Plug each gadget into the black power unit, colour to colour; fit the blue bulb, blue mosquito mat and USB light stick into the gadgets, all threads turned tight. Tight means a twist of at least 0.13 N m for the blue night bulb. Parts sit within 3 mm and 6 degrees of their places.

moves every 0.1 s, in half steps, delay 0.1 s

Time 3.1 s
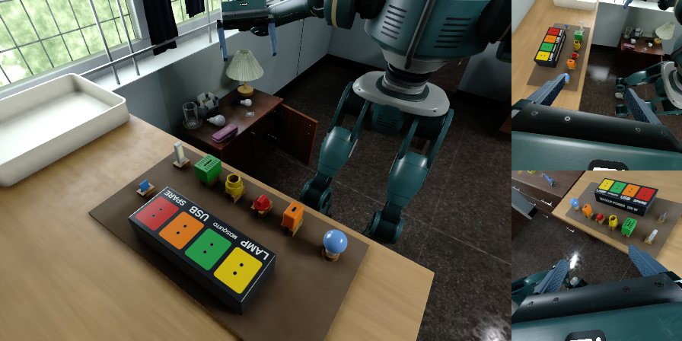C545 R497579425516568428401505484110e506587521 L597553343435565539559511580110e688561347

hold
B504501499
B515505498
B529510495
B543515493
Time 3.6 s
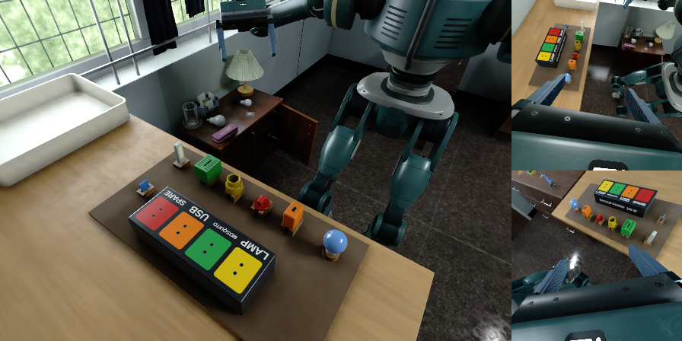C545 R496579422515568428401505484110e505587520 L596552340435565539559511580110e687561345

B553517491
B558519490
B557519490
B553517491
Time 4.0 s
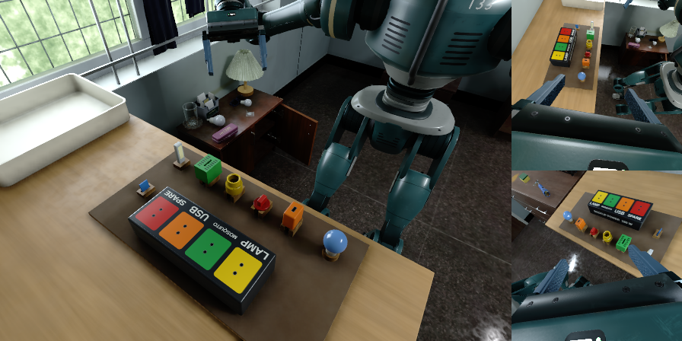C545 R490579402513568428401505487110e502587501 L587553317436565541561511578110e680561322

B544514493
B531510495
B516506497
hold
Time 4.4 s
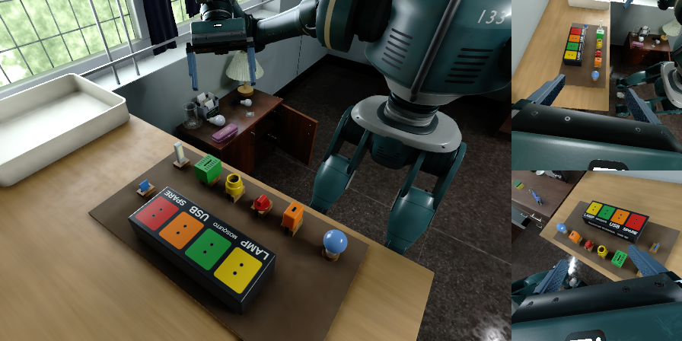C545 R485579387512568428401505489110e498587484 L580553300437565543563510577110e672561302

hold
hold
hold
hold
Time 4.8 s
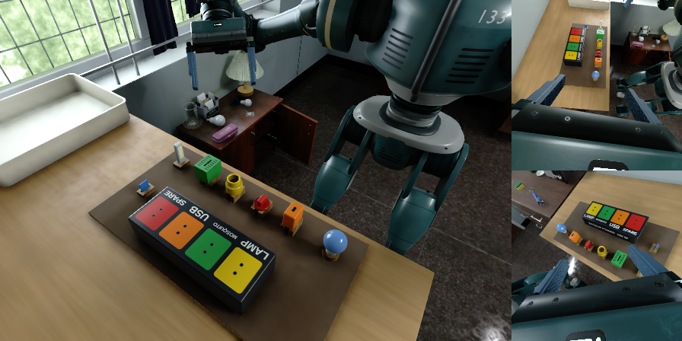C545 R485579388512568428401505489110e498587484 L581553301437565542563511577110e672561300

hold
R500504500
R500520500500502500500
R497544499502506499495
R494574494506516500500
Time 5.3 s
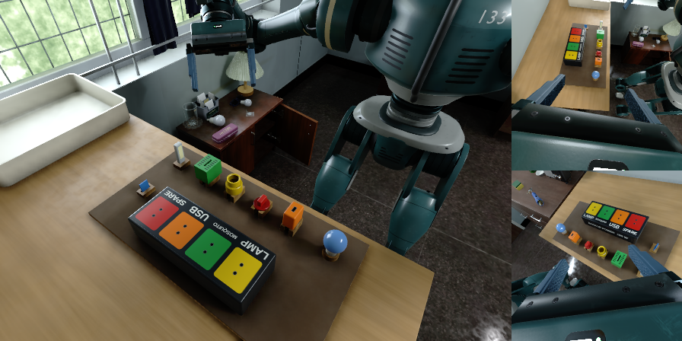C545 R485580387512568428401505489110e499588484 L581553301437565542563511577110e672561300

R488596489512524498486
R483594486514532498500
R479580481516536499482
R475560474516538499500
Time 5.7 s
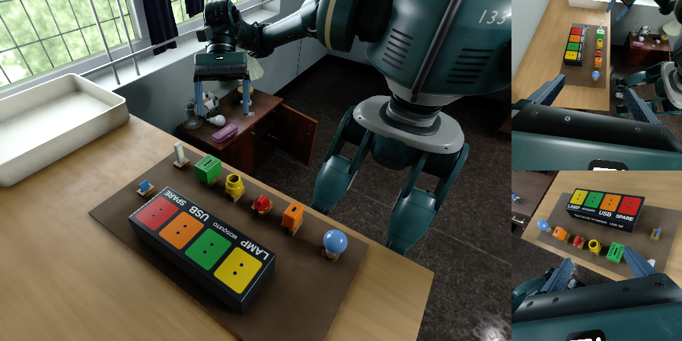C545 R483598386501573432400506505092e504592486 L581553301437565542563511577110e672561300

R471546467518536498483
R468532464516536499500
R468524464516536499500
R475524472516536497500
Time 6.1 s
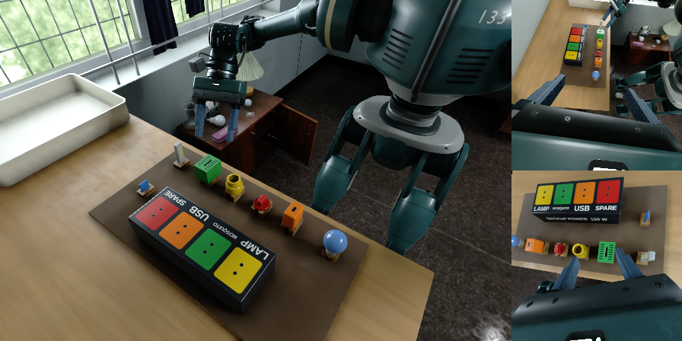C545 R477609379486581443405505531066e495584482 L581553301437565542563511577110e672561300

R478528484514534498500
R487528493512528498500
R495524497510518499500e489518472
R500518500506510500500
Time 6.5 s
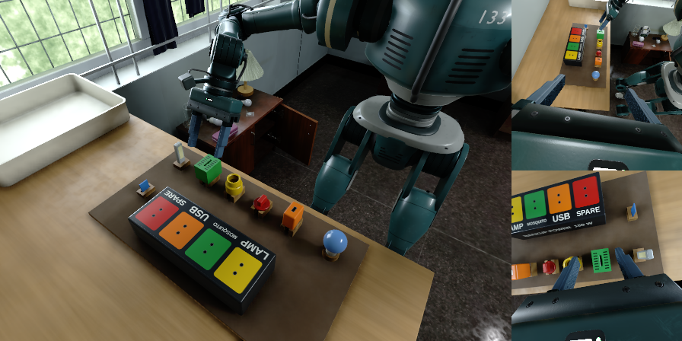C545 R473614375474586456415501553066e486576474 L581553301437565542563511577110e672561300

R500514500
R500510500
R500506500
hold
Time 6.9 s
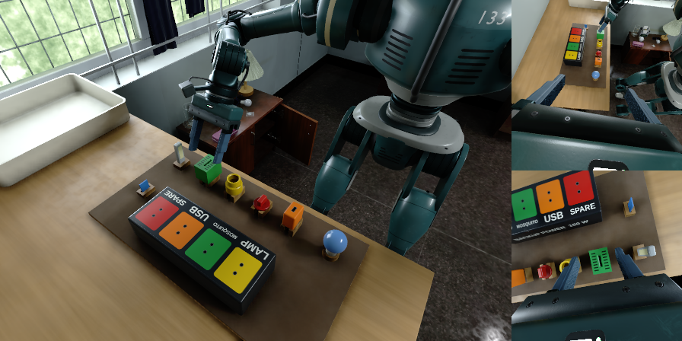C545 R472617375472587460417500556066e485579471 L581553301437565542563511577110e671562300

hold
hold
R501528502
R499554503500500500487
R499564503
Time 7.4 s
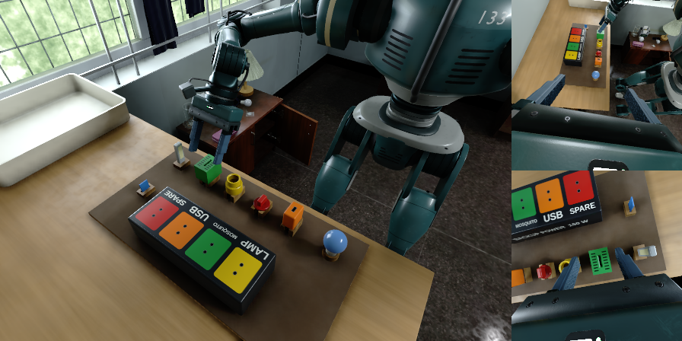C545 R472619375472587460417500556066e486579472 L581553301437565542563511577110e671562300

R500556500
R500538500
R500520500
R500508500
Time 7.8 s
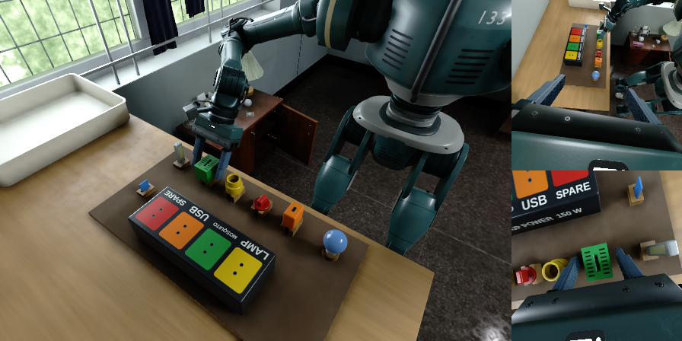C545 R472630376473587460417500556063e488584473 L581553301437565542563511577110e671562300

hold
hold
R500498500500500500460
R500498500500500500460
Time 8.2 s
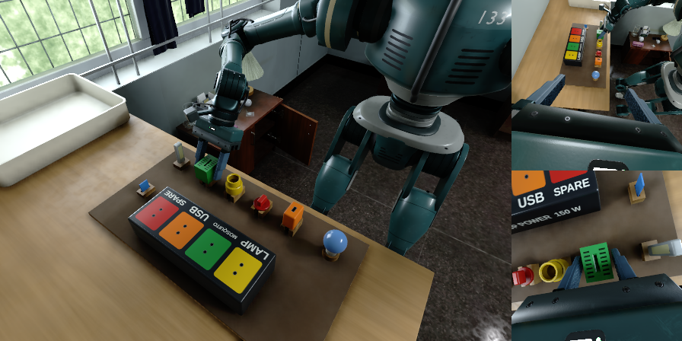C545 R472632376472587460417500556053e488584473 L581553301437565542563511577110e671562300

R500500500500500500460
R500500500500500500490
R500500500500500500490
R500500500500500500490
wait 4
R500476500
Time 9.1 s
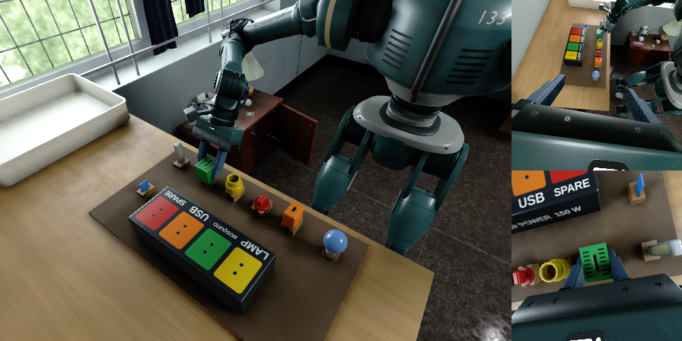C545 R473631376472587460417500556039e488584473 L581553301437565542563511577110e671562300

R501450496
R504432472
R507432443
R511444415
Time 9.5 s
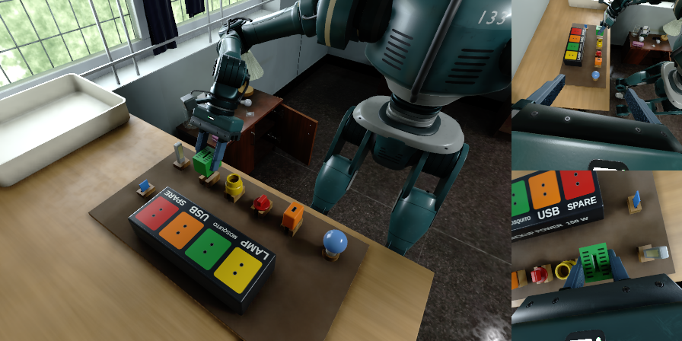C545 R473621372472587460417500556039e487583470 L581553301437565542563511577110e671562300

R512458400
R514468391
R515474388501498502500
R515478388
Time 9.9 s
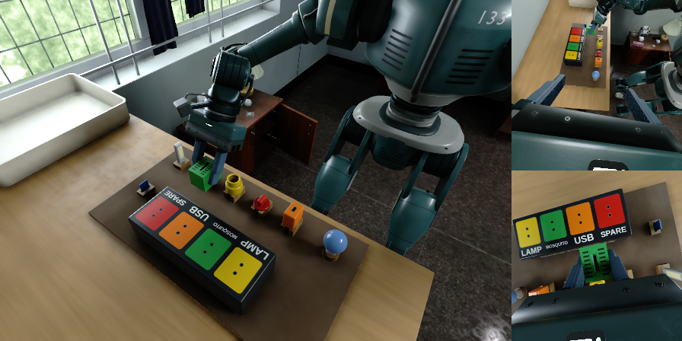C545 R476613351473588461417500556039e484593445 L580553301437565542563511577110e671562300

R514482391
R513490395
R513496402
R511506421
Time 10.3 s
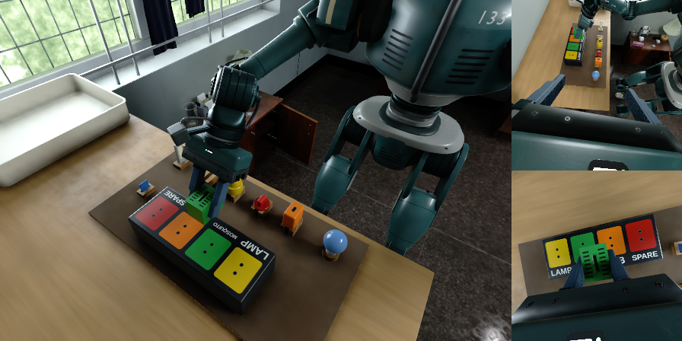C545 R479611329473588461417499556039e486594420 L581553301437565542563511577110e671562300

R508512445
R502516472
R499516490
hold
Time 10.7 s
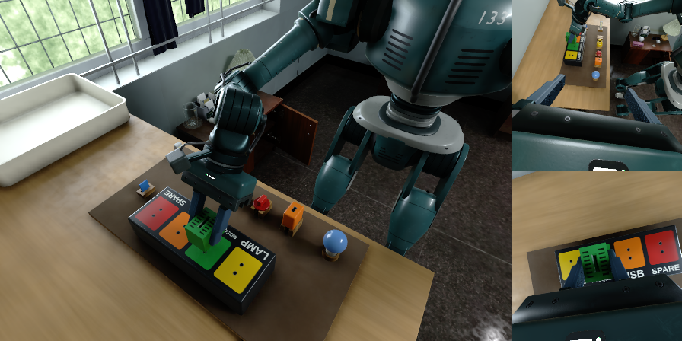C545 R480613319472588461417499556039e490593409 L581553301437565542563511577110e671562300

R500506500
hold
hold
hold
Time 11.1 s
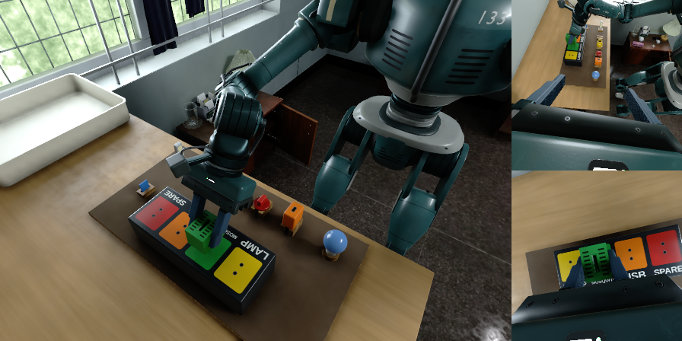C545 R480614319472588461417499556039e490594409 L581553301437565542563511577110e671562300

R501500502
hold
R500504500
R500512500
R500518500
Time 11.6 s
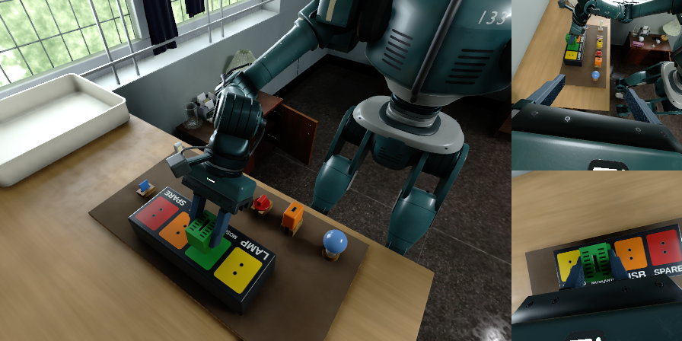C545 R480615319472588461417499556039e490594410 L581553301437565542563511577110e671562300

R498518501
R498518501
R500520500
R500522500
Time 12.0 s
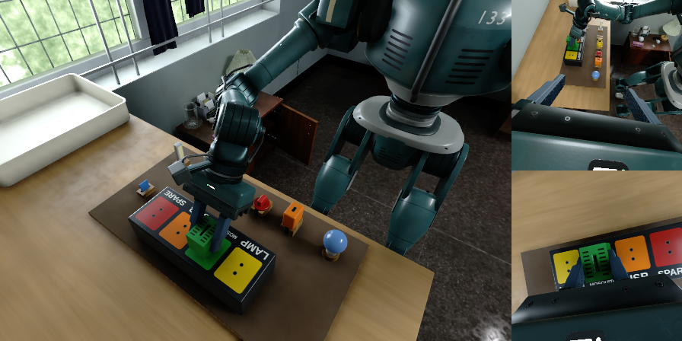C545 R480618319472587460417499556039e491595411 L581553301437565542563511577110e671562300

R500526500
R500536500
R497546499
R497546497
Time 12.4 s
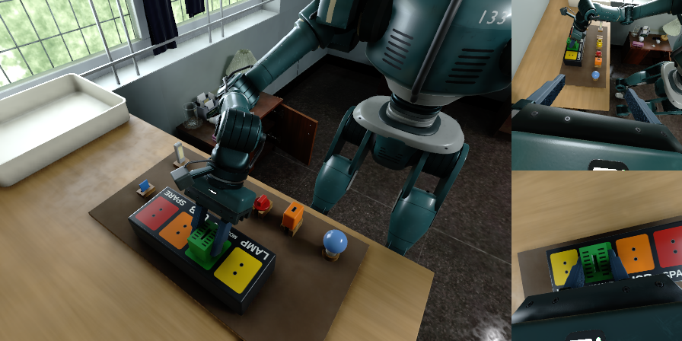C545 R480621319472587460417499556039e491597411 L581553301437565542563511577110e671562300

R496552495
R497548497e513518502
R497526499
R500514500
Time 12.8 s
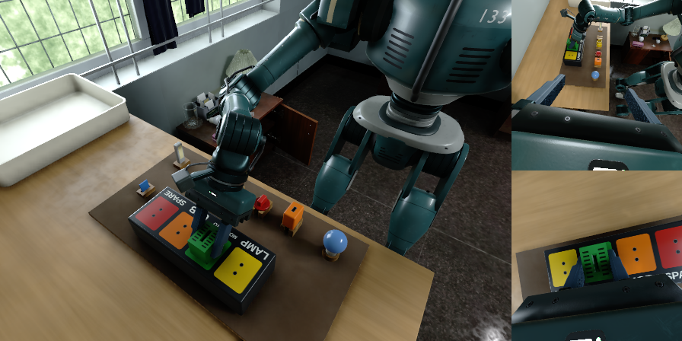C545 R480623319472587459417499556039e492598412 L581553301437565542563511577110e672562300

R501500502
R501494502
hold
hold
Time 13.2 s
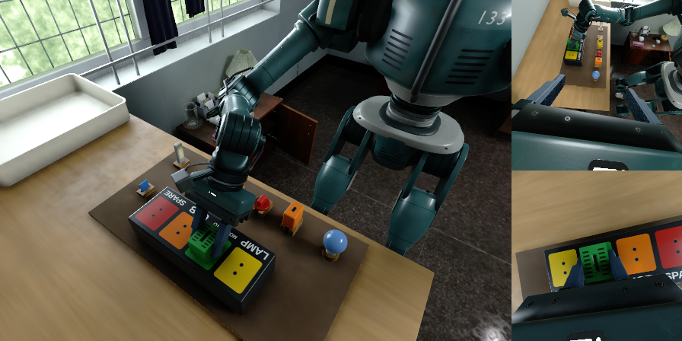C545 R480622319472587460417499556039e492598412 L580553301437565542563511577110e672562300

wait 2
R501496502502500499514
hold
R501498502
R501494504
R507480510
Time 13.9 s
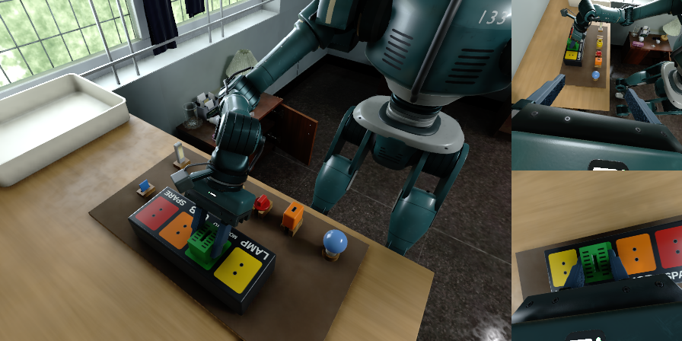C545 R480622319472587460417499556040e492598412 L580553301437565542563511577110e671561300

R515464522
R530442535e481480512
R546426546e466458517
R569442554e460448521
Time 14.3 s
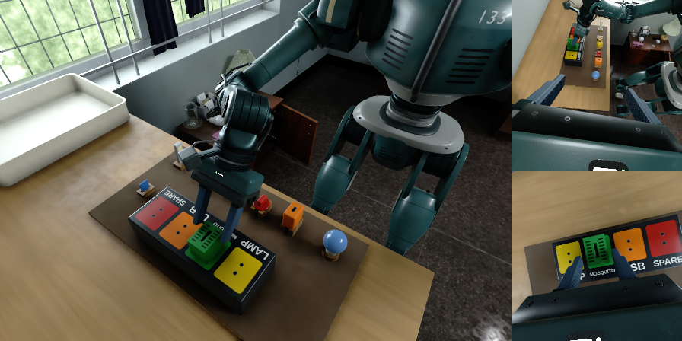C545 R484613324472587460417499556053e490596413 L580553301437565542563511577110e672561300

R591474555502500499495e468458518
R602506552e482474510
R605524547e490480501
R601538542504502499500e494482489
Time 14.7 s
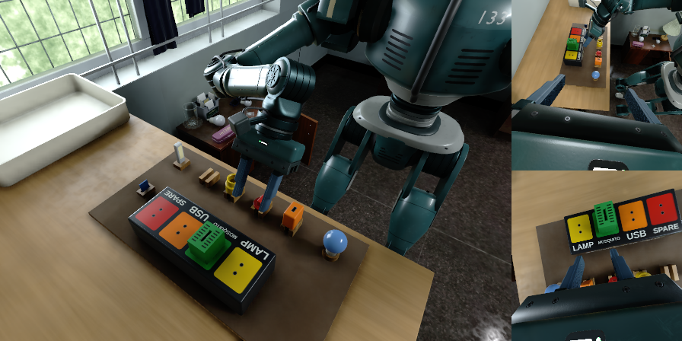C545 R503608334472587460417499556048e483587416 L581553301437565542563511577110e672562300

R592544534e500488481
R573544525e503496482
R550538518e503504491
R526528509
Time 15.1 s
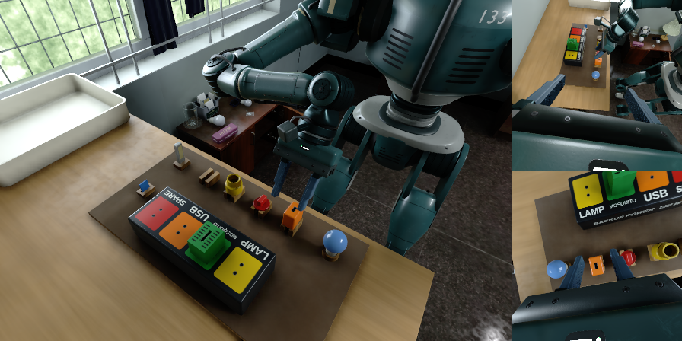C545 R520616341472588461417499556048e483585414 L581553301437565542563511577110e672561300

R509520501
R502512499
hold
R500502500
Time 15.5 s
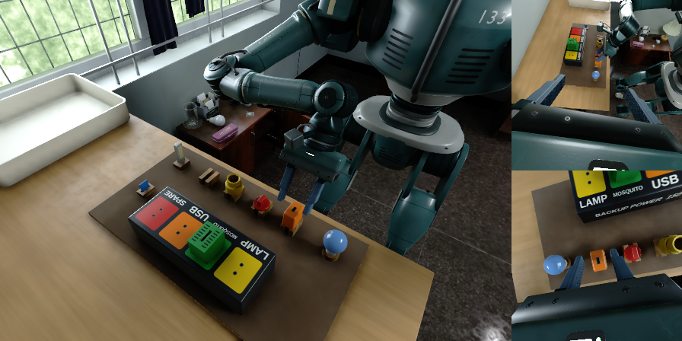C545 R522620342472588461417499556048e484586413 L581553301437565542563511577110e672561300

hold
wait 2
R499522498
R499544498498498501493
R499554498
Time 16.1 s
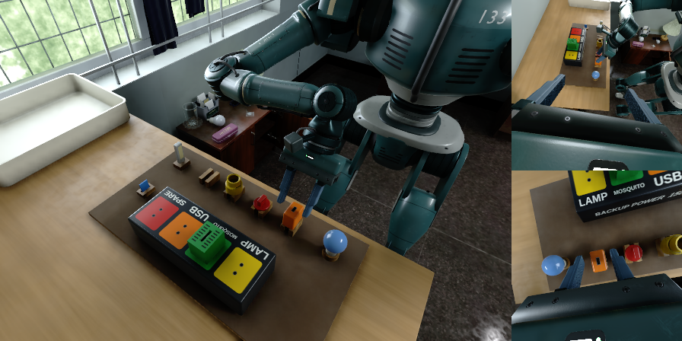C545 R522623341472588461417499556048e484587414 L581553301437565542563511577110e672561300

R499546498
R499532498
R500516500
R500506500
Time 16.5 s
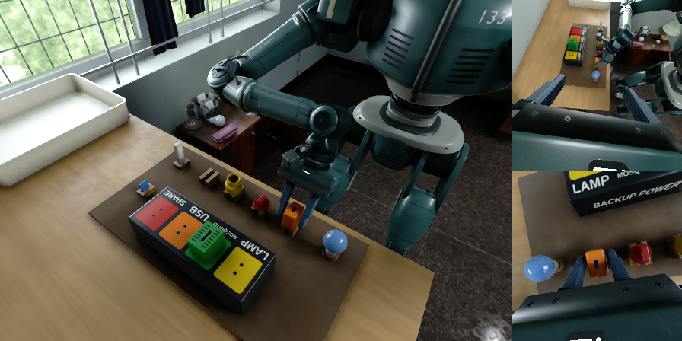C545 R522631341472588461417499555041e485590416 L581553301437565542563511577110e672561300

hold
R500500500
R500500500500500500460
hold
hold
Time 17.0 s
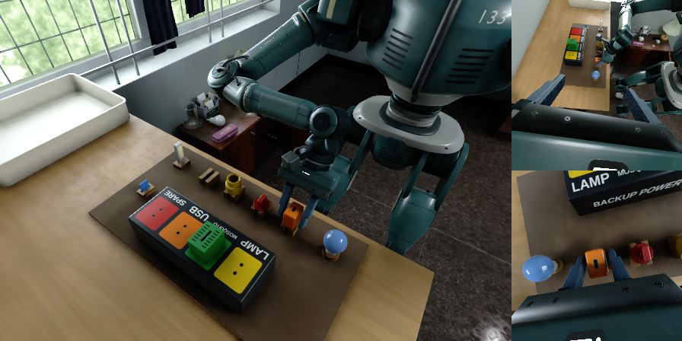C545 R522632341472588460417499555041e485591417 L581553301437565542563511577110e672561300

hold
hold
hold
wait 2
R501476502
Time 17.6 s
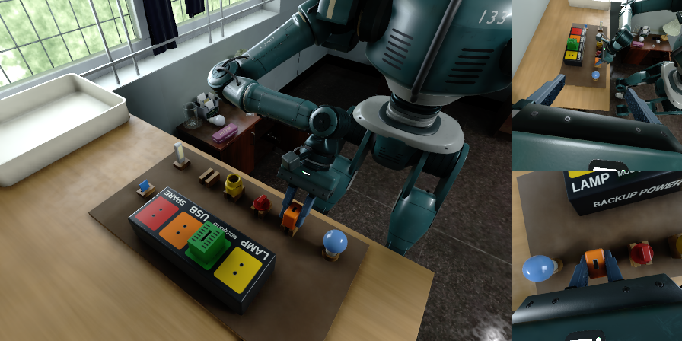C545 R522632341472588460417499555027e485591417 L581553301437565542563511577110e672561300

R498450501
R477428495
R455424489
R431428486
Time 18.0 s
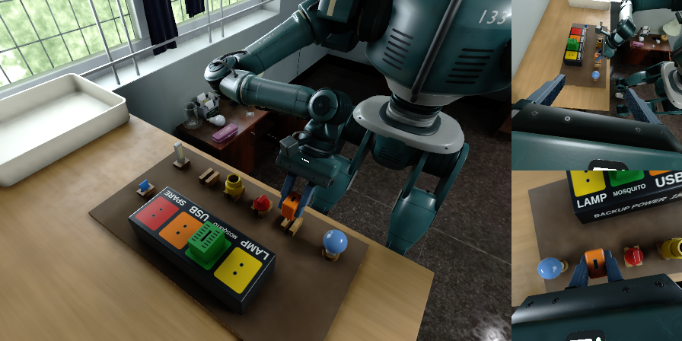C545 R519621340472588460417499555027e484587415 L581553301437565542563511577110e672561300

R417440482
R405450479
R403456478
R401464479
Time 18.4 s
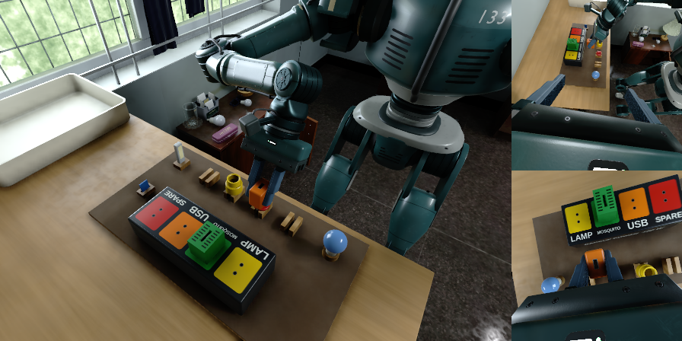C545 R501609337473588461417499556027e479579420 L581553301437565542563511577110e672561300

R399470477
R398480475
R399492477500502500500
R407516479
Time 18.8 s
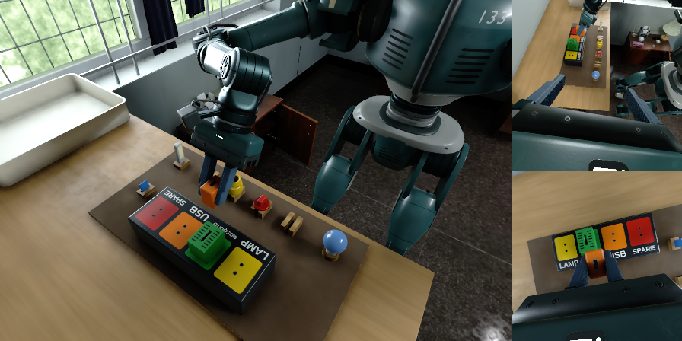C545 R480604332473588461417499556027e476574423 L581553301437565542563511577110e672561300

R421538481
R450550488
R477548495498500501500
R495536497
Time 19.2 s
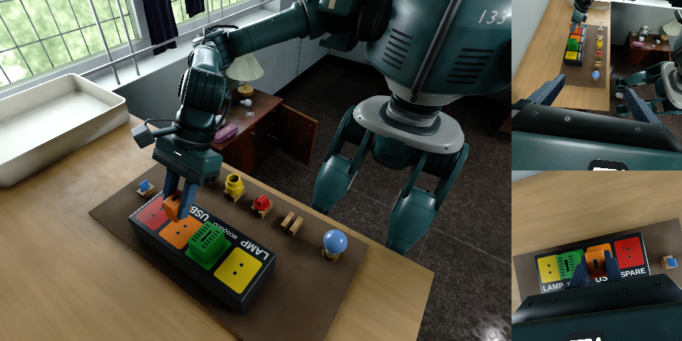C545 R466611329472588461417499556027e476574424 L580553301437565542563511577110e672561300

R499522498
R502510499
R502504499
R500502500
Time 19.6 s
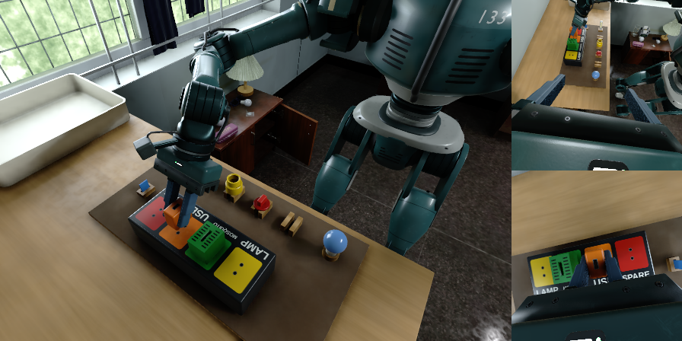C545 R466615329472588461417499556027e477576424 L581553301437565542563511577110e672561300

hold
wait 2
R500502500
R497506499
R497510499
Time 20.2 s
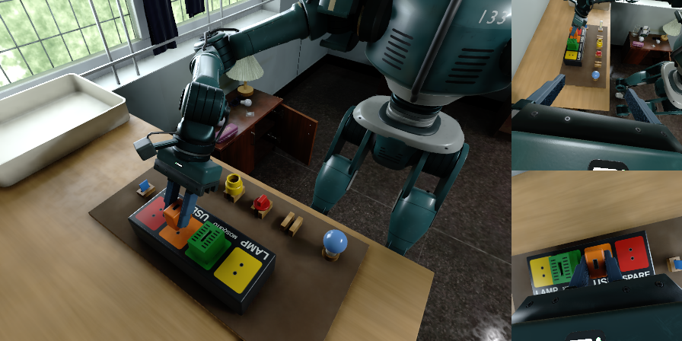C545 R466616329472588460417499556027e477577424 L581553301437565542563511577110e672561300

R500514500
R500518500
R500522500
R500524500
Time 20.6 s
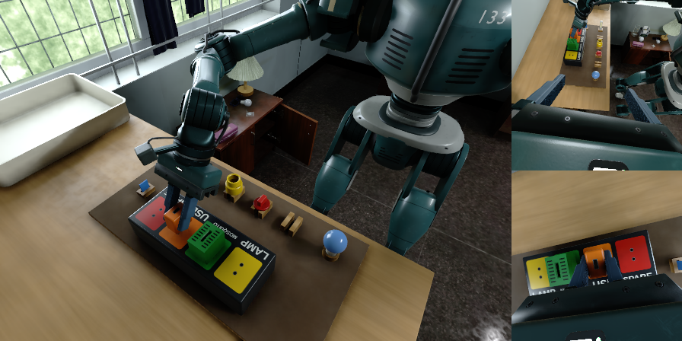C545 R465618328472588461417499556027e477578424 L581553301437565542563511577110e672561300

R500528500
R499540498
R497544497
R497550497501500497500
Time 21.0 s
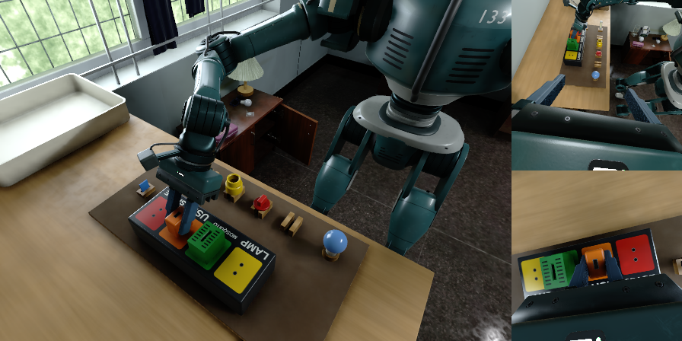C545 R465621328472587460417499556027e478579425 L581553301437565542563511577110e672561300

R496552495
R497534497
R499518498
R500506500
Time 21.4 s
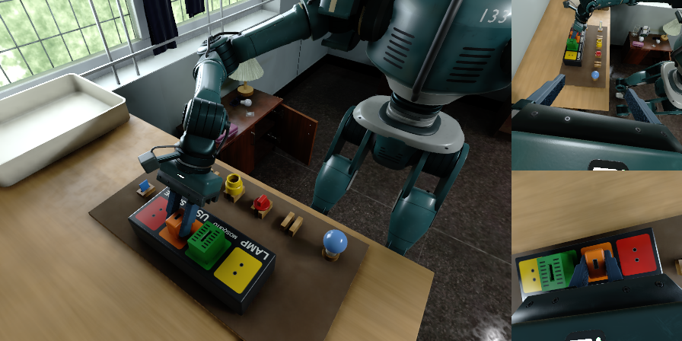C545 R465622328472587460417499556027e478579425 L581553301437565542563511577110e672561300

R501496502
R501494502
hold
hold
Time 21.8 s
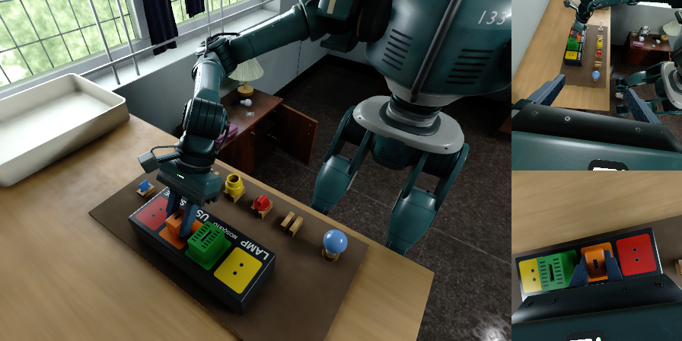C545 R465622328472587460417499556027e478579425 L580553301437565542563511577110e672562300

R500494500504500499514
hold
R503498501
R503502503
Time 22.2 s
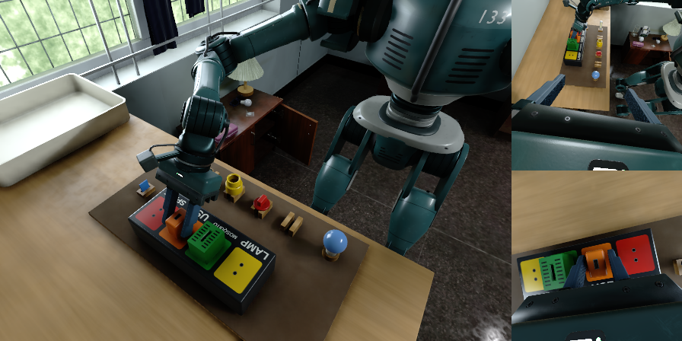C545 R465621328472588461417499556041e478579425 L581553301437565542563511577110e672561300

R505490509
R512470517e492484515
R522446529e488474523
R537434539
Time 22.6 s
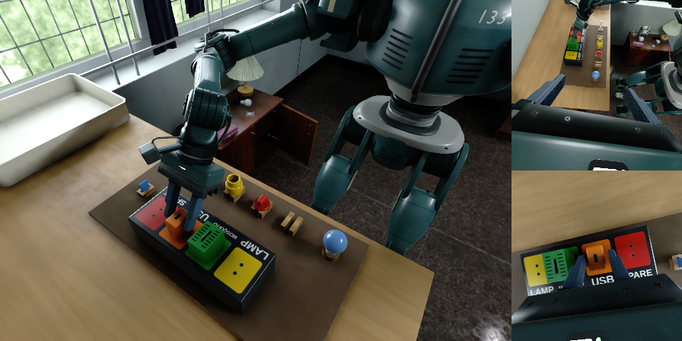C545 R467617331472588461417499556041e477577426 L580553301437565542563511577110e672561300

R557446547
R574468550500500500497
R583492551502500499500
R586508548
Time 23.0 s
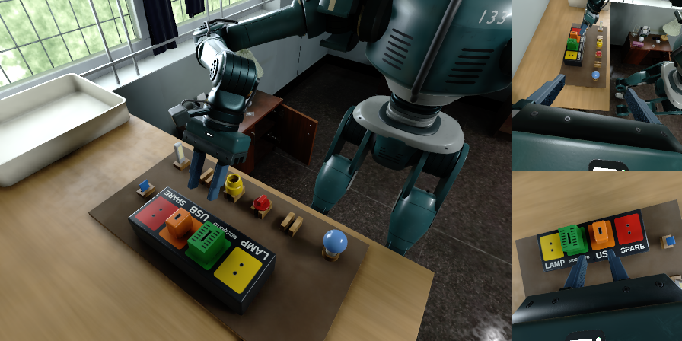C545 R480607340472588460417499556038e475573432 L581553301437565542563511577110e672561300

R588522546
R587532542
R579540538
R567548531
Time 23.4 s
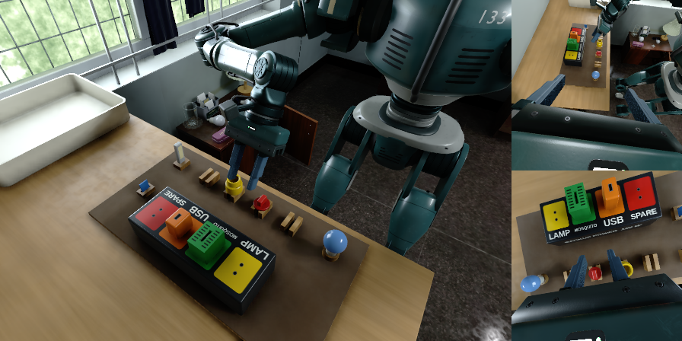C545 R497612349472588461417499556038e476576435 L581553301437565542563511577110e672561300

R546550521501500497500
R524544511
R509530503502500499500
R503518501
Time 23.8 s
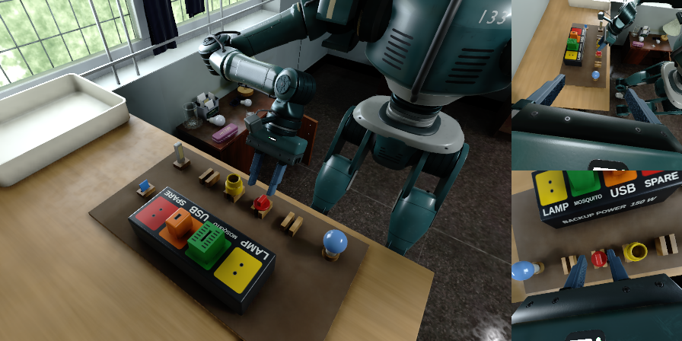C545 R506621354473588462417499556038e478581435 L581553301437565542563511577110e672561300

R500510500
R500506500
hold
hold
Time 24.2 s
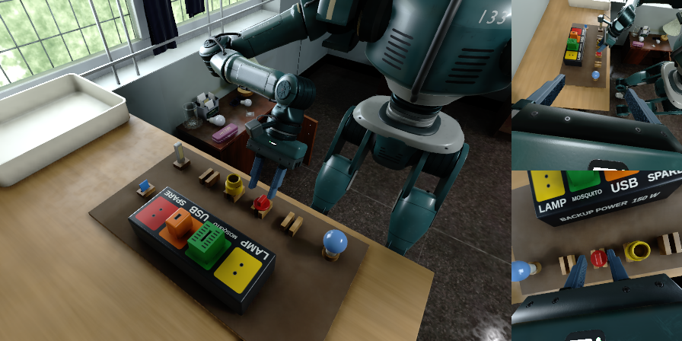C545 R506623354473589462417499556038e478583436 L581553301437565542563511577110e672561300

hold
R500516500498500501494
R501530497498500501487
R499538498498500501500
R499532498e501504504
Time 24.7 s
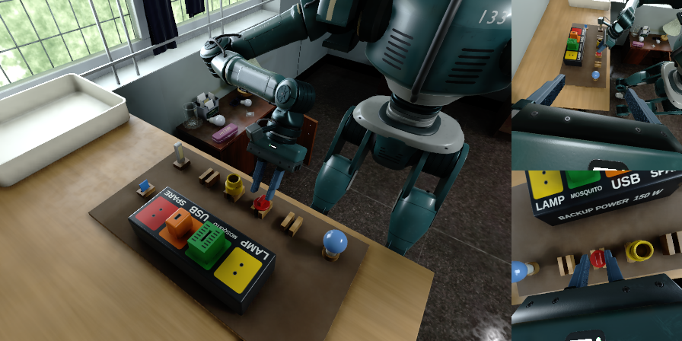C545 R506626353473588461417499556025e479584436 L581553301437565542563511577110e672561300

R500522500
R500510500
R500504500
R500502500
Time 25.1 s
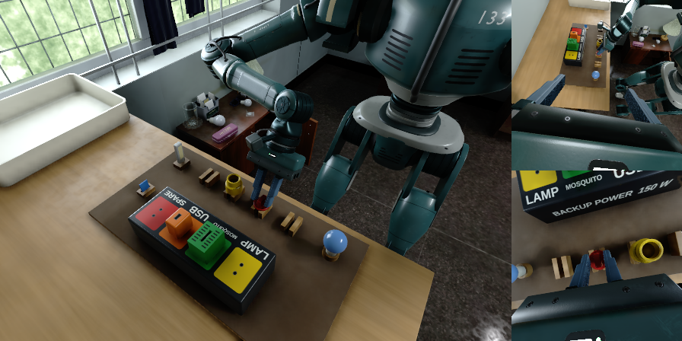C545 R506631353473588461417499556025e479585437 L581553301437565542563511577110e671562300

hold
R500500500500500500475
hold
hold
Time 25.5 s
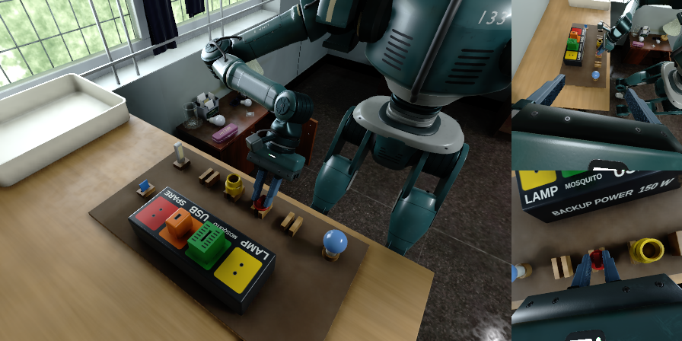C545 R506631353473588461417499556017e479585437 L581553301437565542563511577110e671562300

hold
hold
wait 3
R500474500
R496448499
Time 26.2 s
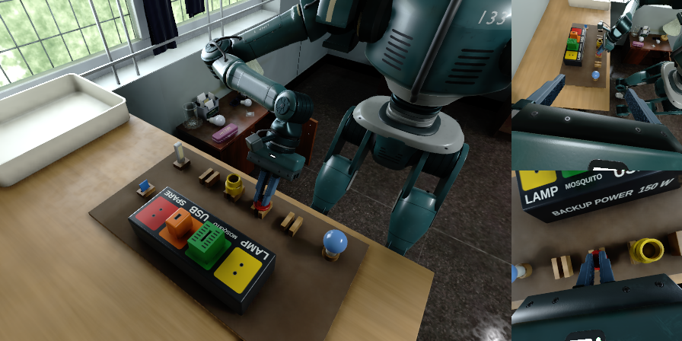C545 R506631353473588461417499556011e479585437 L581553301437565542563511577110e671562300

R475426495
R450422488
R423430482
R406448475
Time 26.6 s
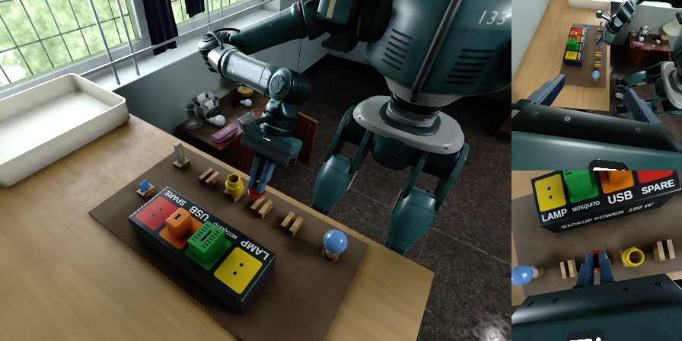C545 R501618352473588461417499556011e477579437 L581553301437565542563511577110e671562300

R395464472
R390474472
R388480470
R388488470
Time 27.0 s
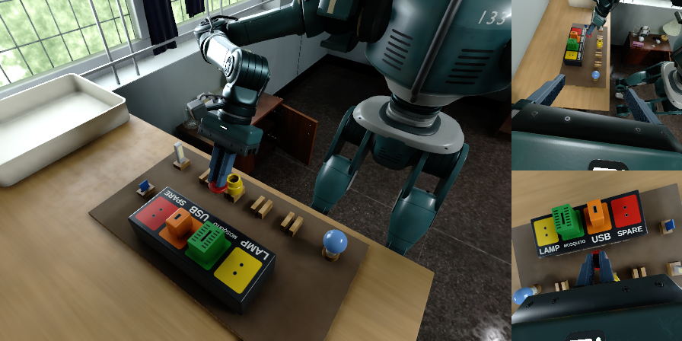C545 R480609346473588461417499556011e475573439 L581553301437565542563511577110e671562300

R394500470
R404512474500498500500
R427522481
R454530487
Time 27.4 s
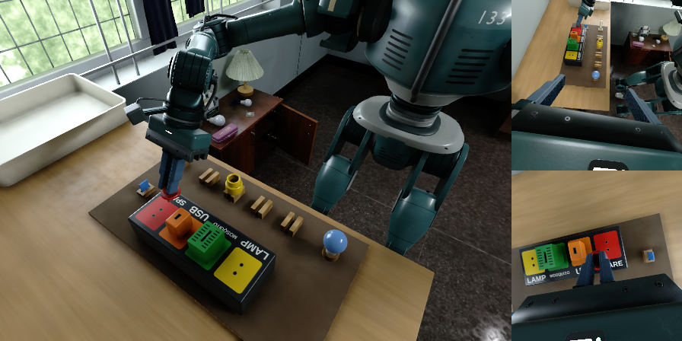C545 R458609341473588461417499556011e475572436 L581553301437565542563511577110e671562300

R479530494
R493520498
R499510498
R502506499
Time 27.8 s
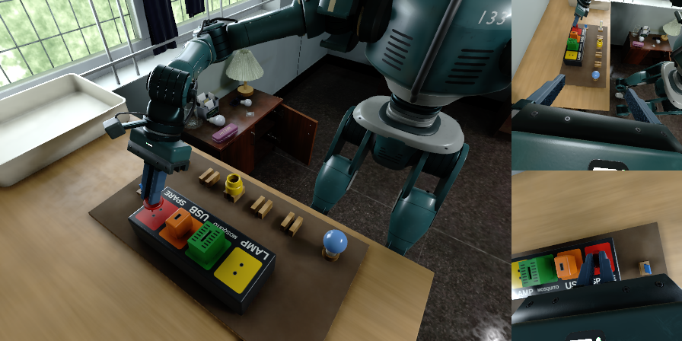C545 R451614339473588461417499555011e475574434 L581553301437565542563511577110e671562300

hold
hold
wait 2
R498504501
R498508501
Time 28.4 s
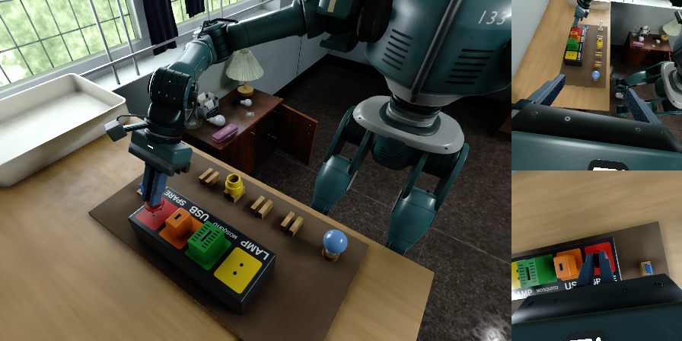C545 R452615339473588461417499555011e475574434 L581553301437565542563511577110e671562300

R498512501
R500514500
R500518500
R500522500
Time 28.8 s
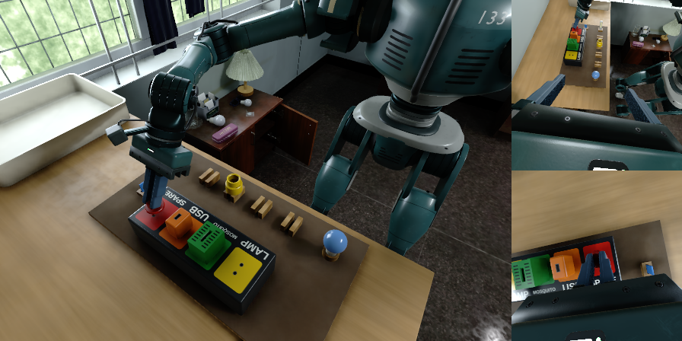C545 R451618339473588461417499555011e475575435 L581553301437565542563511577110e671562300

R500524500
R500530500
R497542499
R497544497e503506495
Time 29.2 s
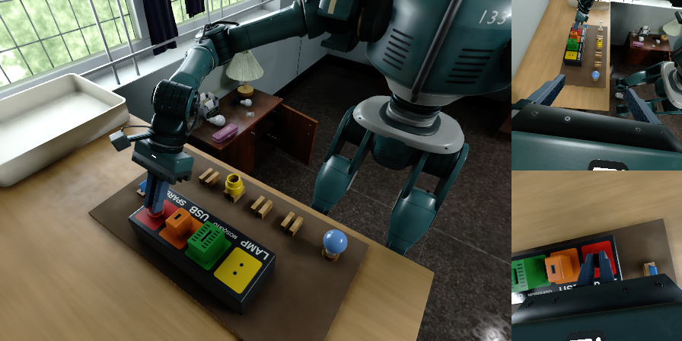C545 R451621339473588461417499556011e476576435 L581553301437565542563511577110e672562300

R496550495502500499500
R496552495
R497538497
R497520499
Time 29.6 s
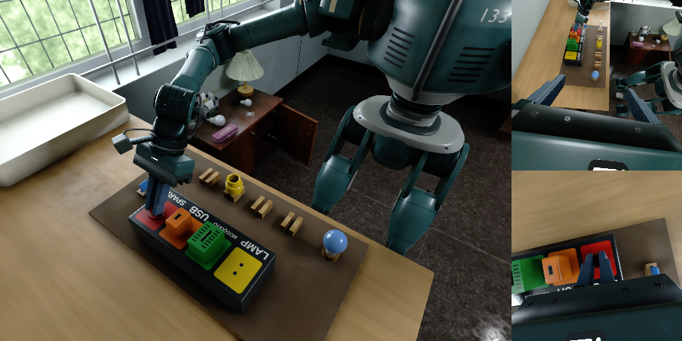C545 R451622339472587460417499556011e476576435 L581553301437565542563511577110e672561300

R498506501
R500496500
R500494500
hold
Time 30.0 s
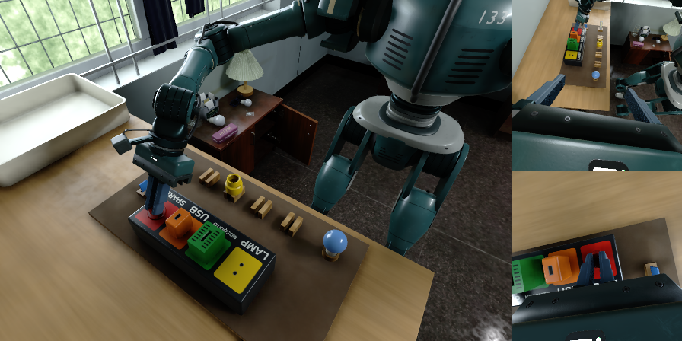C545 R451622339472588461417499556011e476575435 L580553301437565542563511577110e672562300

hold
hold
R500496500502500499514
hold
hold
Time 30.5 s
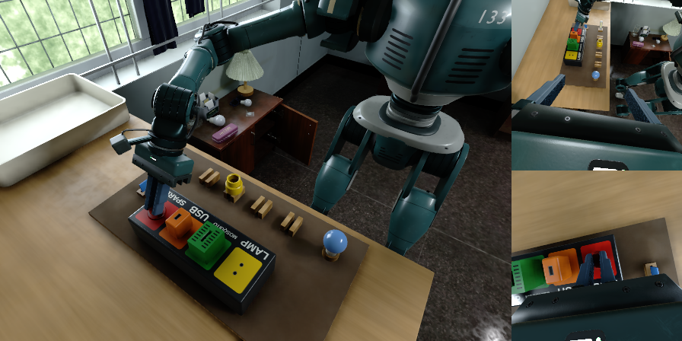C545 R451622339472588461417499556017e476575435 L580553301437565542563511577110e672561300

R503502503
R507490508
R514474519500500500507
R536464535
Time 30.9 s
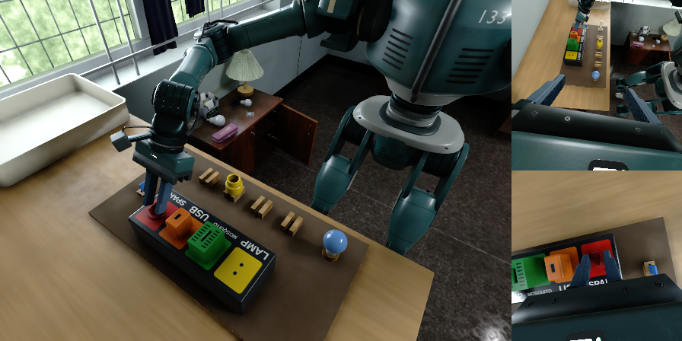C545 R452620340473588461417499556029e476575435 L580553301437565542563511577110e672561300

R559466548500500500513
R578478553
R584490555502500499518
R586500555
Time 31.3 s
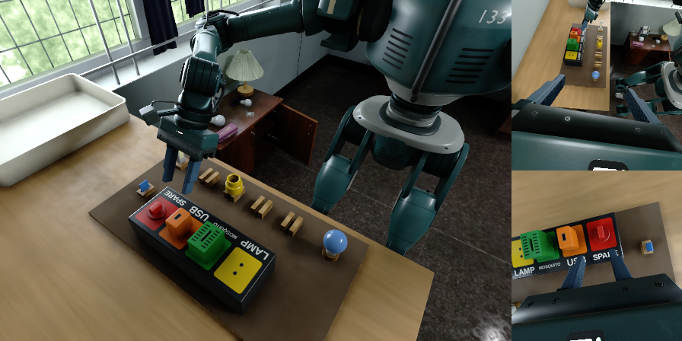C545 R465614349473588461417499556049e475572444 L581553301437565542563511577110e672561300

R586508555500500500506
R583514549
R577520545
R557526534
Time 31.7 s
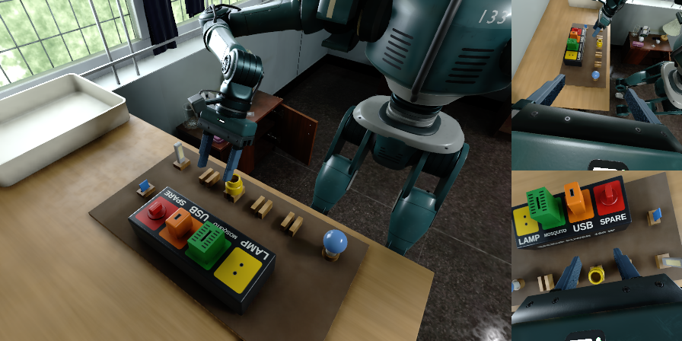C545 R482615360472588461417499556059e476570453 L581553301437565542563511577110e672561300

R536530522
R516526510
R507516502
R502510499
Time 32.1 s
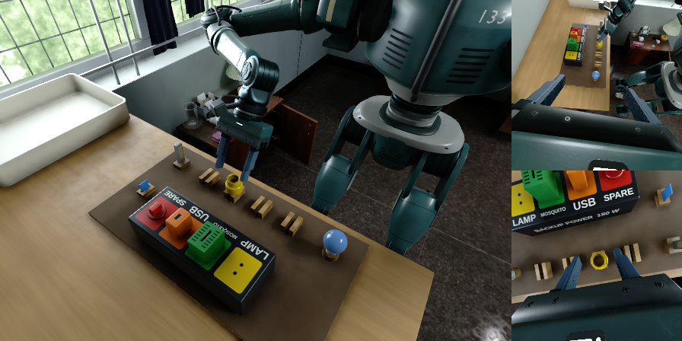C545 R489620364473588461417499556059e477571456 L581553301437565542563511577110e672561300

hold
hold
hold
hold
R498522501500502500500
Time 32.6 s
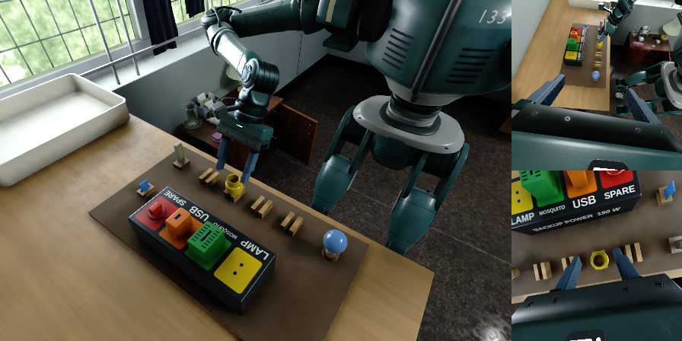C545 R489621364473588461417499556059e477572456 L581553301437565542563511577110e672561300

R498544501500502500493
R500552500
R500544500
R500530500
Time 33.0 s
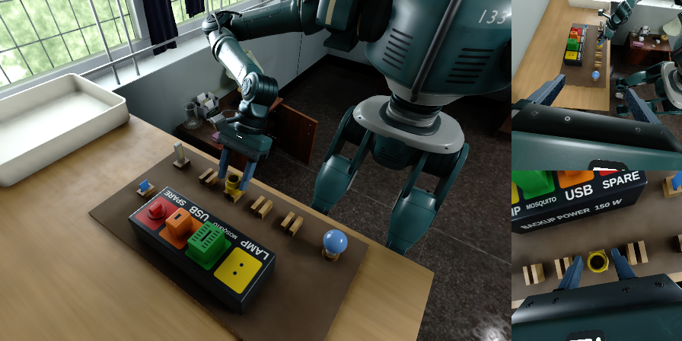C545 R489629364472588461417499556052e478574456 L580553301437565542563511577110e672561300

R500516500
hold
hold
R500500500500500500460
R500500500500500500460
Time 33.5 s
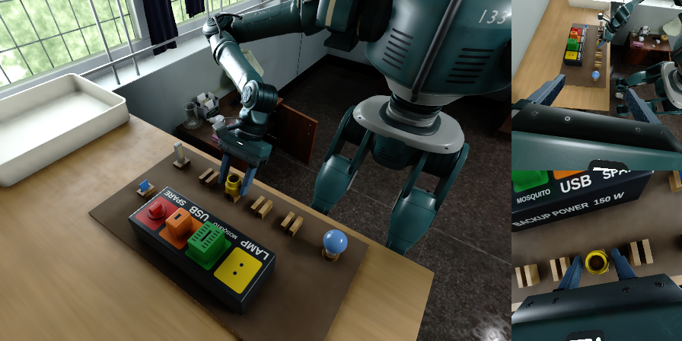C545 R489632364472588461417499556052e478576456 L581553301437565542563511577110e672561300

R500500500500500500460
R500500500500500500460
R500500500500500500490
R500500500500500500490
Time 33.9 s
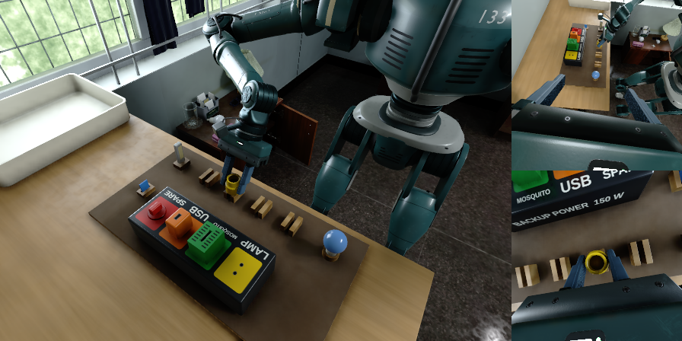C545 R489632364472588461417499556038e478576456 L581553301437565542563511577110e672561300

R500500500500500500490
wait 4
R500474500e494484500
R501446496
R502426472
R507424441
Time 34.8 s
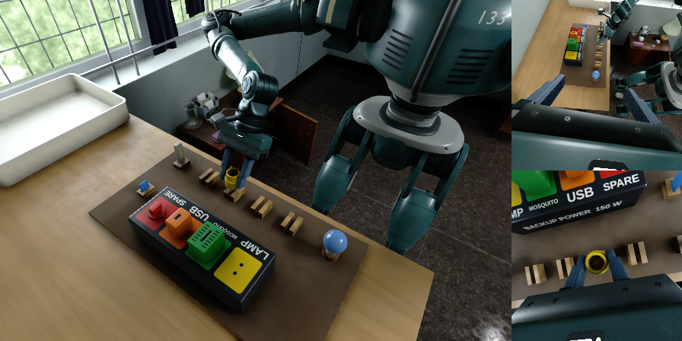C545 R489625364472588461417499556038e477573455 L581553301437565542563511577110e671562300

R508434413
R511446400
R510456392
R511464389
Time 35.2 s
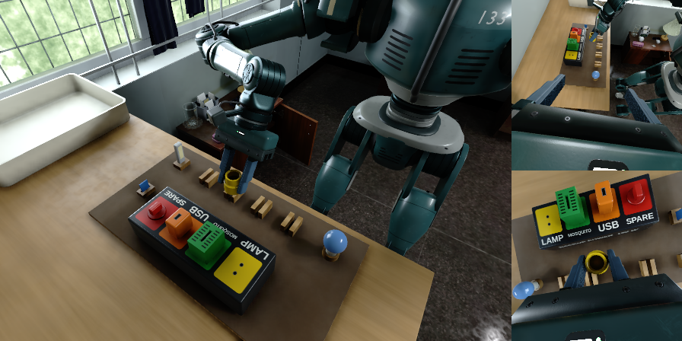C545 R491612345473588461417499556038e476576437 L580553301437565542563511577110e671562300

R513472387500498500500
R512482385
R511498389
R511514400
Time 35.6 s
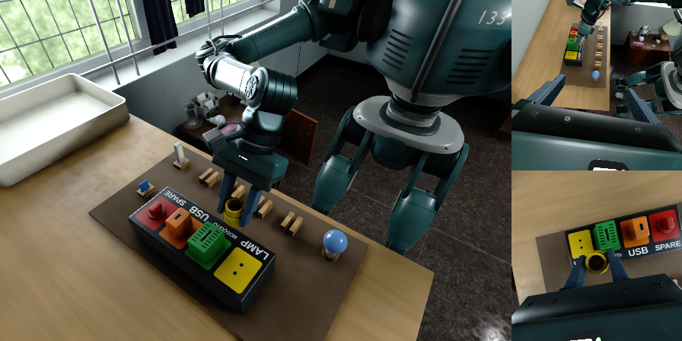C545 R493607322473589462417499556038e480577413 L581553301437565542563511577110e671562300

R507530429
R504538459
R500536485
R499524496
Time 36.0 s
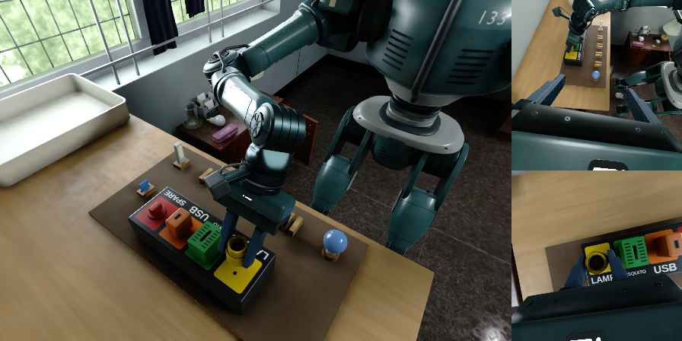C545 R495614309473588462417499556038e486578400 L581553301437565542563511577110e671562300

R498512501
hold
R500502500
hold
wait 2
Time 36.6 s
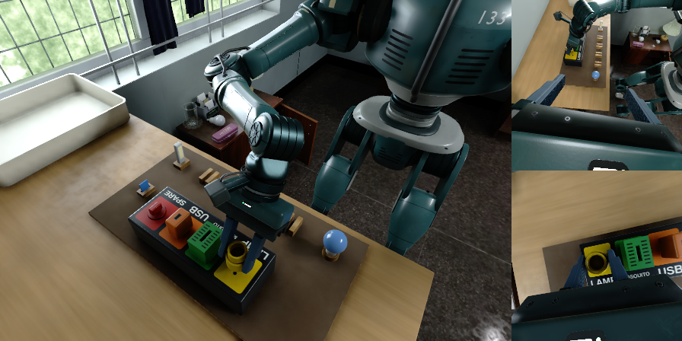C545 R495616309473588461417499556038e487579400 L581553301437565542563511577110e671562300

R500504500
R499508498
R499512498
R500514500
R500518500
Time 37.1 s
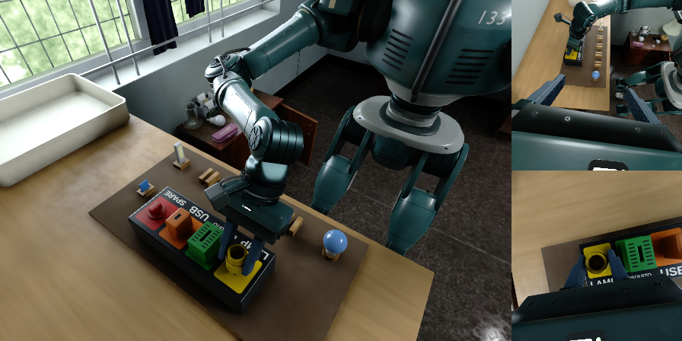C545 R495618308473588461417499556038e487580400 L581553301437565542563511577110e671562300

R500522500
R500526500
R500530500499500498500
R499542498
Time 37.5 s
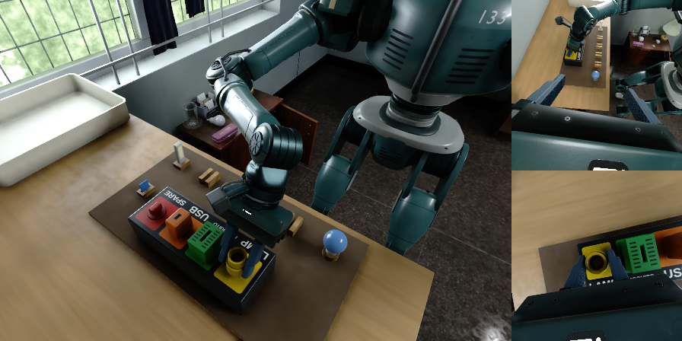C545 R494620309472588461417499556038e487581401 L581553301437565542563511577110e671562300

R499546496
R498550494
R498554494
R499542496
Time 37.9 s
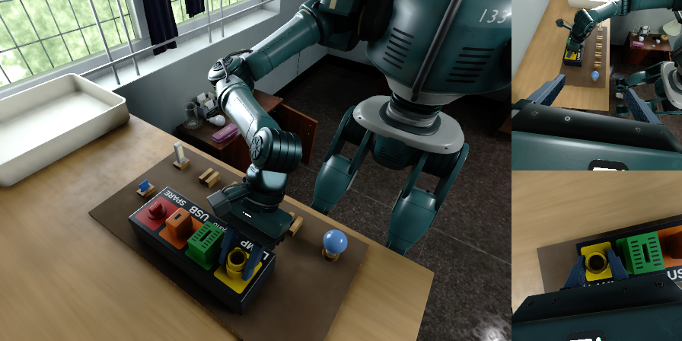C545 R494622309472587460417499556038e488582401 L581552302437565542563511577110e672562300

R499528498
R500506500
R500496500
R502494499
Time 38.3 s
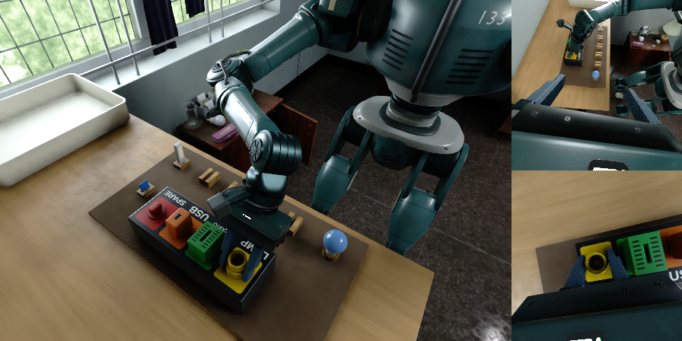C545 R494623309472588460417499556038e488583401 L581553301437565542563511577110e672562300

hold
hold
hold
R500496500502500499515
hold
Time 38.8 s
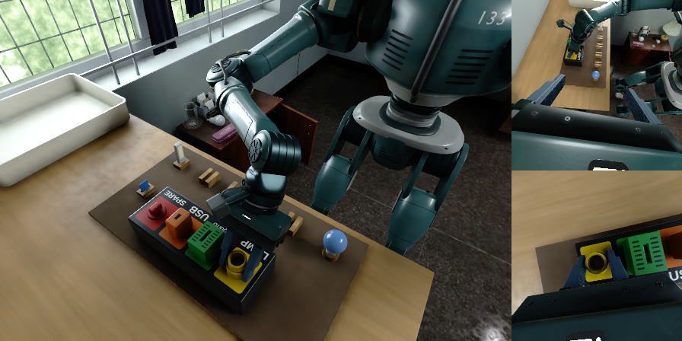C545 R494623309473588461417499556039e488583401 L580553301437565542563511577110e671562300

hold
R501502504
R505490509
R512472517
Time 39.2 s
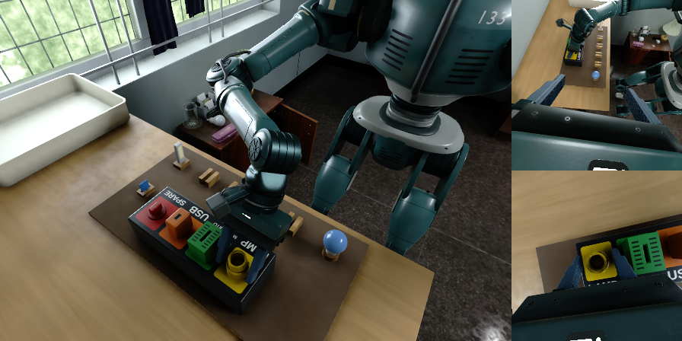C545 R495622309473588461417499556053e488582401 L580553301437565542563511577110e671562300

R524448528505500496500
R539434538510500493504
R565442540517500488500
R585462538521500487504
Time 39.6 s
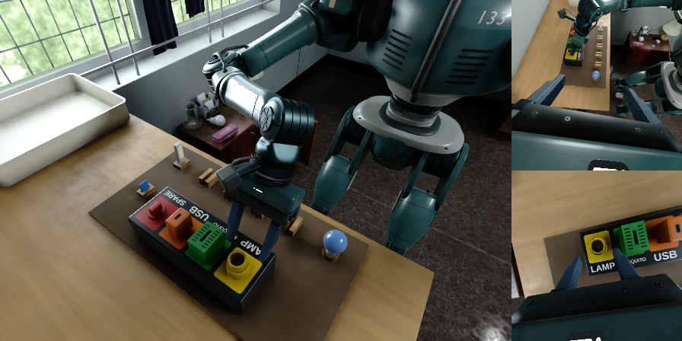C545 R501611315476591465417500556057e486579401 L580553301437565542563511577110e671562300

R599482534524500484500e520484458
R602492531526500483505e518470457
R603504528526500483500e517458455
R601514527524500484500e517456459
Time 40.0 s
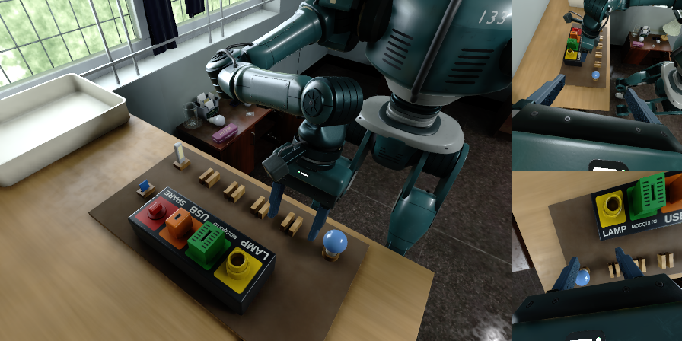C545 R521607322487597481417499556066e489574394 L581553301437565542563511577110e672561300

R593526523524500484500e521460460
R582536520522500485500e527486464
R559540515517500488500
R534540508512500490500
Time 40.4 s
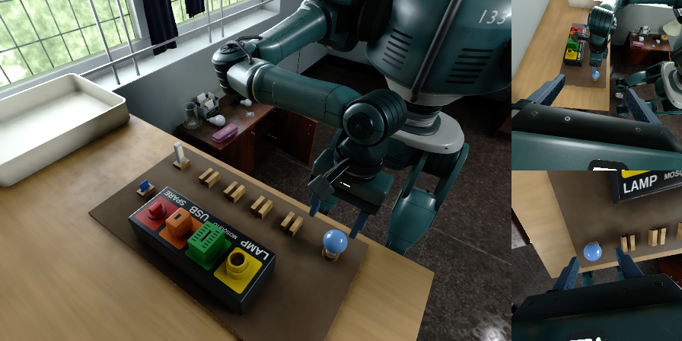C545 R540613326497600497417499556066e493567386 L581553301437565542563511577110e672561300

R513530502506500494500
R504518501
R500510500
hold
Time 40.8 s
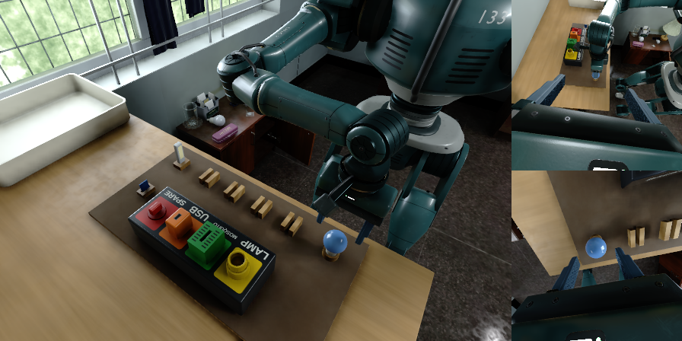C545 R543619327500600502417499556066e496571384 L581553301437565542563511577110e672561300

hold
hold
R500500500
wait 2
R499524498
R501548497500500500497
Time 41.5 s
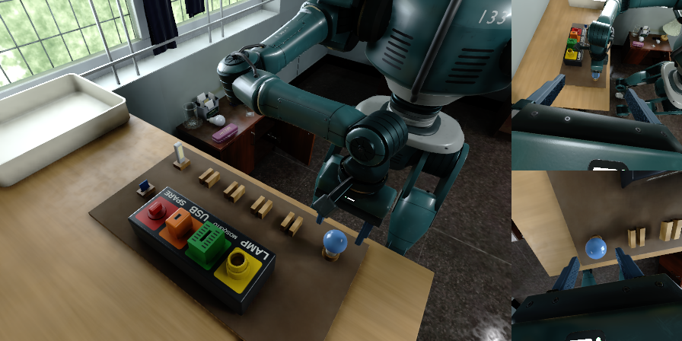C545 R542619327500600501417500556066e496571385 L581553301437565542563511577110e672561300

R501560497
R502552499500500500497
R502536499500500500497
R502518499500500500496
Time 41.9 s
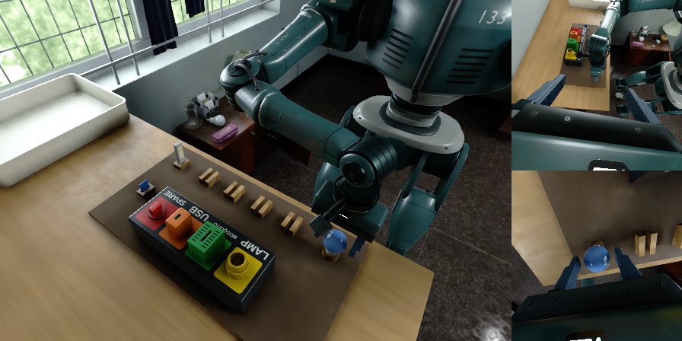C545 R543631327500600502417499556060e497576385 L581553301437565542563511577110e672561300

hold
R500502500
R500500500500500500497
hold
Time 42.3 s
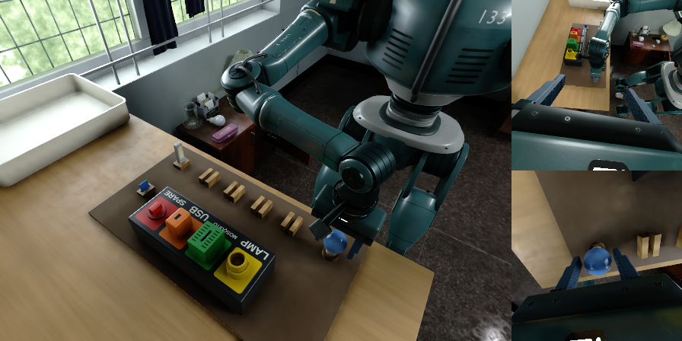C545 R543632327500600502417499556056e497577385 L581553301437565542563511577110e672561300

R500500500500500500497
hold
R500500500500500500497
hold
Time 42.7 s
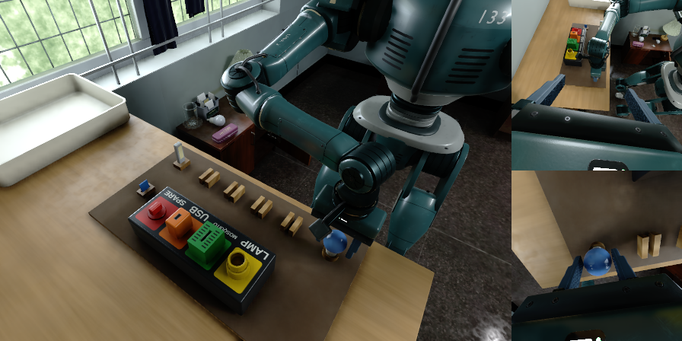C545 R543632327500600502417499556050e497577385 L581553301437565542563511577110e672561300

R500500500500500500497
hold
R500500500500500500497
hold
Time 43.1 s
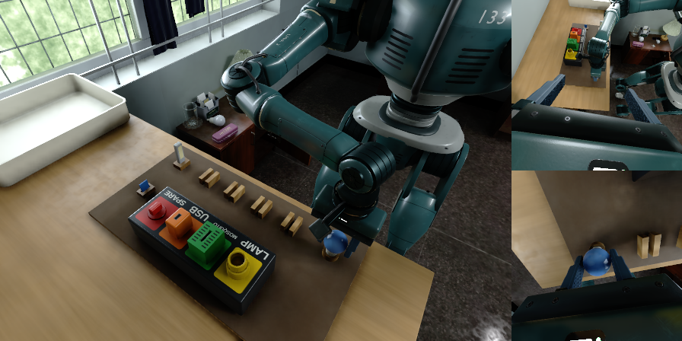C545 R543632327500600502417499556045e497577385 L581553301437565542563511577110e672561300

R500500500500500500497
hold
R500500500500500500497
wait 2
R500478500
R496452499
R477432493
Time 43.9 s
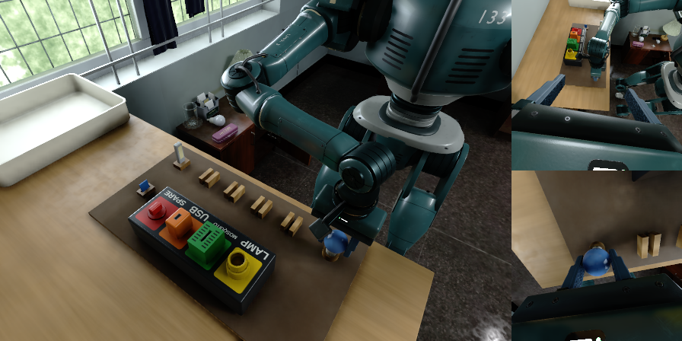C545 R543631327500600502417499556044e497577385 L580553301437565542563511577110e672561300

R456428487
R432434477
R420444473
R413452471
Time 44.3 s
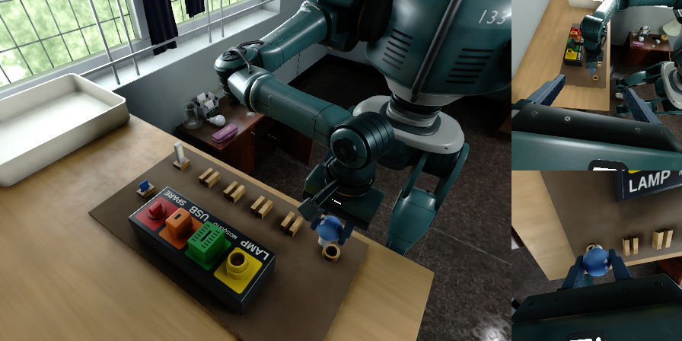C545 R534617324500600501417499556044e494569386 L581553301437565542563511577110e672561300

R413456471
R411460469
R410464467
R411470469
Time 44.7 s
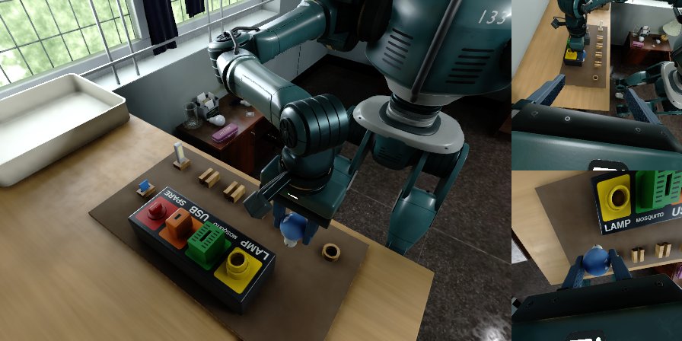C545 R516607318500600502417499556044e491562387 L581553301437565542563511577110e672561300

R417478469498500501500
R433492475
R453504483
R474510491
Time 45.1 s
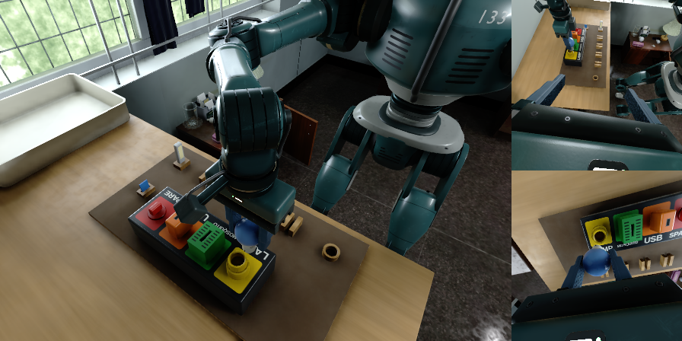C545 R499603312500600501417500556044e492558385 L580553301437565542563511577110e672561300

R491512497
R499510498500500500500
R500506500
hold
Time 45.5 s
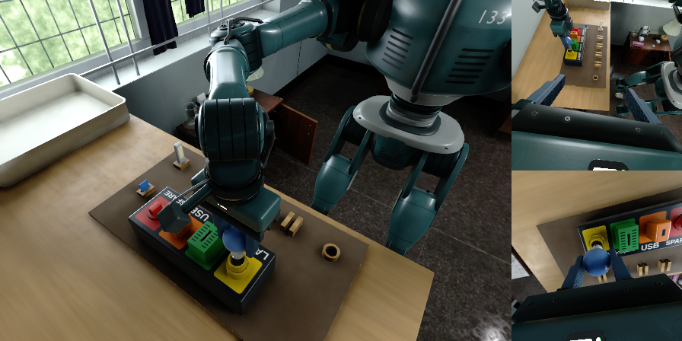C545 R496605311500600501417499556044e493558384 L581553301437565542563511577110e672561300

hold
hold
hold
R499506498
R499512496
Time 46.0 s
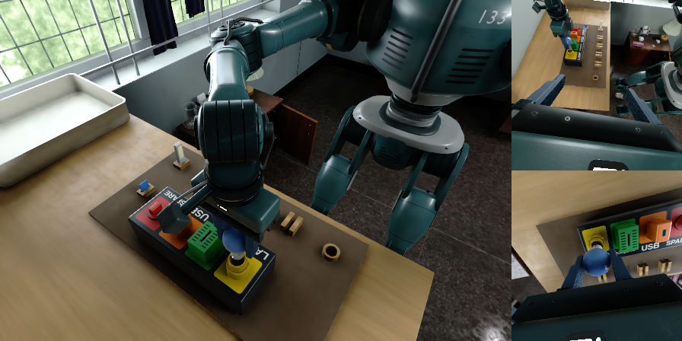C545 R496605311500600501417499556044e493558384 L581553301437565542563511577110e672561300

R499516498
R499514498
R500516500
R500518500
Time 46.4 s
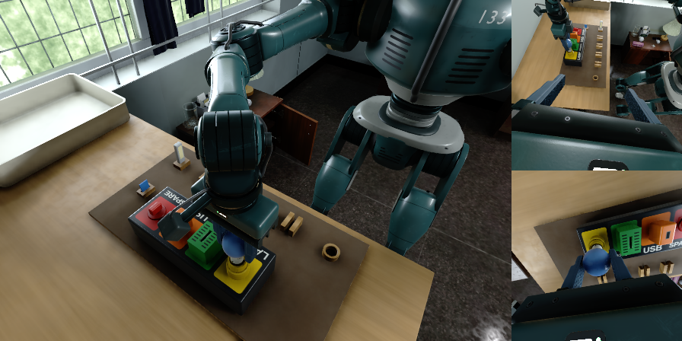C545 R495608310500600501417499556044e493559384 L581553301437565542563511577110e672561300

R500520500
R500518500500502500500
R500512500500510500500
R500508500500520500500
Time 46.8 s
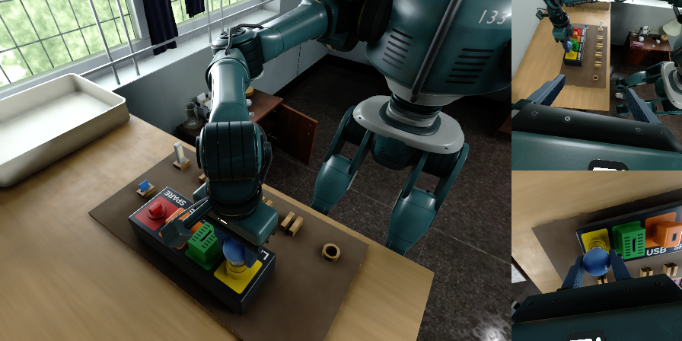C545 R496611310500600501418499557044e493561384 L581553301437565542563511577110e672561300

R500508500500536500500
R500508500501550502500
R500508500501556502500
R500508500500554500500
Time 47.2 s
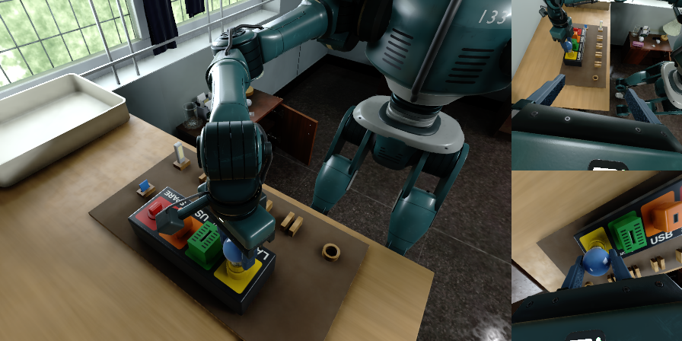C545 R496611310500600501436499577044e493561384 L581553301437565542563511577110e672561300

R500508500502546499500
R500508500502536499500
R500508500500528500500
R500508500500522500500
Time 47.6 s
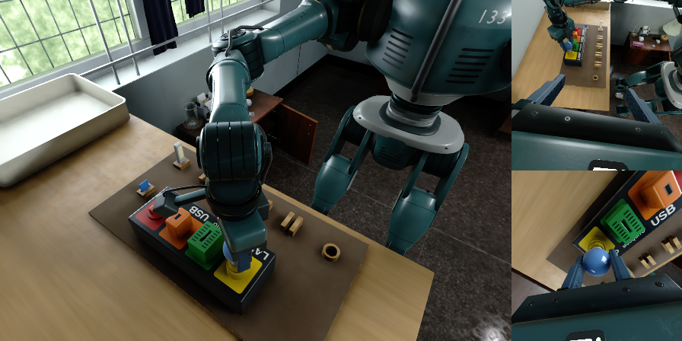C545 R496611310500600501461499592044e494562384 L581553301437565542563511577110e672561300

R500508500500516500500
R500508500502510499500
R500500500500500500500
hold
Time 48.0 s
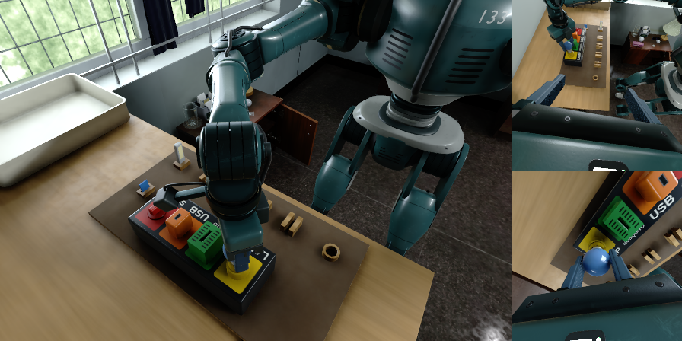C545 R495611310500600501469499595044e494562384 L581553301437565542563511577110e672561300

hold
hold
hold
R499500498500500500515
hold
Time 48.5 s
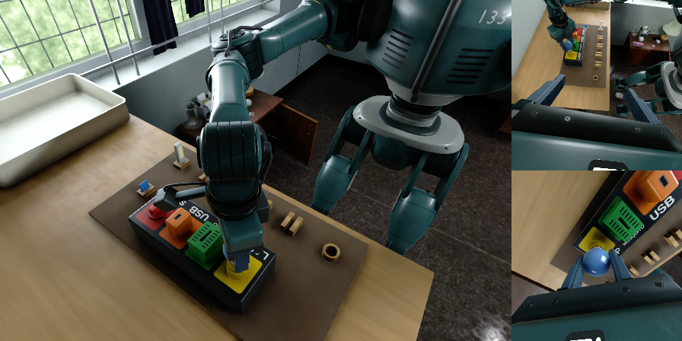C545 R495611310500600501468499595044e493562384 L581553301437565542563511577110e672561300

hold
hold
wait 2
R500498500
R501484502
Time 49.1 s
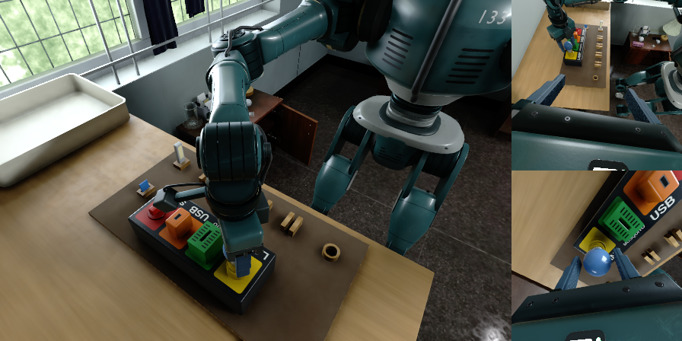C545 R495611310500600501468499595059e494562384 L581553301437565542563511577110e672561300

R501464502
R499434503499496503500
R493410504497492505497
R476408522492488509500
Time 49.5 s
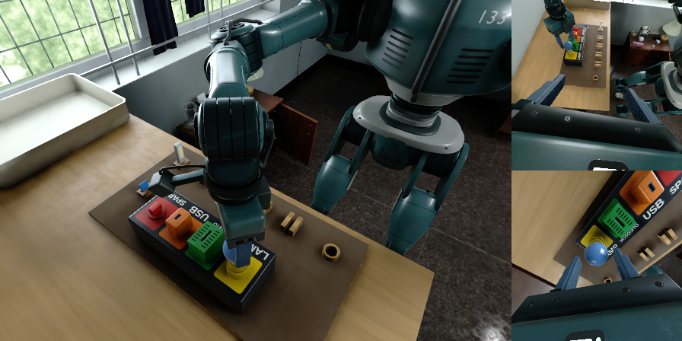C545 R495602310499600500467500594059e493558384 L580553301437565542563511577110e672561300

R453428544491484511497
R434460563490480514497
R424488570490480514497
R422512573490480514497
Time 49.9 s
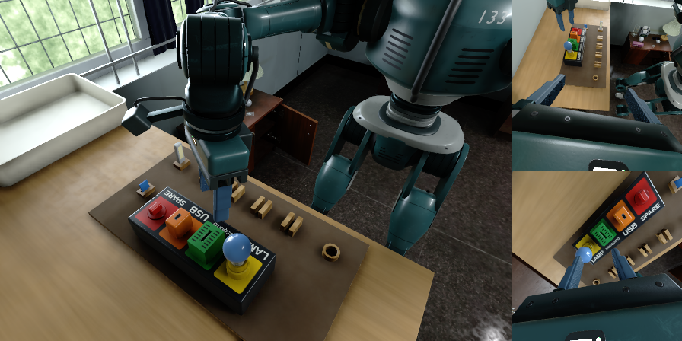C545 R485589320491599492455503589051e485552394 L581553301437565542563511577110e672561300

R422526571490480514497
R424536570490480514497
R425540568490480514497
R429544566490480514497
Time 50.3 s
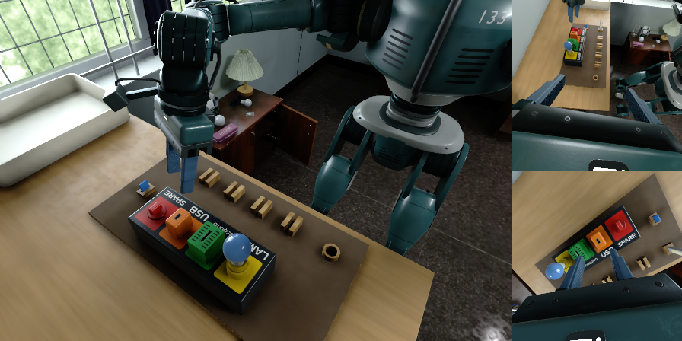C545 R469594334483597483442504582045e476556414 L581553301437565542563511577110e672561300

R430546564490482514497
R430550564490482514497
R432552563490480514497
R432556563490480514497
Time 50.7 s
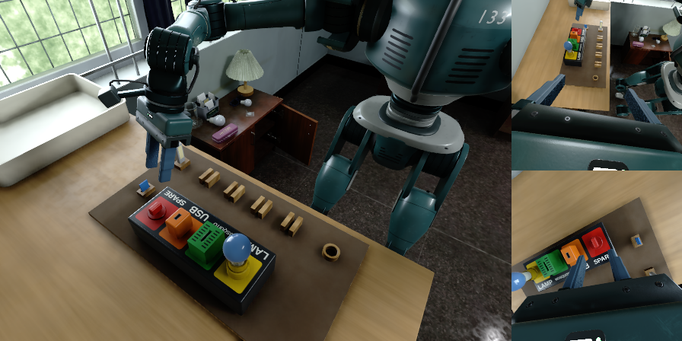C545 R454604348476593473431503573039e473560435 L581553301437565542563511577110e672561300

R433558561490480514497
R438558555490482514497
R443558552490482514497
R454552540493486511497
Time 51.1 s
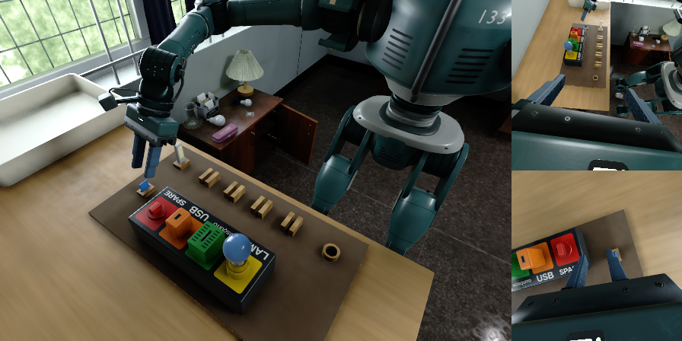C545 R440616360471588462421501562033e474562452 L581553301437565542563511577110e672561300

R469544529494490508497
R483530514495494504497
R495520506
R500510500
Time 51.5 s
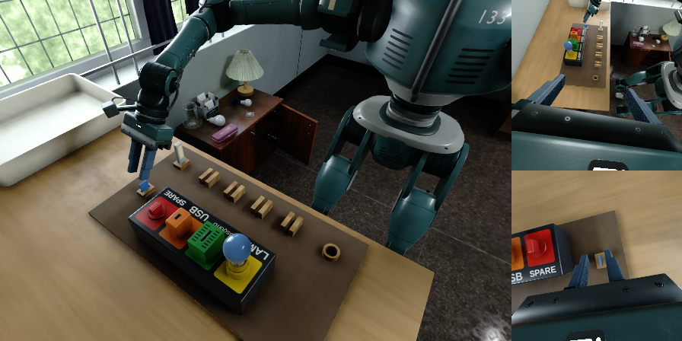C545 R435624366470585457417499556029e476563459 L581553301437565542563511577110e672561300

R502506499
R500504500
hold
hold
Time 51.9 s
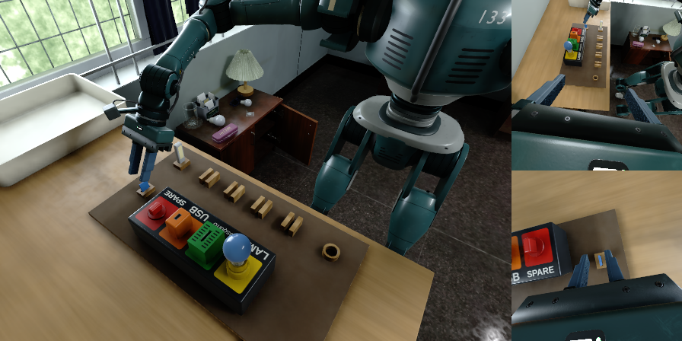C545 R435625366470585457417499556029e476563459 L581553301437565542563511577110e672561300

hold
R500522500501500502496
R499542503
R499542503501498502496
R499522503
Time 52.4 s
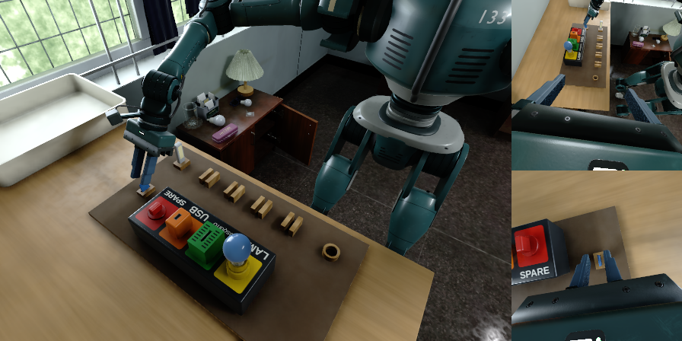C545 R435629366469585457417499556025e476564458 L581553301437565542563511577110e672561300

R500506500500500500496
R500502500
R500500500
R500500500500500500496
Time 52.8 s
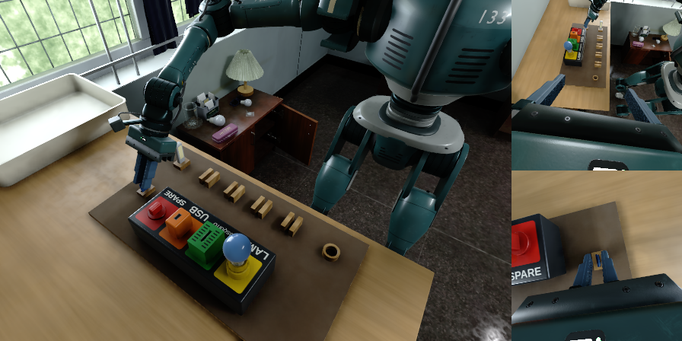C545 R435632366469585457417498556018e476565457 L581553301437565542563511577110e672561300

hold
R500500500500500500496
hold
R500500500500500500497
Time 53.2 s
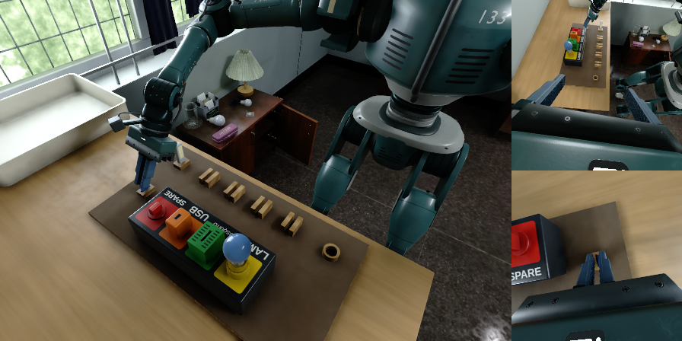C545 R435632366469585457417498556009e476565457 L581553301437565542563511577110e672561300

hold
R500500500500500500497
hold
hold
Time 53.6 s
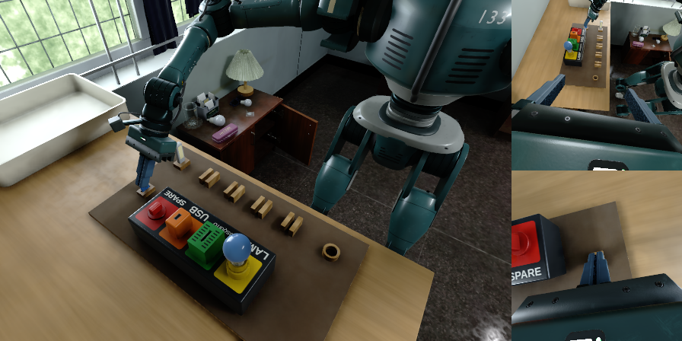C545 R435632366469585457417498556002e476565457 L581553301437565542563511577110e672561300

hold
R501476502
R504450499500500500506
R521430479
R541428458e492482482
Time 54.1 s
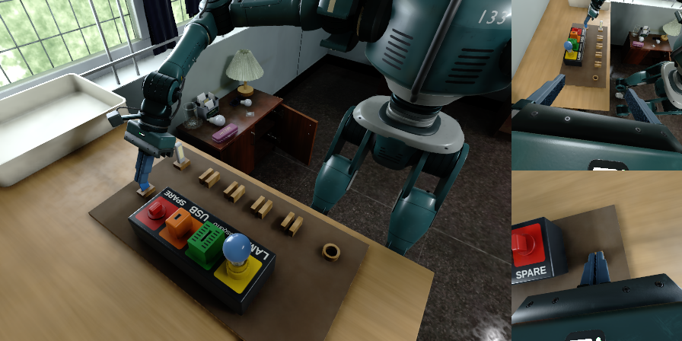C545 R435628366469585457417498556001e476564459 L580553301437565542563511577110e672561300

R559434440e489488466
R564442432
R570452428
R571456427
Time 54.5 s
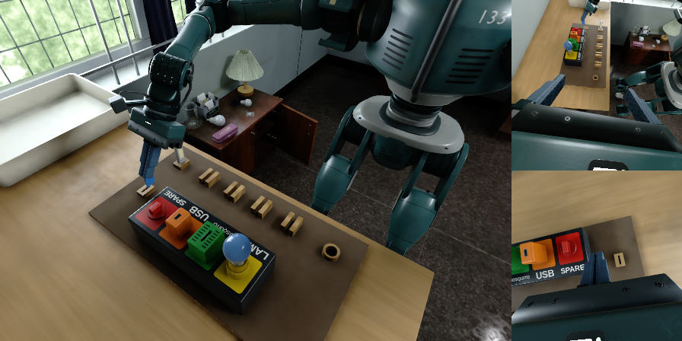C545 R446614355470585457417499556002e474562452 L581553301437565542563511577110e672561300

R573460427
R573464425
R572466423
R574470422
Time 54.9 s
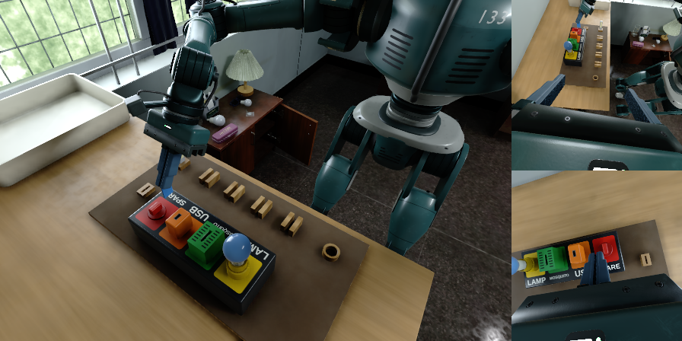C545 R460605340470585457417499556002e473563438 L581553301437565542563511577110e672561300

R573478425
R568490430
R552504446
R535518464
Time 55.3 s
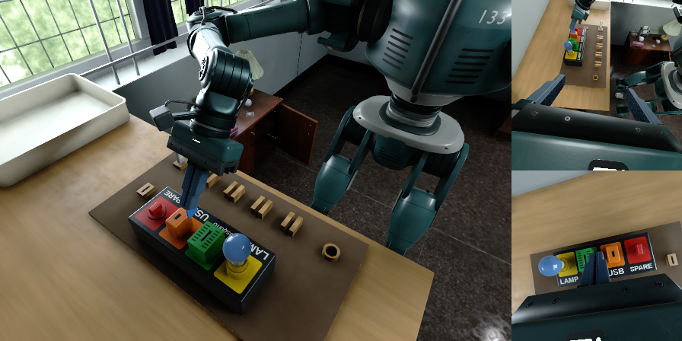C545 R476601324470585457417499556002e475564420 L581553301437565542563511577110e672561300

R517522482
R505518494
R500510500
Re498492501
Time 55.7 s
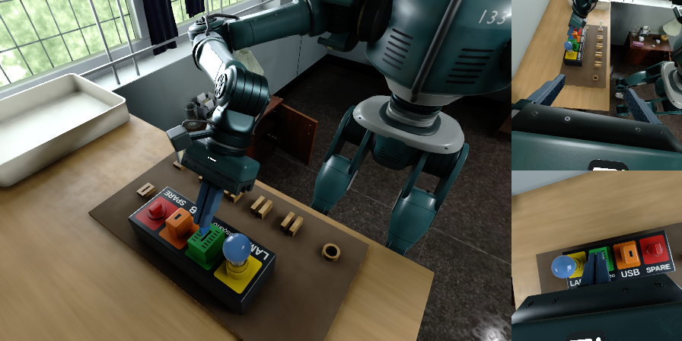C545 R480604319470585457417499556002e477566414 L581553301437565542563511577110e672561300

R500502500
hold
R500500500502500499500
hold
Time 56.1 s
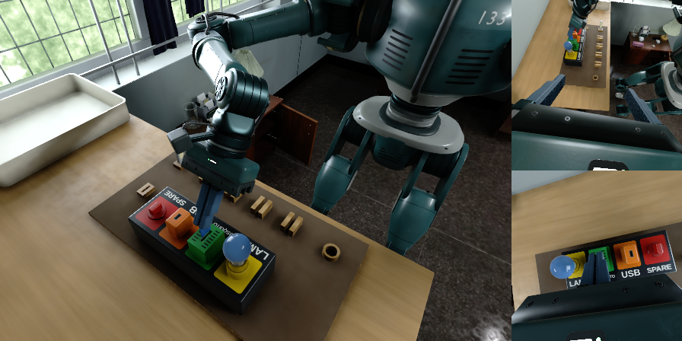C545 R480605319470585457417499556002e476565414 L581553301437565542563511577110e671562300

R500500500
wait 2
R500502500
R499506498
R499510498
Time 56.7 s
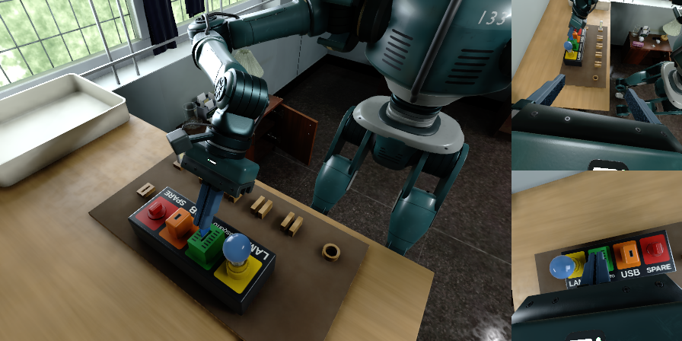C545 R480605319470585457417499556002e477565414 L581553301437565542563511577110e671562300

R500512500
R500516500
R500522500
R500524500
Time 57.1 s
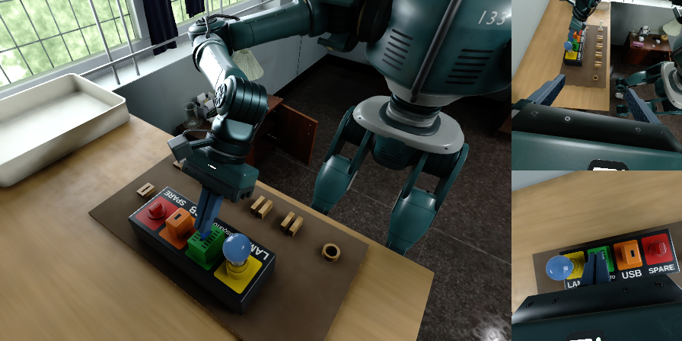C545 R480608319470585457417499556002e477566414 L581553301437565542563511577110e671562300

R500522500
R500518500
R499514498
hold
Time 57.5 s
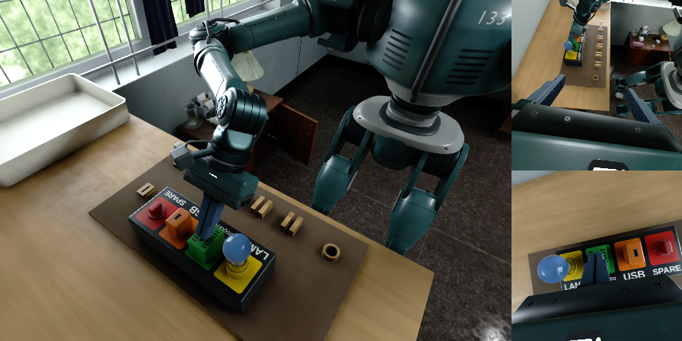C545 R480613319470585457417499556002e477568415 L581553301437565542563511577110e671562300

hold
hold
R500504500500500500514
R500502500
R500500500
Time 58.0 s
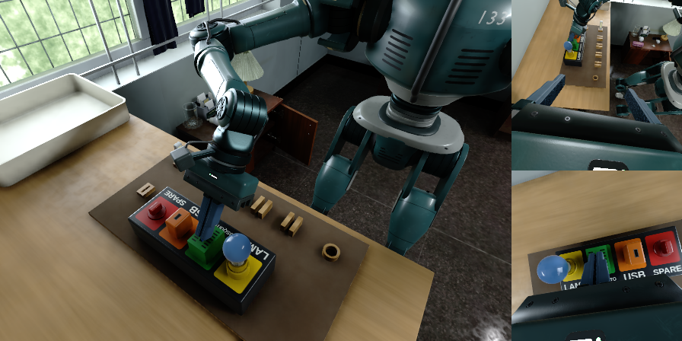C545 R480613319470585457417499556006e477568414 L581553301437565542563511577110e671562300

R501494502
R506480511
R510466524
R503456556
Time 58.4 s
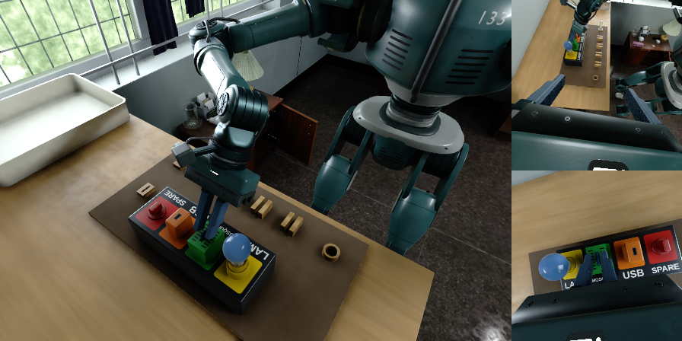C545 R481610320470585457417499556016e477567415 L581553301437565542563511577110e671562300

R490458589502500499508
R473472607
R461490611501500497508
R455506611
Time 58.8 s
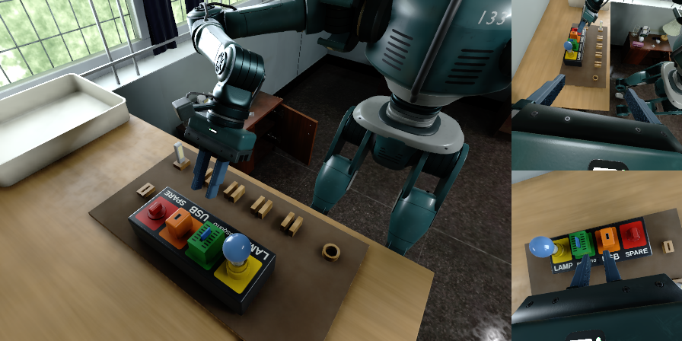C545 R478603338470585457417499556028e473564430 L581553301437565542563511577110e671562300

R453514609502500499506
R450518608502500499500
R449522604502500499503
R448526602
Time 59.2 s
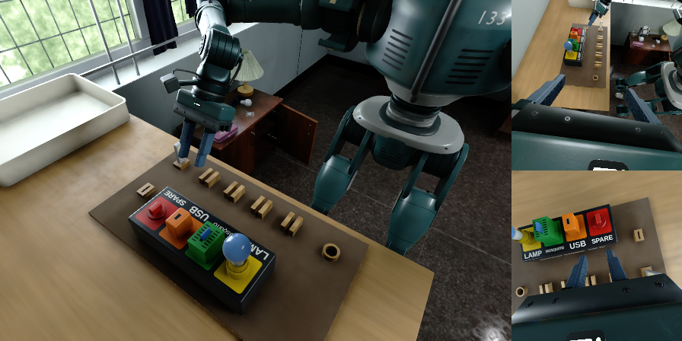C545 R468606361471586458417499556038e475560455 L581553301437565542563511577110e671562300

R448528600501500497500
R448530596
R450530589
R461528569502502499500
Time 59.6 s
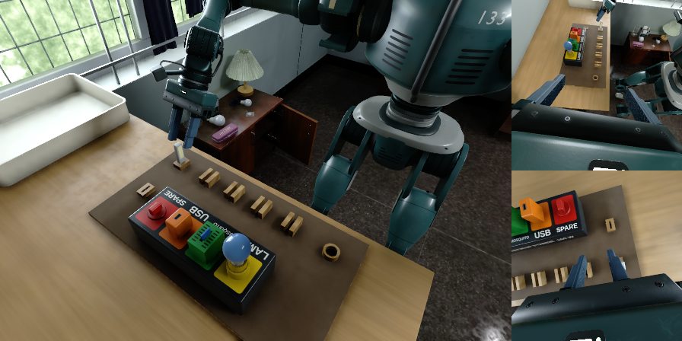C545 R457611381471586459417499556038e483554476 L581553301437565542563511577110e671562300

R471526549
R485522526
R495516510
R499510503
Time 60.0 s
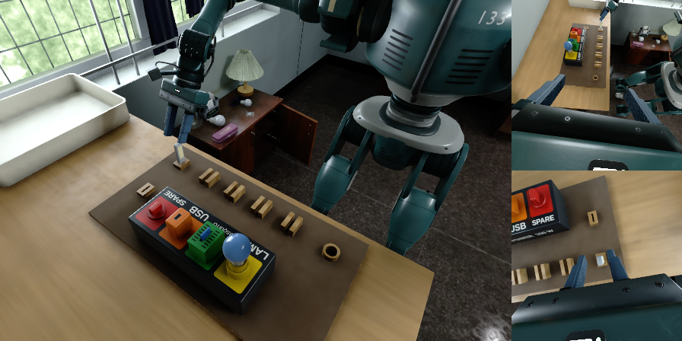C545 R452616390471587459417499556038e487550482 L581553301437565542563511577110e671562300

R500506500
hold
hold
hold
R499526498500498500500
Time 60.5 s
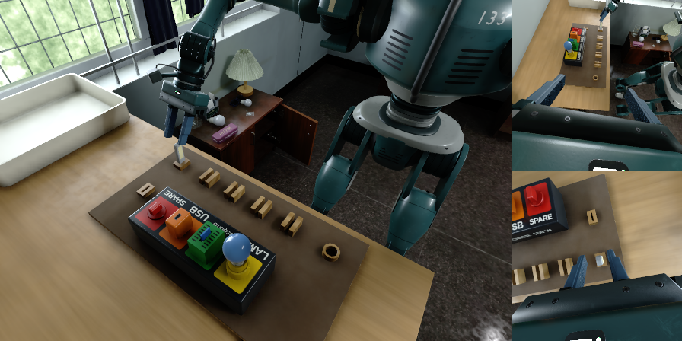C545 R452617390471587460417499556038e487550482 L581553301437565542563511577110e671562300

R497552499500498500492
R497562499
R500554500500500500492
R500536500500500500495
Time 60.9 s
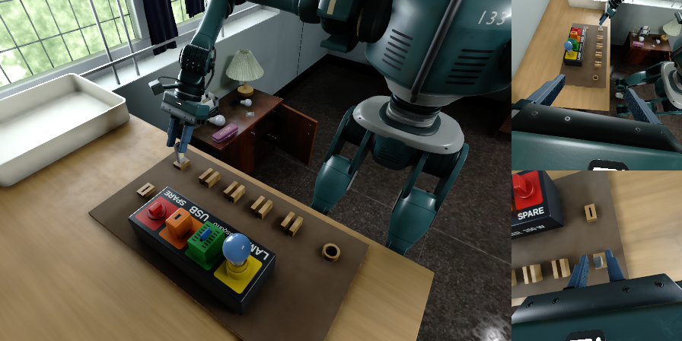C545 R451626390472587459417499556030e486552480 L580553301437565542563511577110e671562300

R500520500
hold
hold
hold
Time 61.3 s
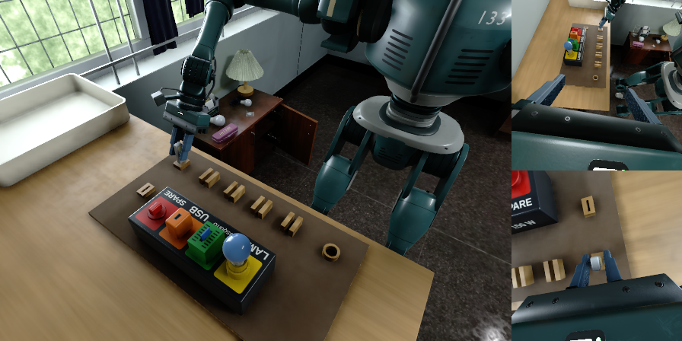C545 R451631390472587459417499556025e485553479 L581553301437565542563511577110e671562300

R500500500500500500492
hold
R500500500500500500493
hold
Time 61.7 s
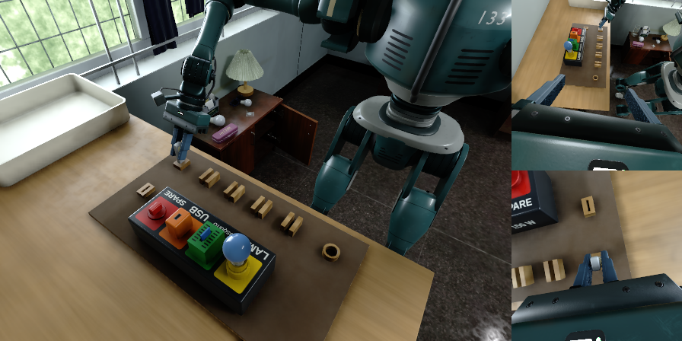C545 R451631390472587459417499556017e485553479 L581553301437565542563511577110e671562300

R500500500500500500495
hold
hold
hold
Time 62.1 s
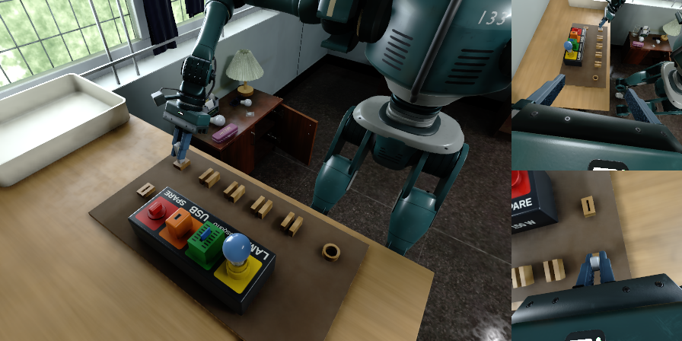C545 R451631390472587459417499556011e485553479 L581553301437565542563511577110e671562300

hold
hold
hold
hold
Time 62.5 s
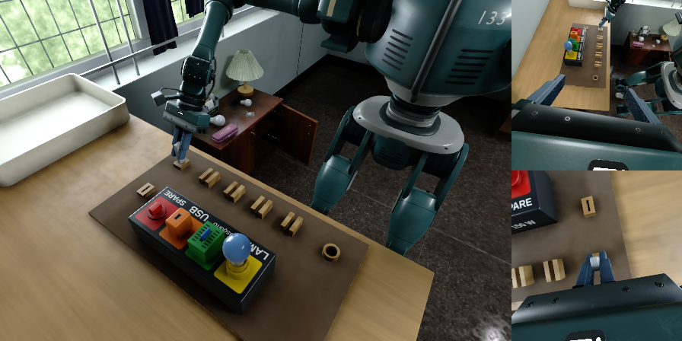C545 R451631390472587459417499556011e485553479 L581553301437565542563511577110e671562300

hold
hold
hold
R500476500
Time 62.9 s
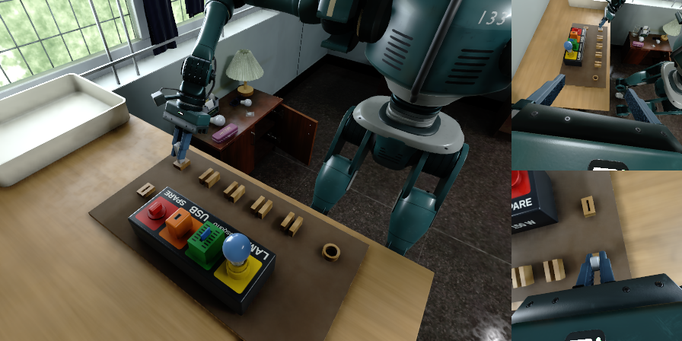C545 R451631390472587459417499556011e485553479 L581553301437565542563511577110e671562300

R501452496
R507434475
R513432448
R518440423
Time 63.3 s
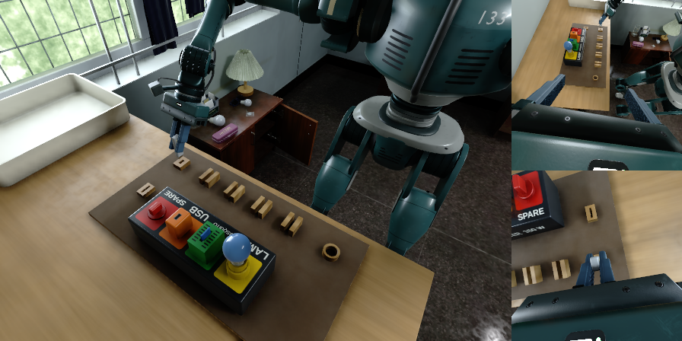C545 R452623388472587459417499556011e485552480 L581553301437565542563511577110e671562300

R520452412
R521458405e462526418
R520462404e465516415
R522464403e469514409
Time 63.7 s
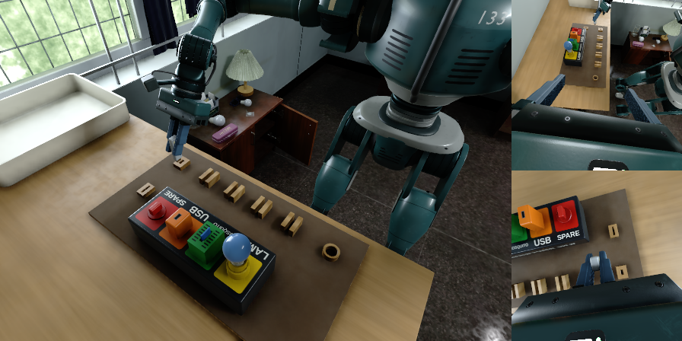C545 R456612371472587460417499556011e479558467 L580553301437565542563511577110e671562300

R522468403
R521470401
R521472401
R522478403
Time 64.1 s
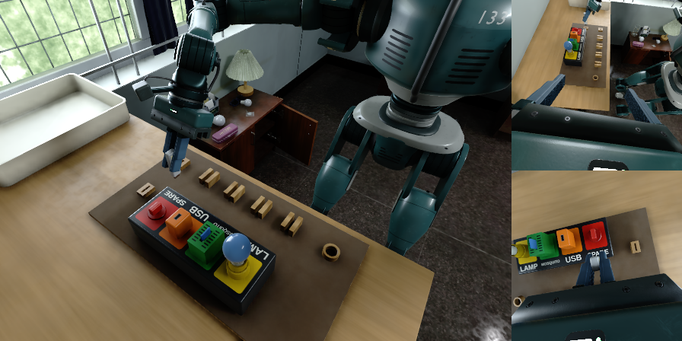C545 R460605350472587459417499556011e473561447 L581553301437565542563511577110e671562300

R520484410
R517496428
R512506450
R506512473
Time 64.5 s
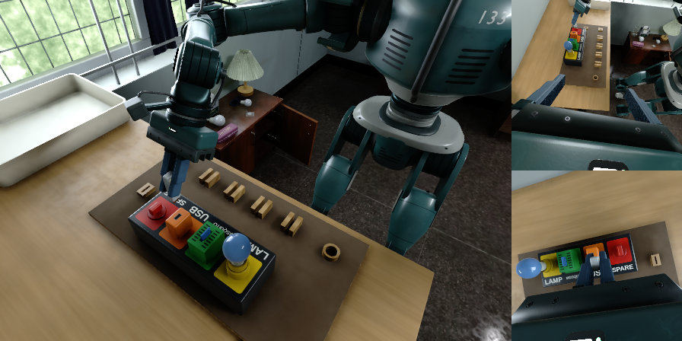C545 R465602332472587460417499556011e473562428 L581553301437565542563511577110e671562300

R501512489
R499510498
hold
R501502502
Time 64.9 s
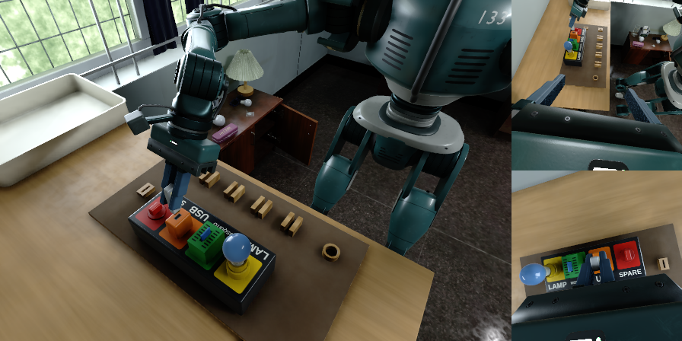C545 R465604328472587459417499556011e474563425 L581553301437565542563511577110e671562300

hold
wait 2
R500504500502500499500
R500510500
R499514498
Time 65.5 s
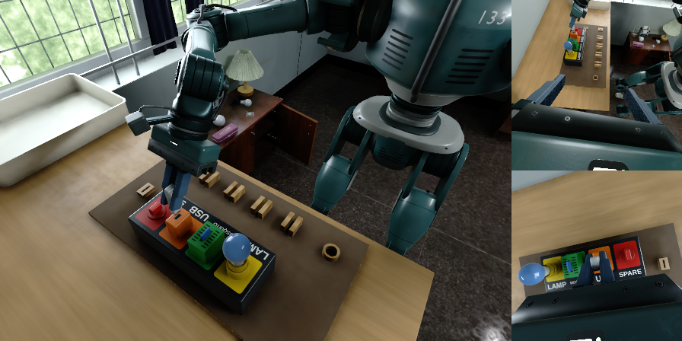C545 R465605328472587460417499556011e474563425 L581553301437565542563511577110e671562300

R498514501
R500516500
R500522500
R499530498
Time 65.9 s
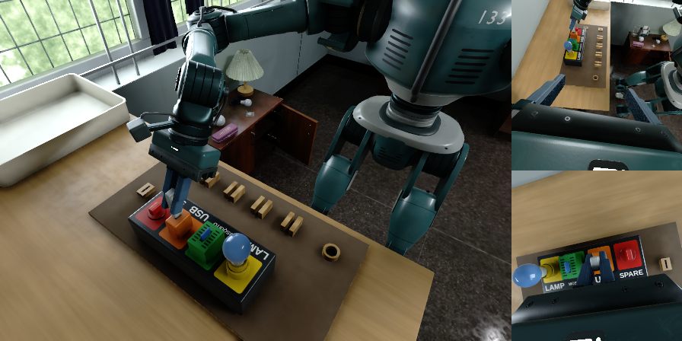C545 R465607328472587460417499556011e474564425 L581553301437565542563511577110e671562300

R497536499
R497540499
R497536499
R497528499
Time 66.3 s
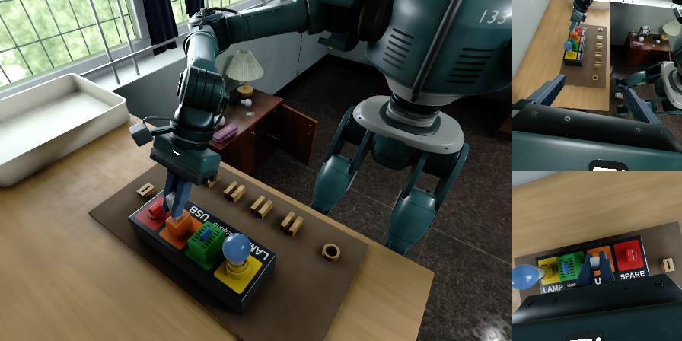C545 R465609328472587459417499556011e474565425 L581553301437565542563511577110e672561300

R500516500
R501506502
R501498502
R501496502
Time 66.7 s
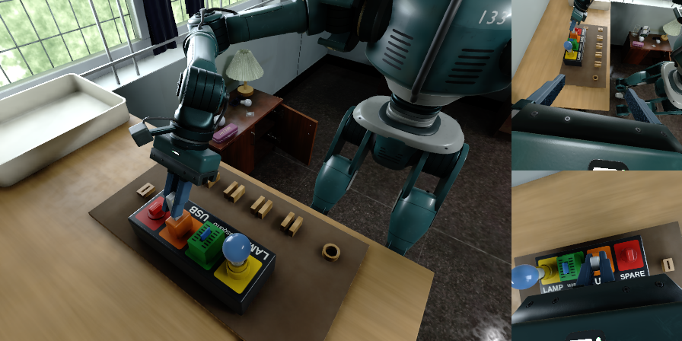C545 R465609328472587459417499556011e474565425 L581553301437565542563511577110e672562300

hold
hold
R501498502500502500514
R500498500
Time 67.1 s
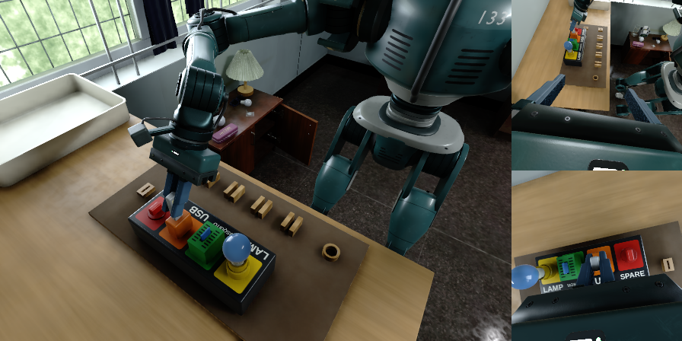C545 R465609328472587460417499556011e474565425 L580553301437565542563511577110e671562300

hold
R500496500
R505482509
R513462521500500500505
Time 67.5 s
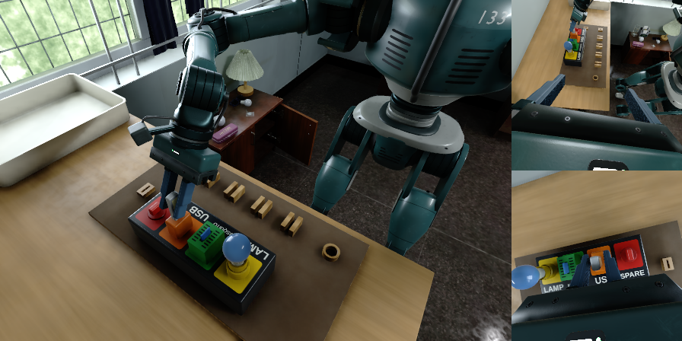C545 R465608328472587460417499556025e474565425 L580553301437565542563511577110e671562300

R523438533
R530426541503498501520
R538424553
R543434562500500500525e496468541
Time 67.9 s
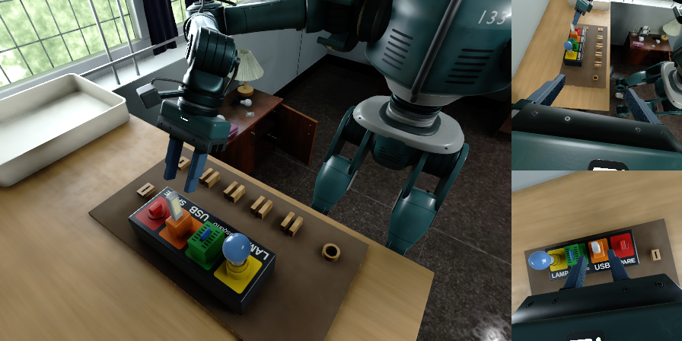C545 R470595335471587460417499556043e473561429 L581553301437565542563511577110e671562300

R540448561e498472540
R536460554500500500513
R527474540502500499500
R519482526
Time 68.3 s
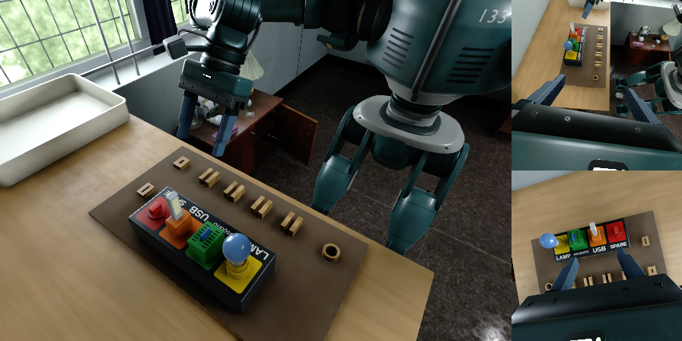C545 R478585347471587459417499556070e472556438 L581553301437565542563511577110e672561300

R511492513
hold
R501500502
hold
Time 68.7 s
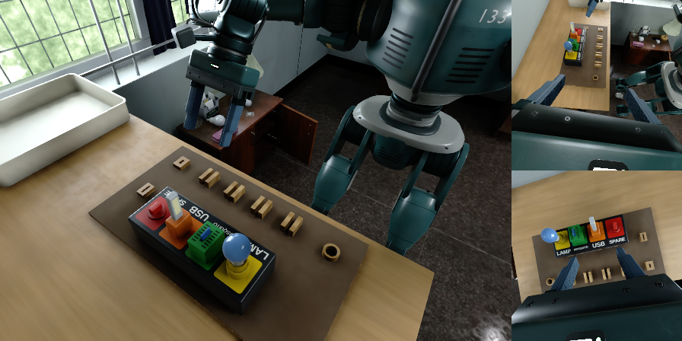C545 R480583350472587460417499556070e472555440 L581553301437565542563511577110e672561300

hold
hold
hold
hold
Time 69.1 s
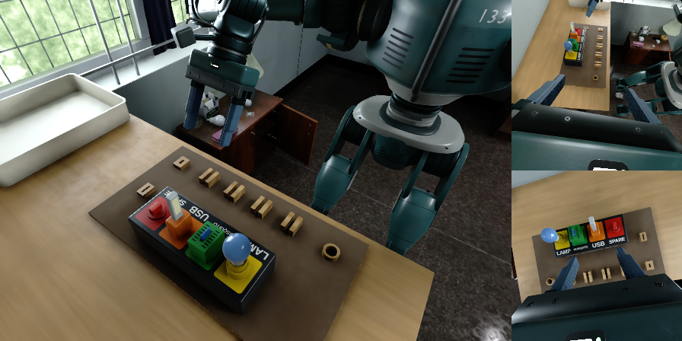C545 R480583350472587460417499556070e472555440 L581553301437565542563511577110e672561300

hold
hold
hold
hold
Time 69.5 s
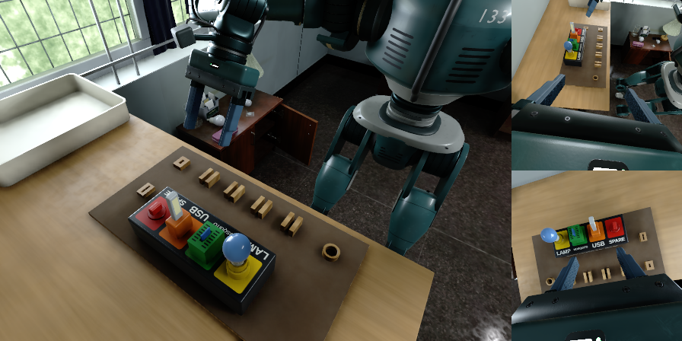C545 R480583350472587460417499556070e472555440 L581553301437565542563511577110e672561300

done
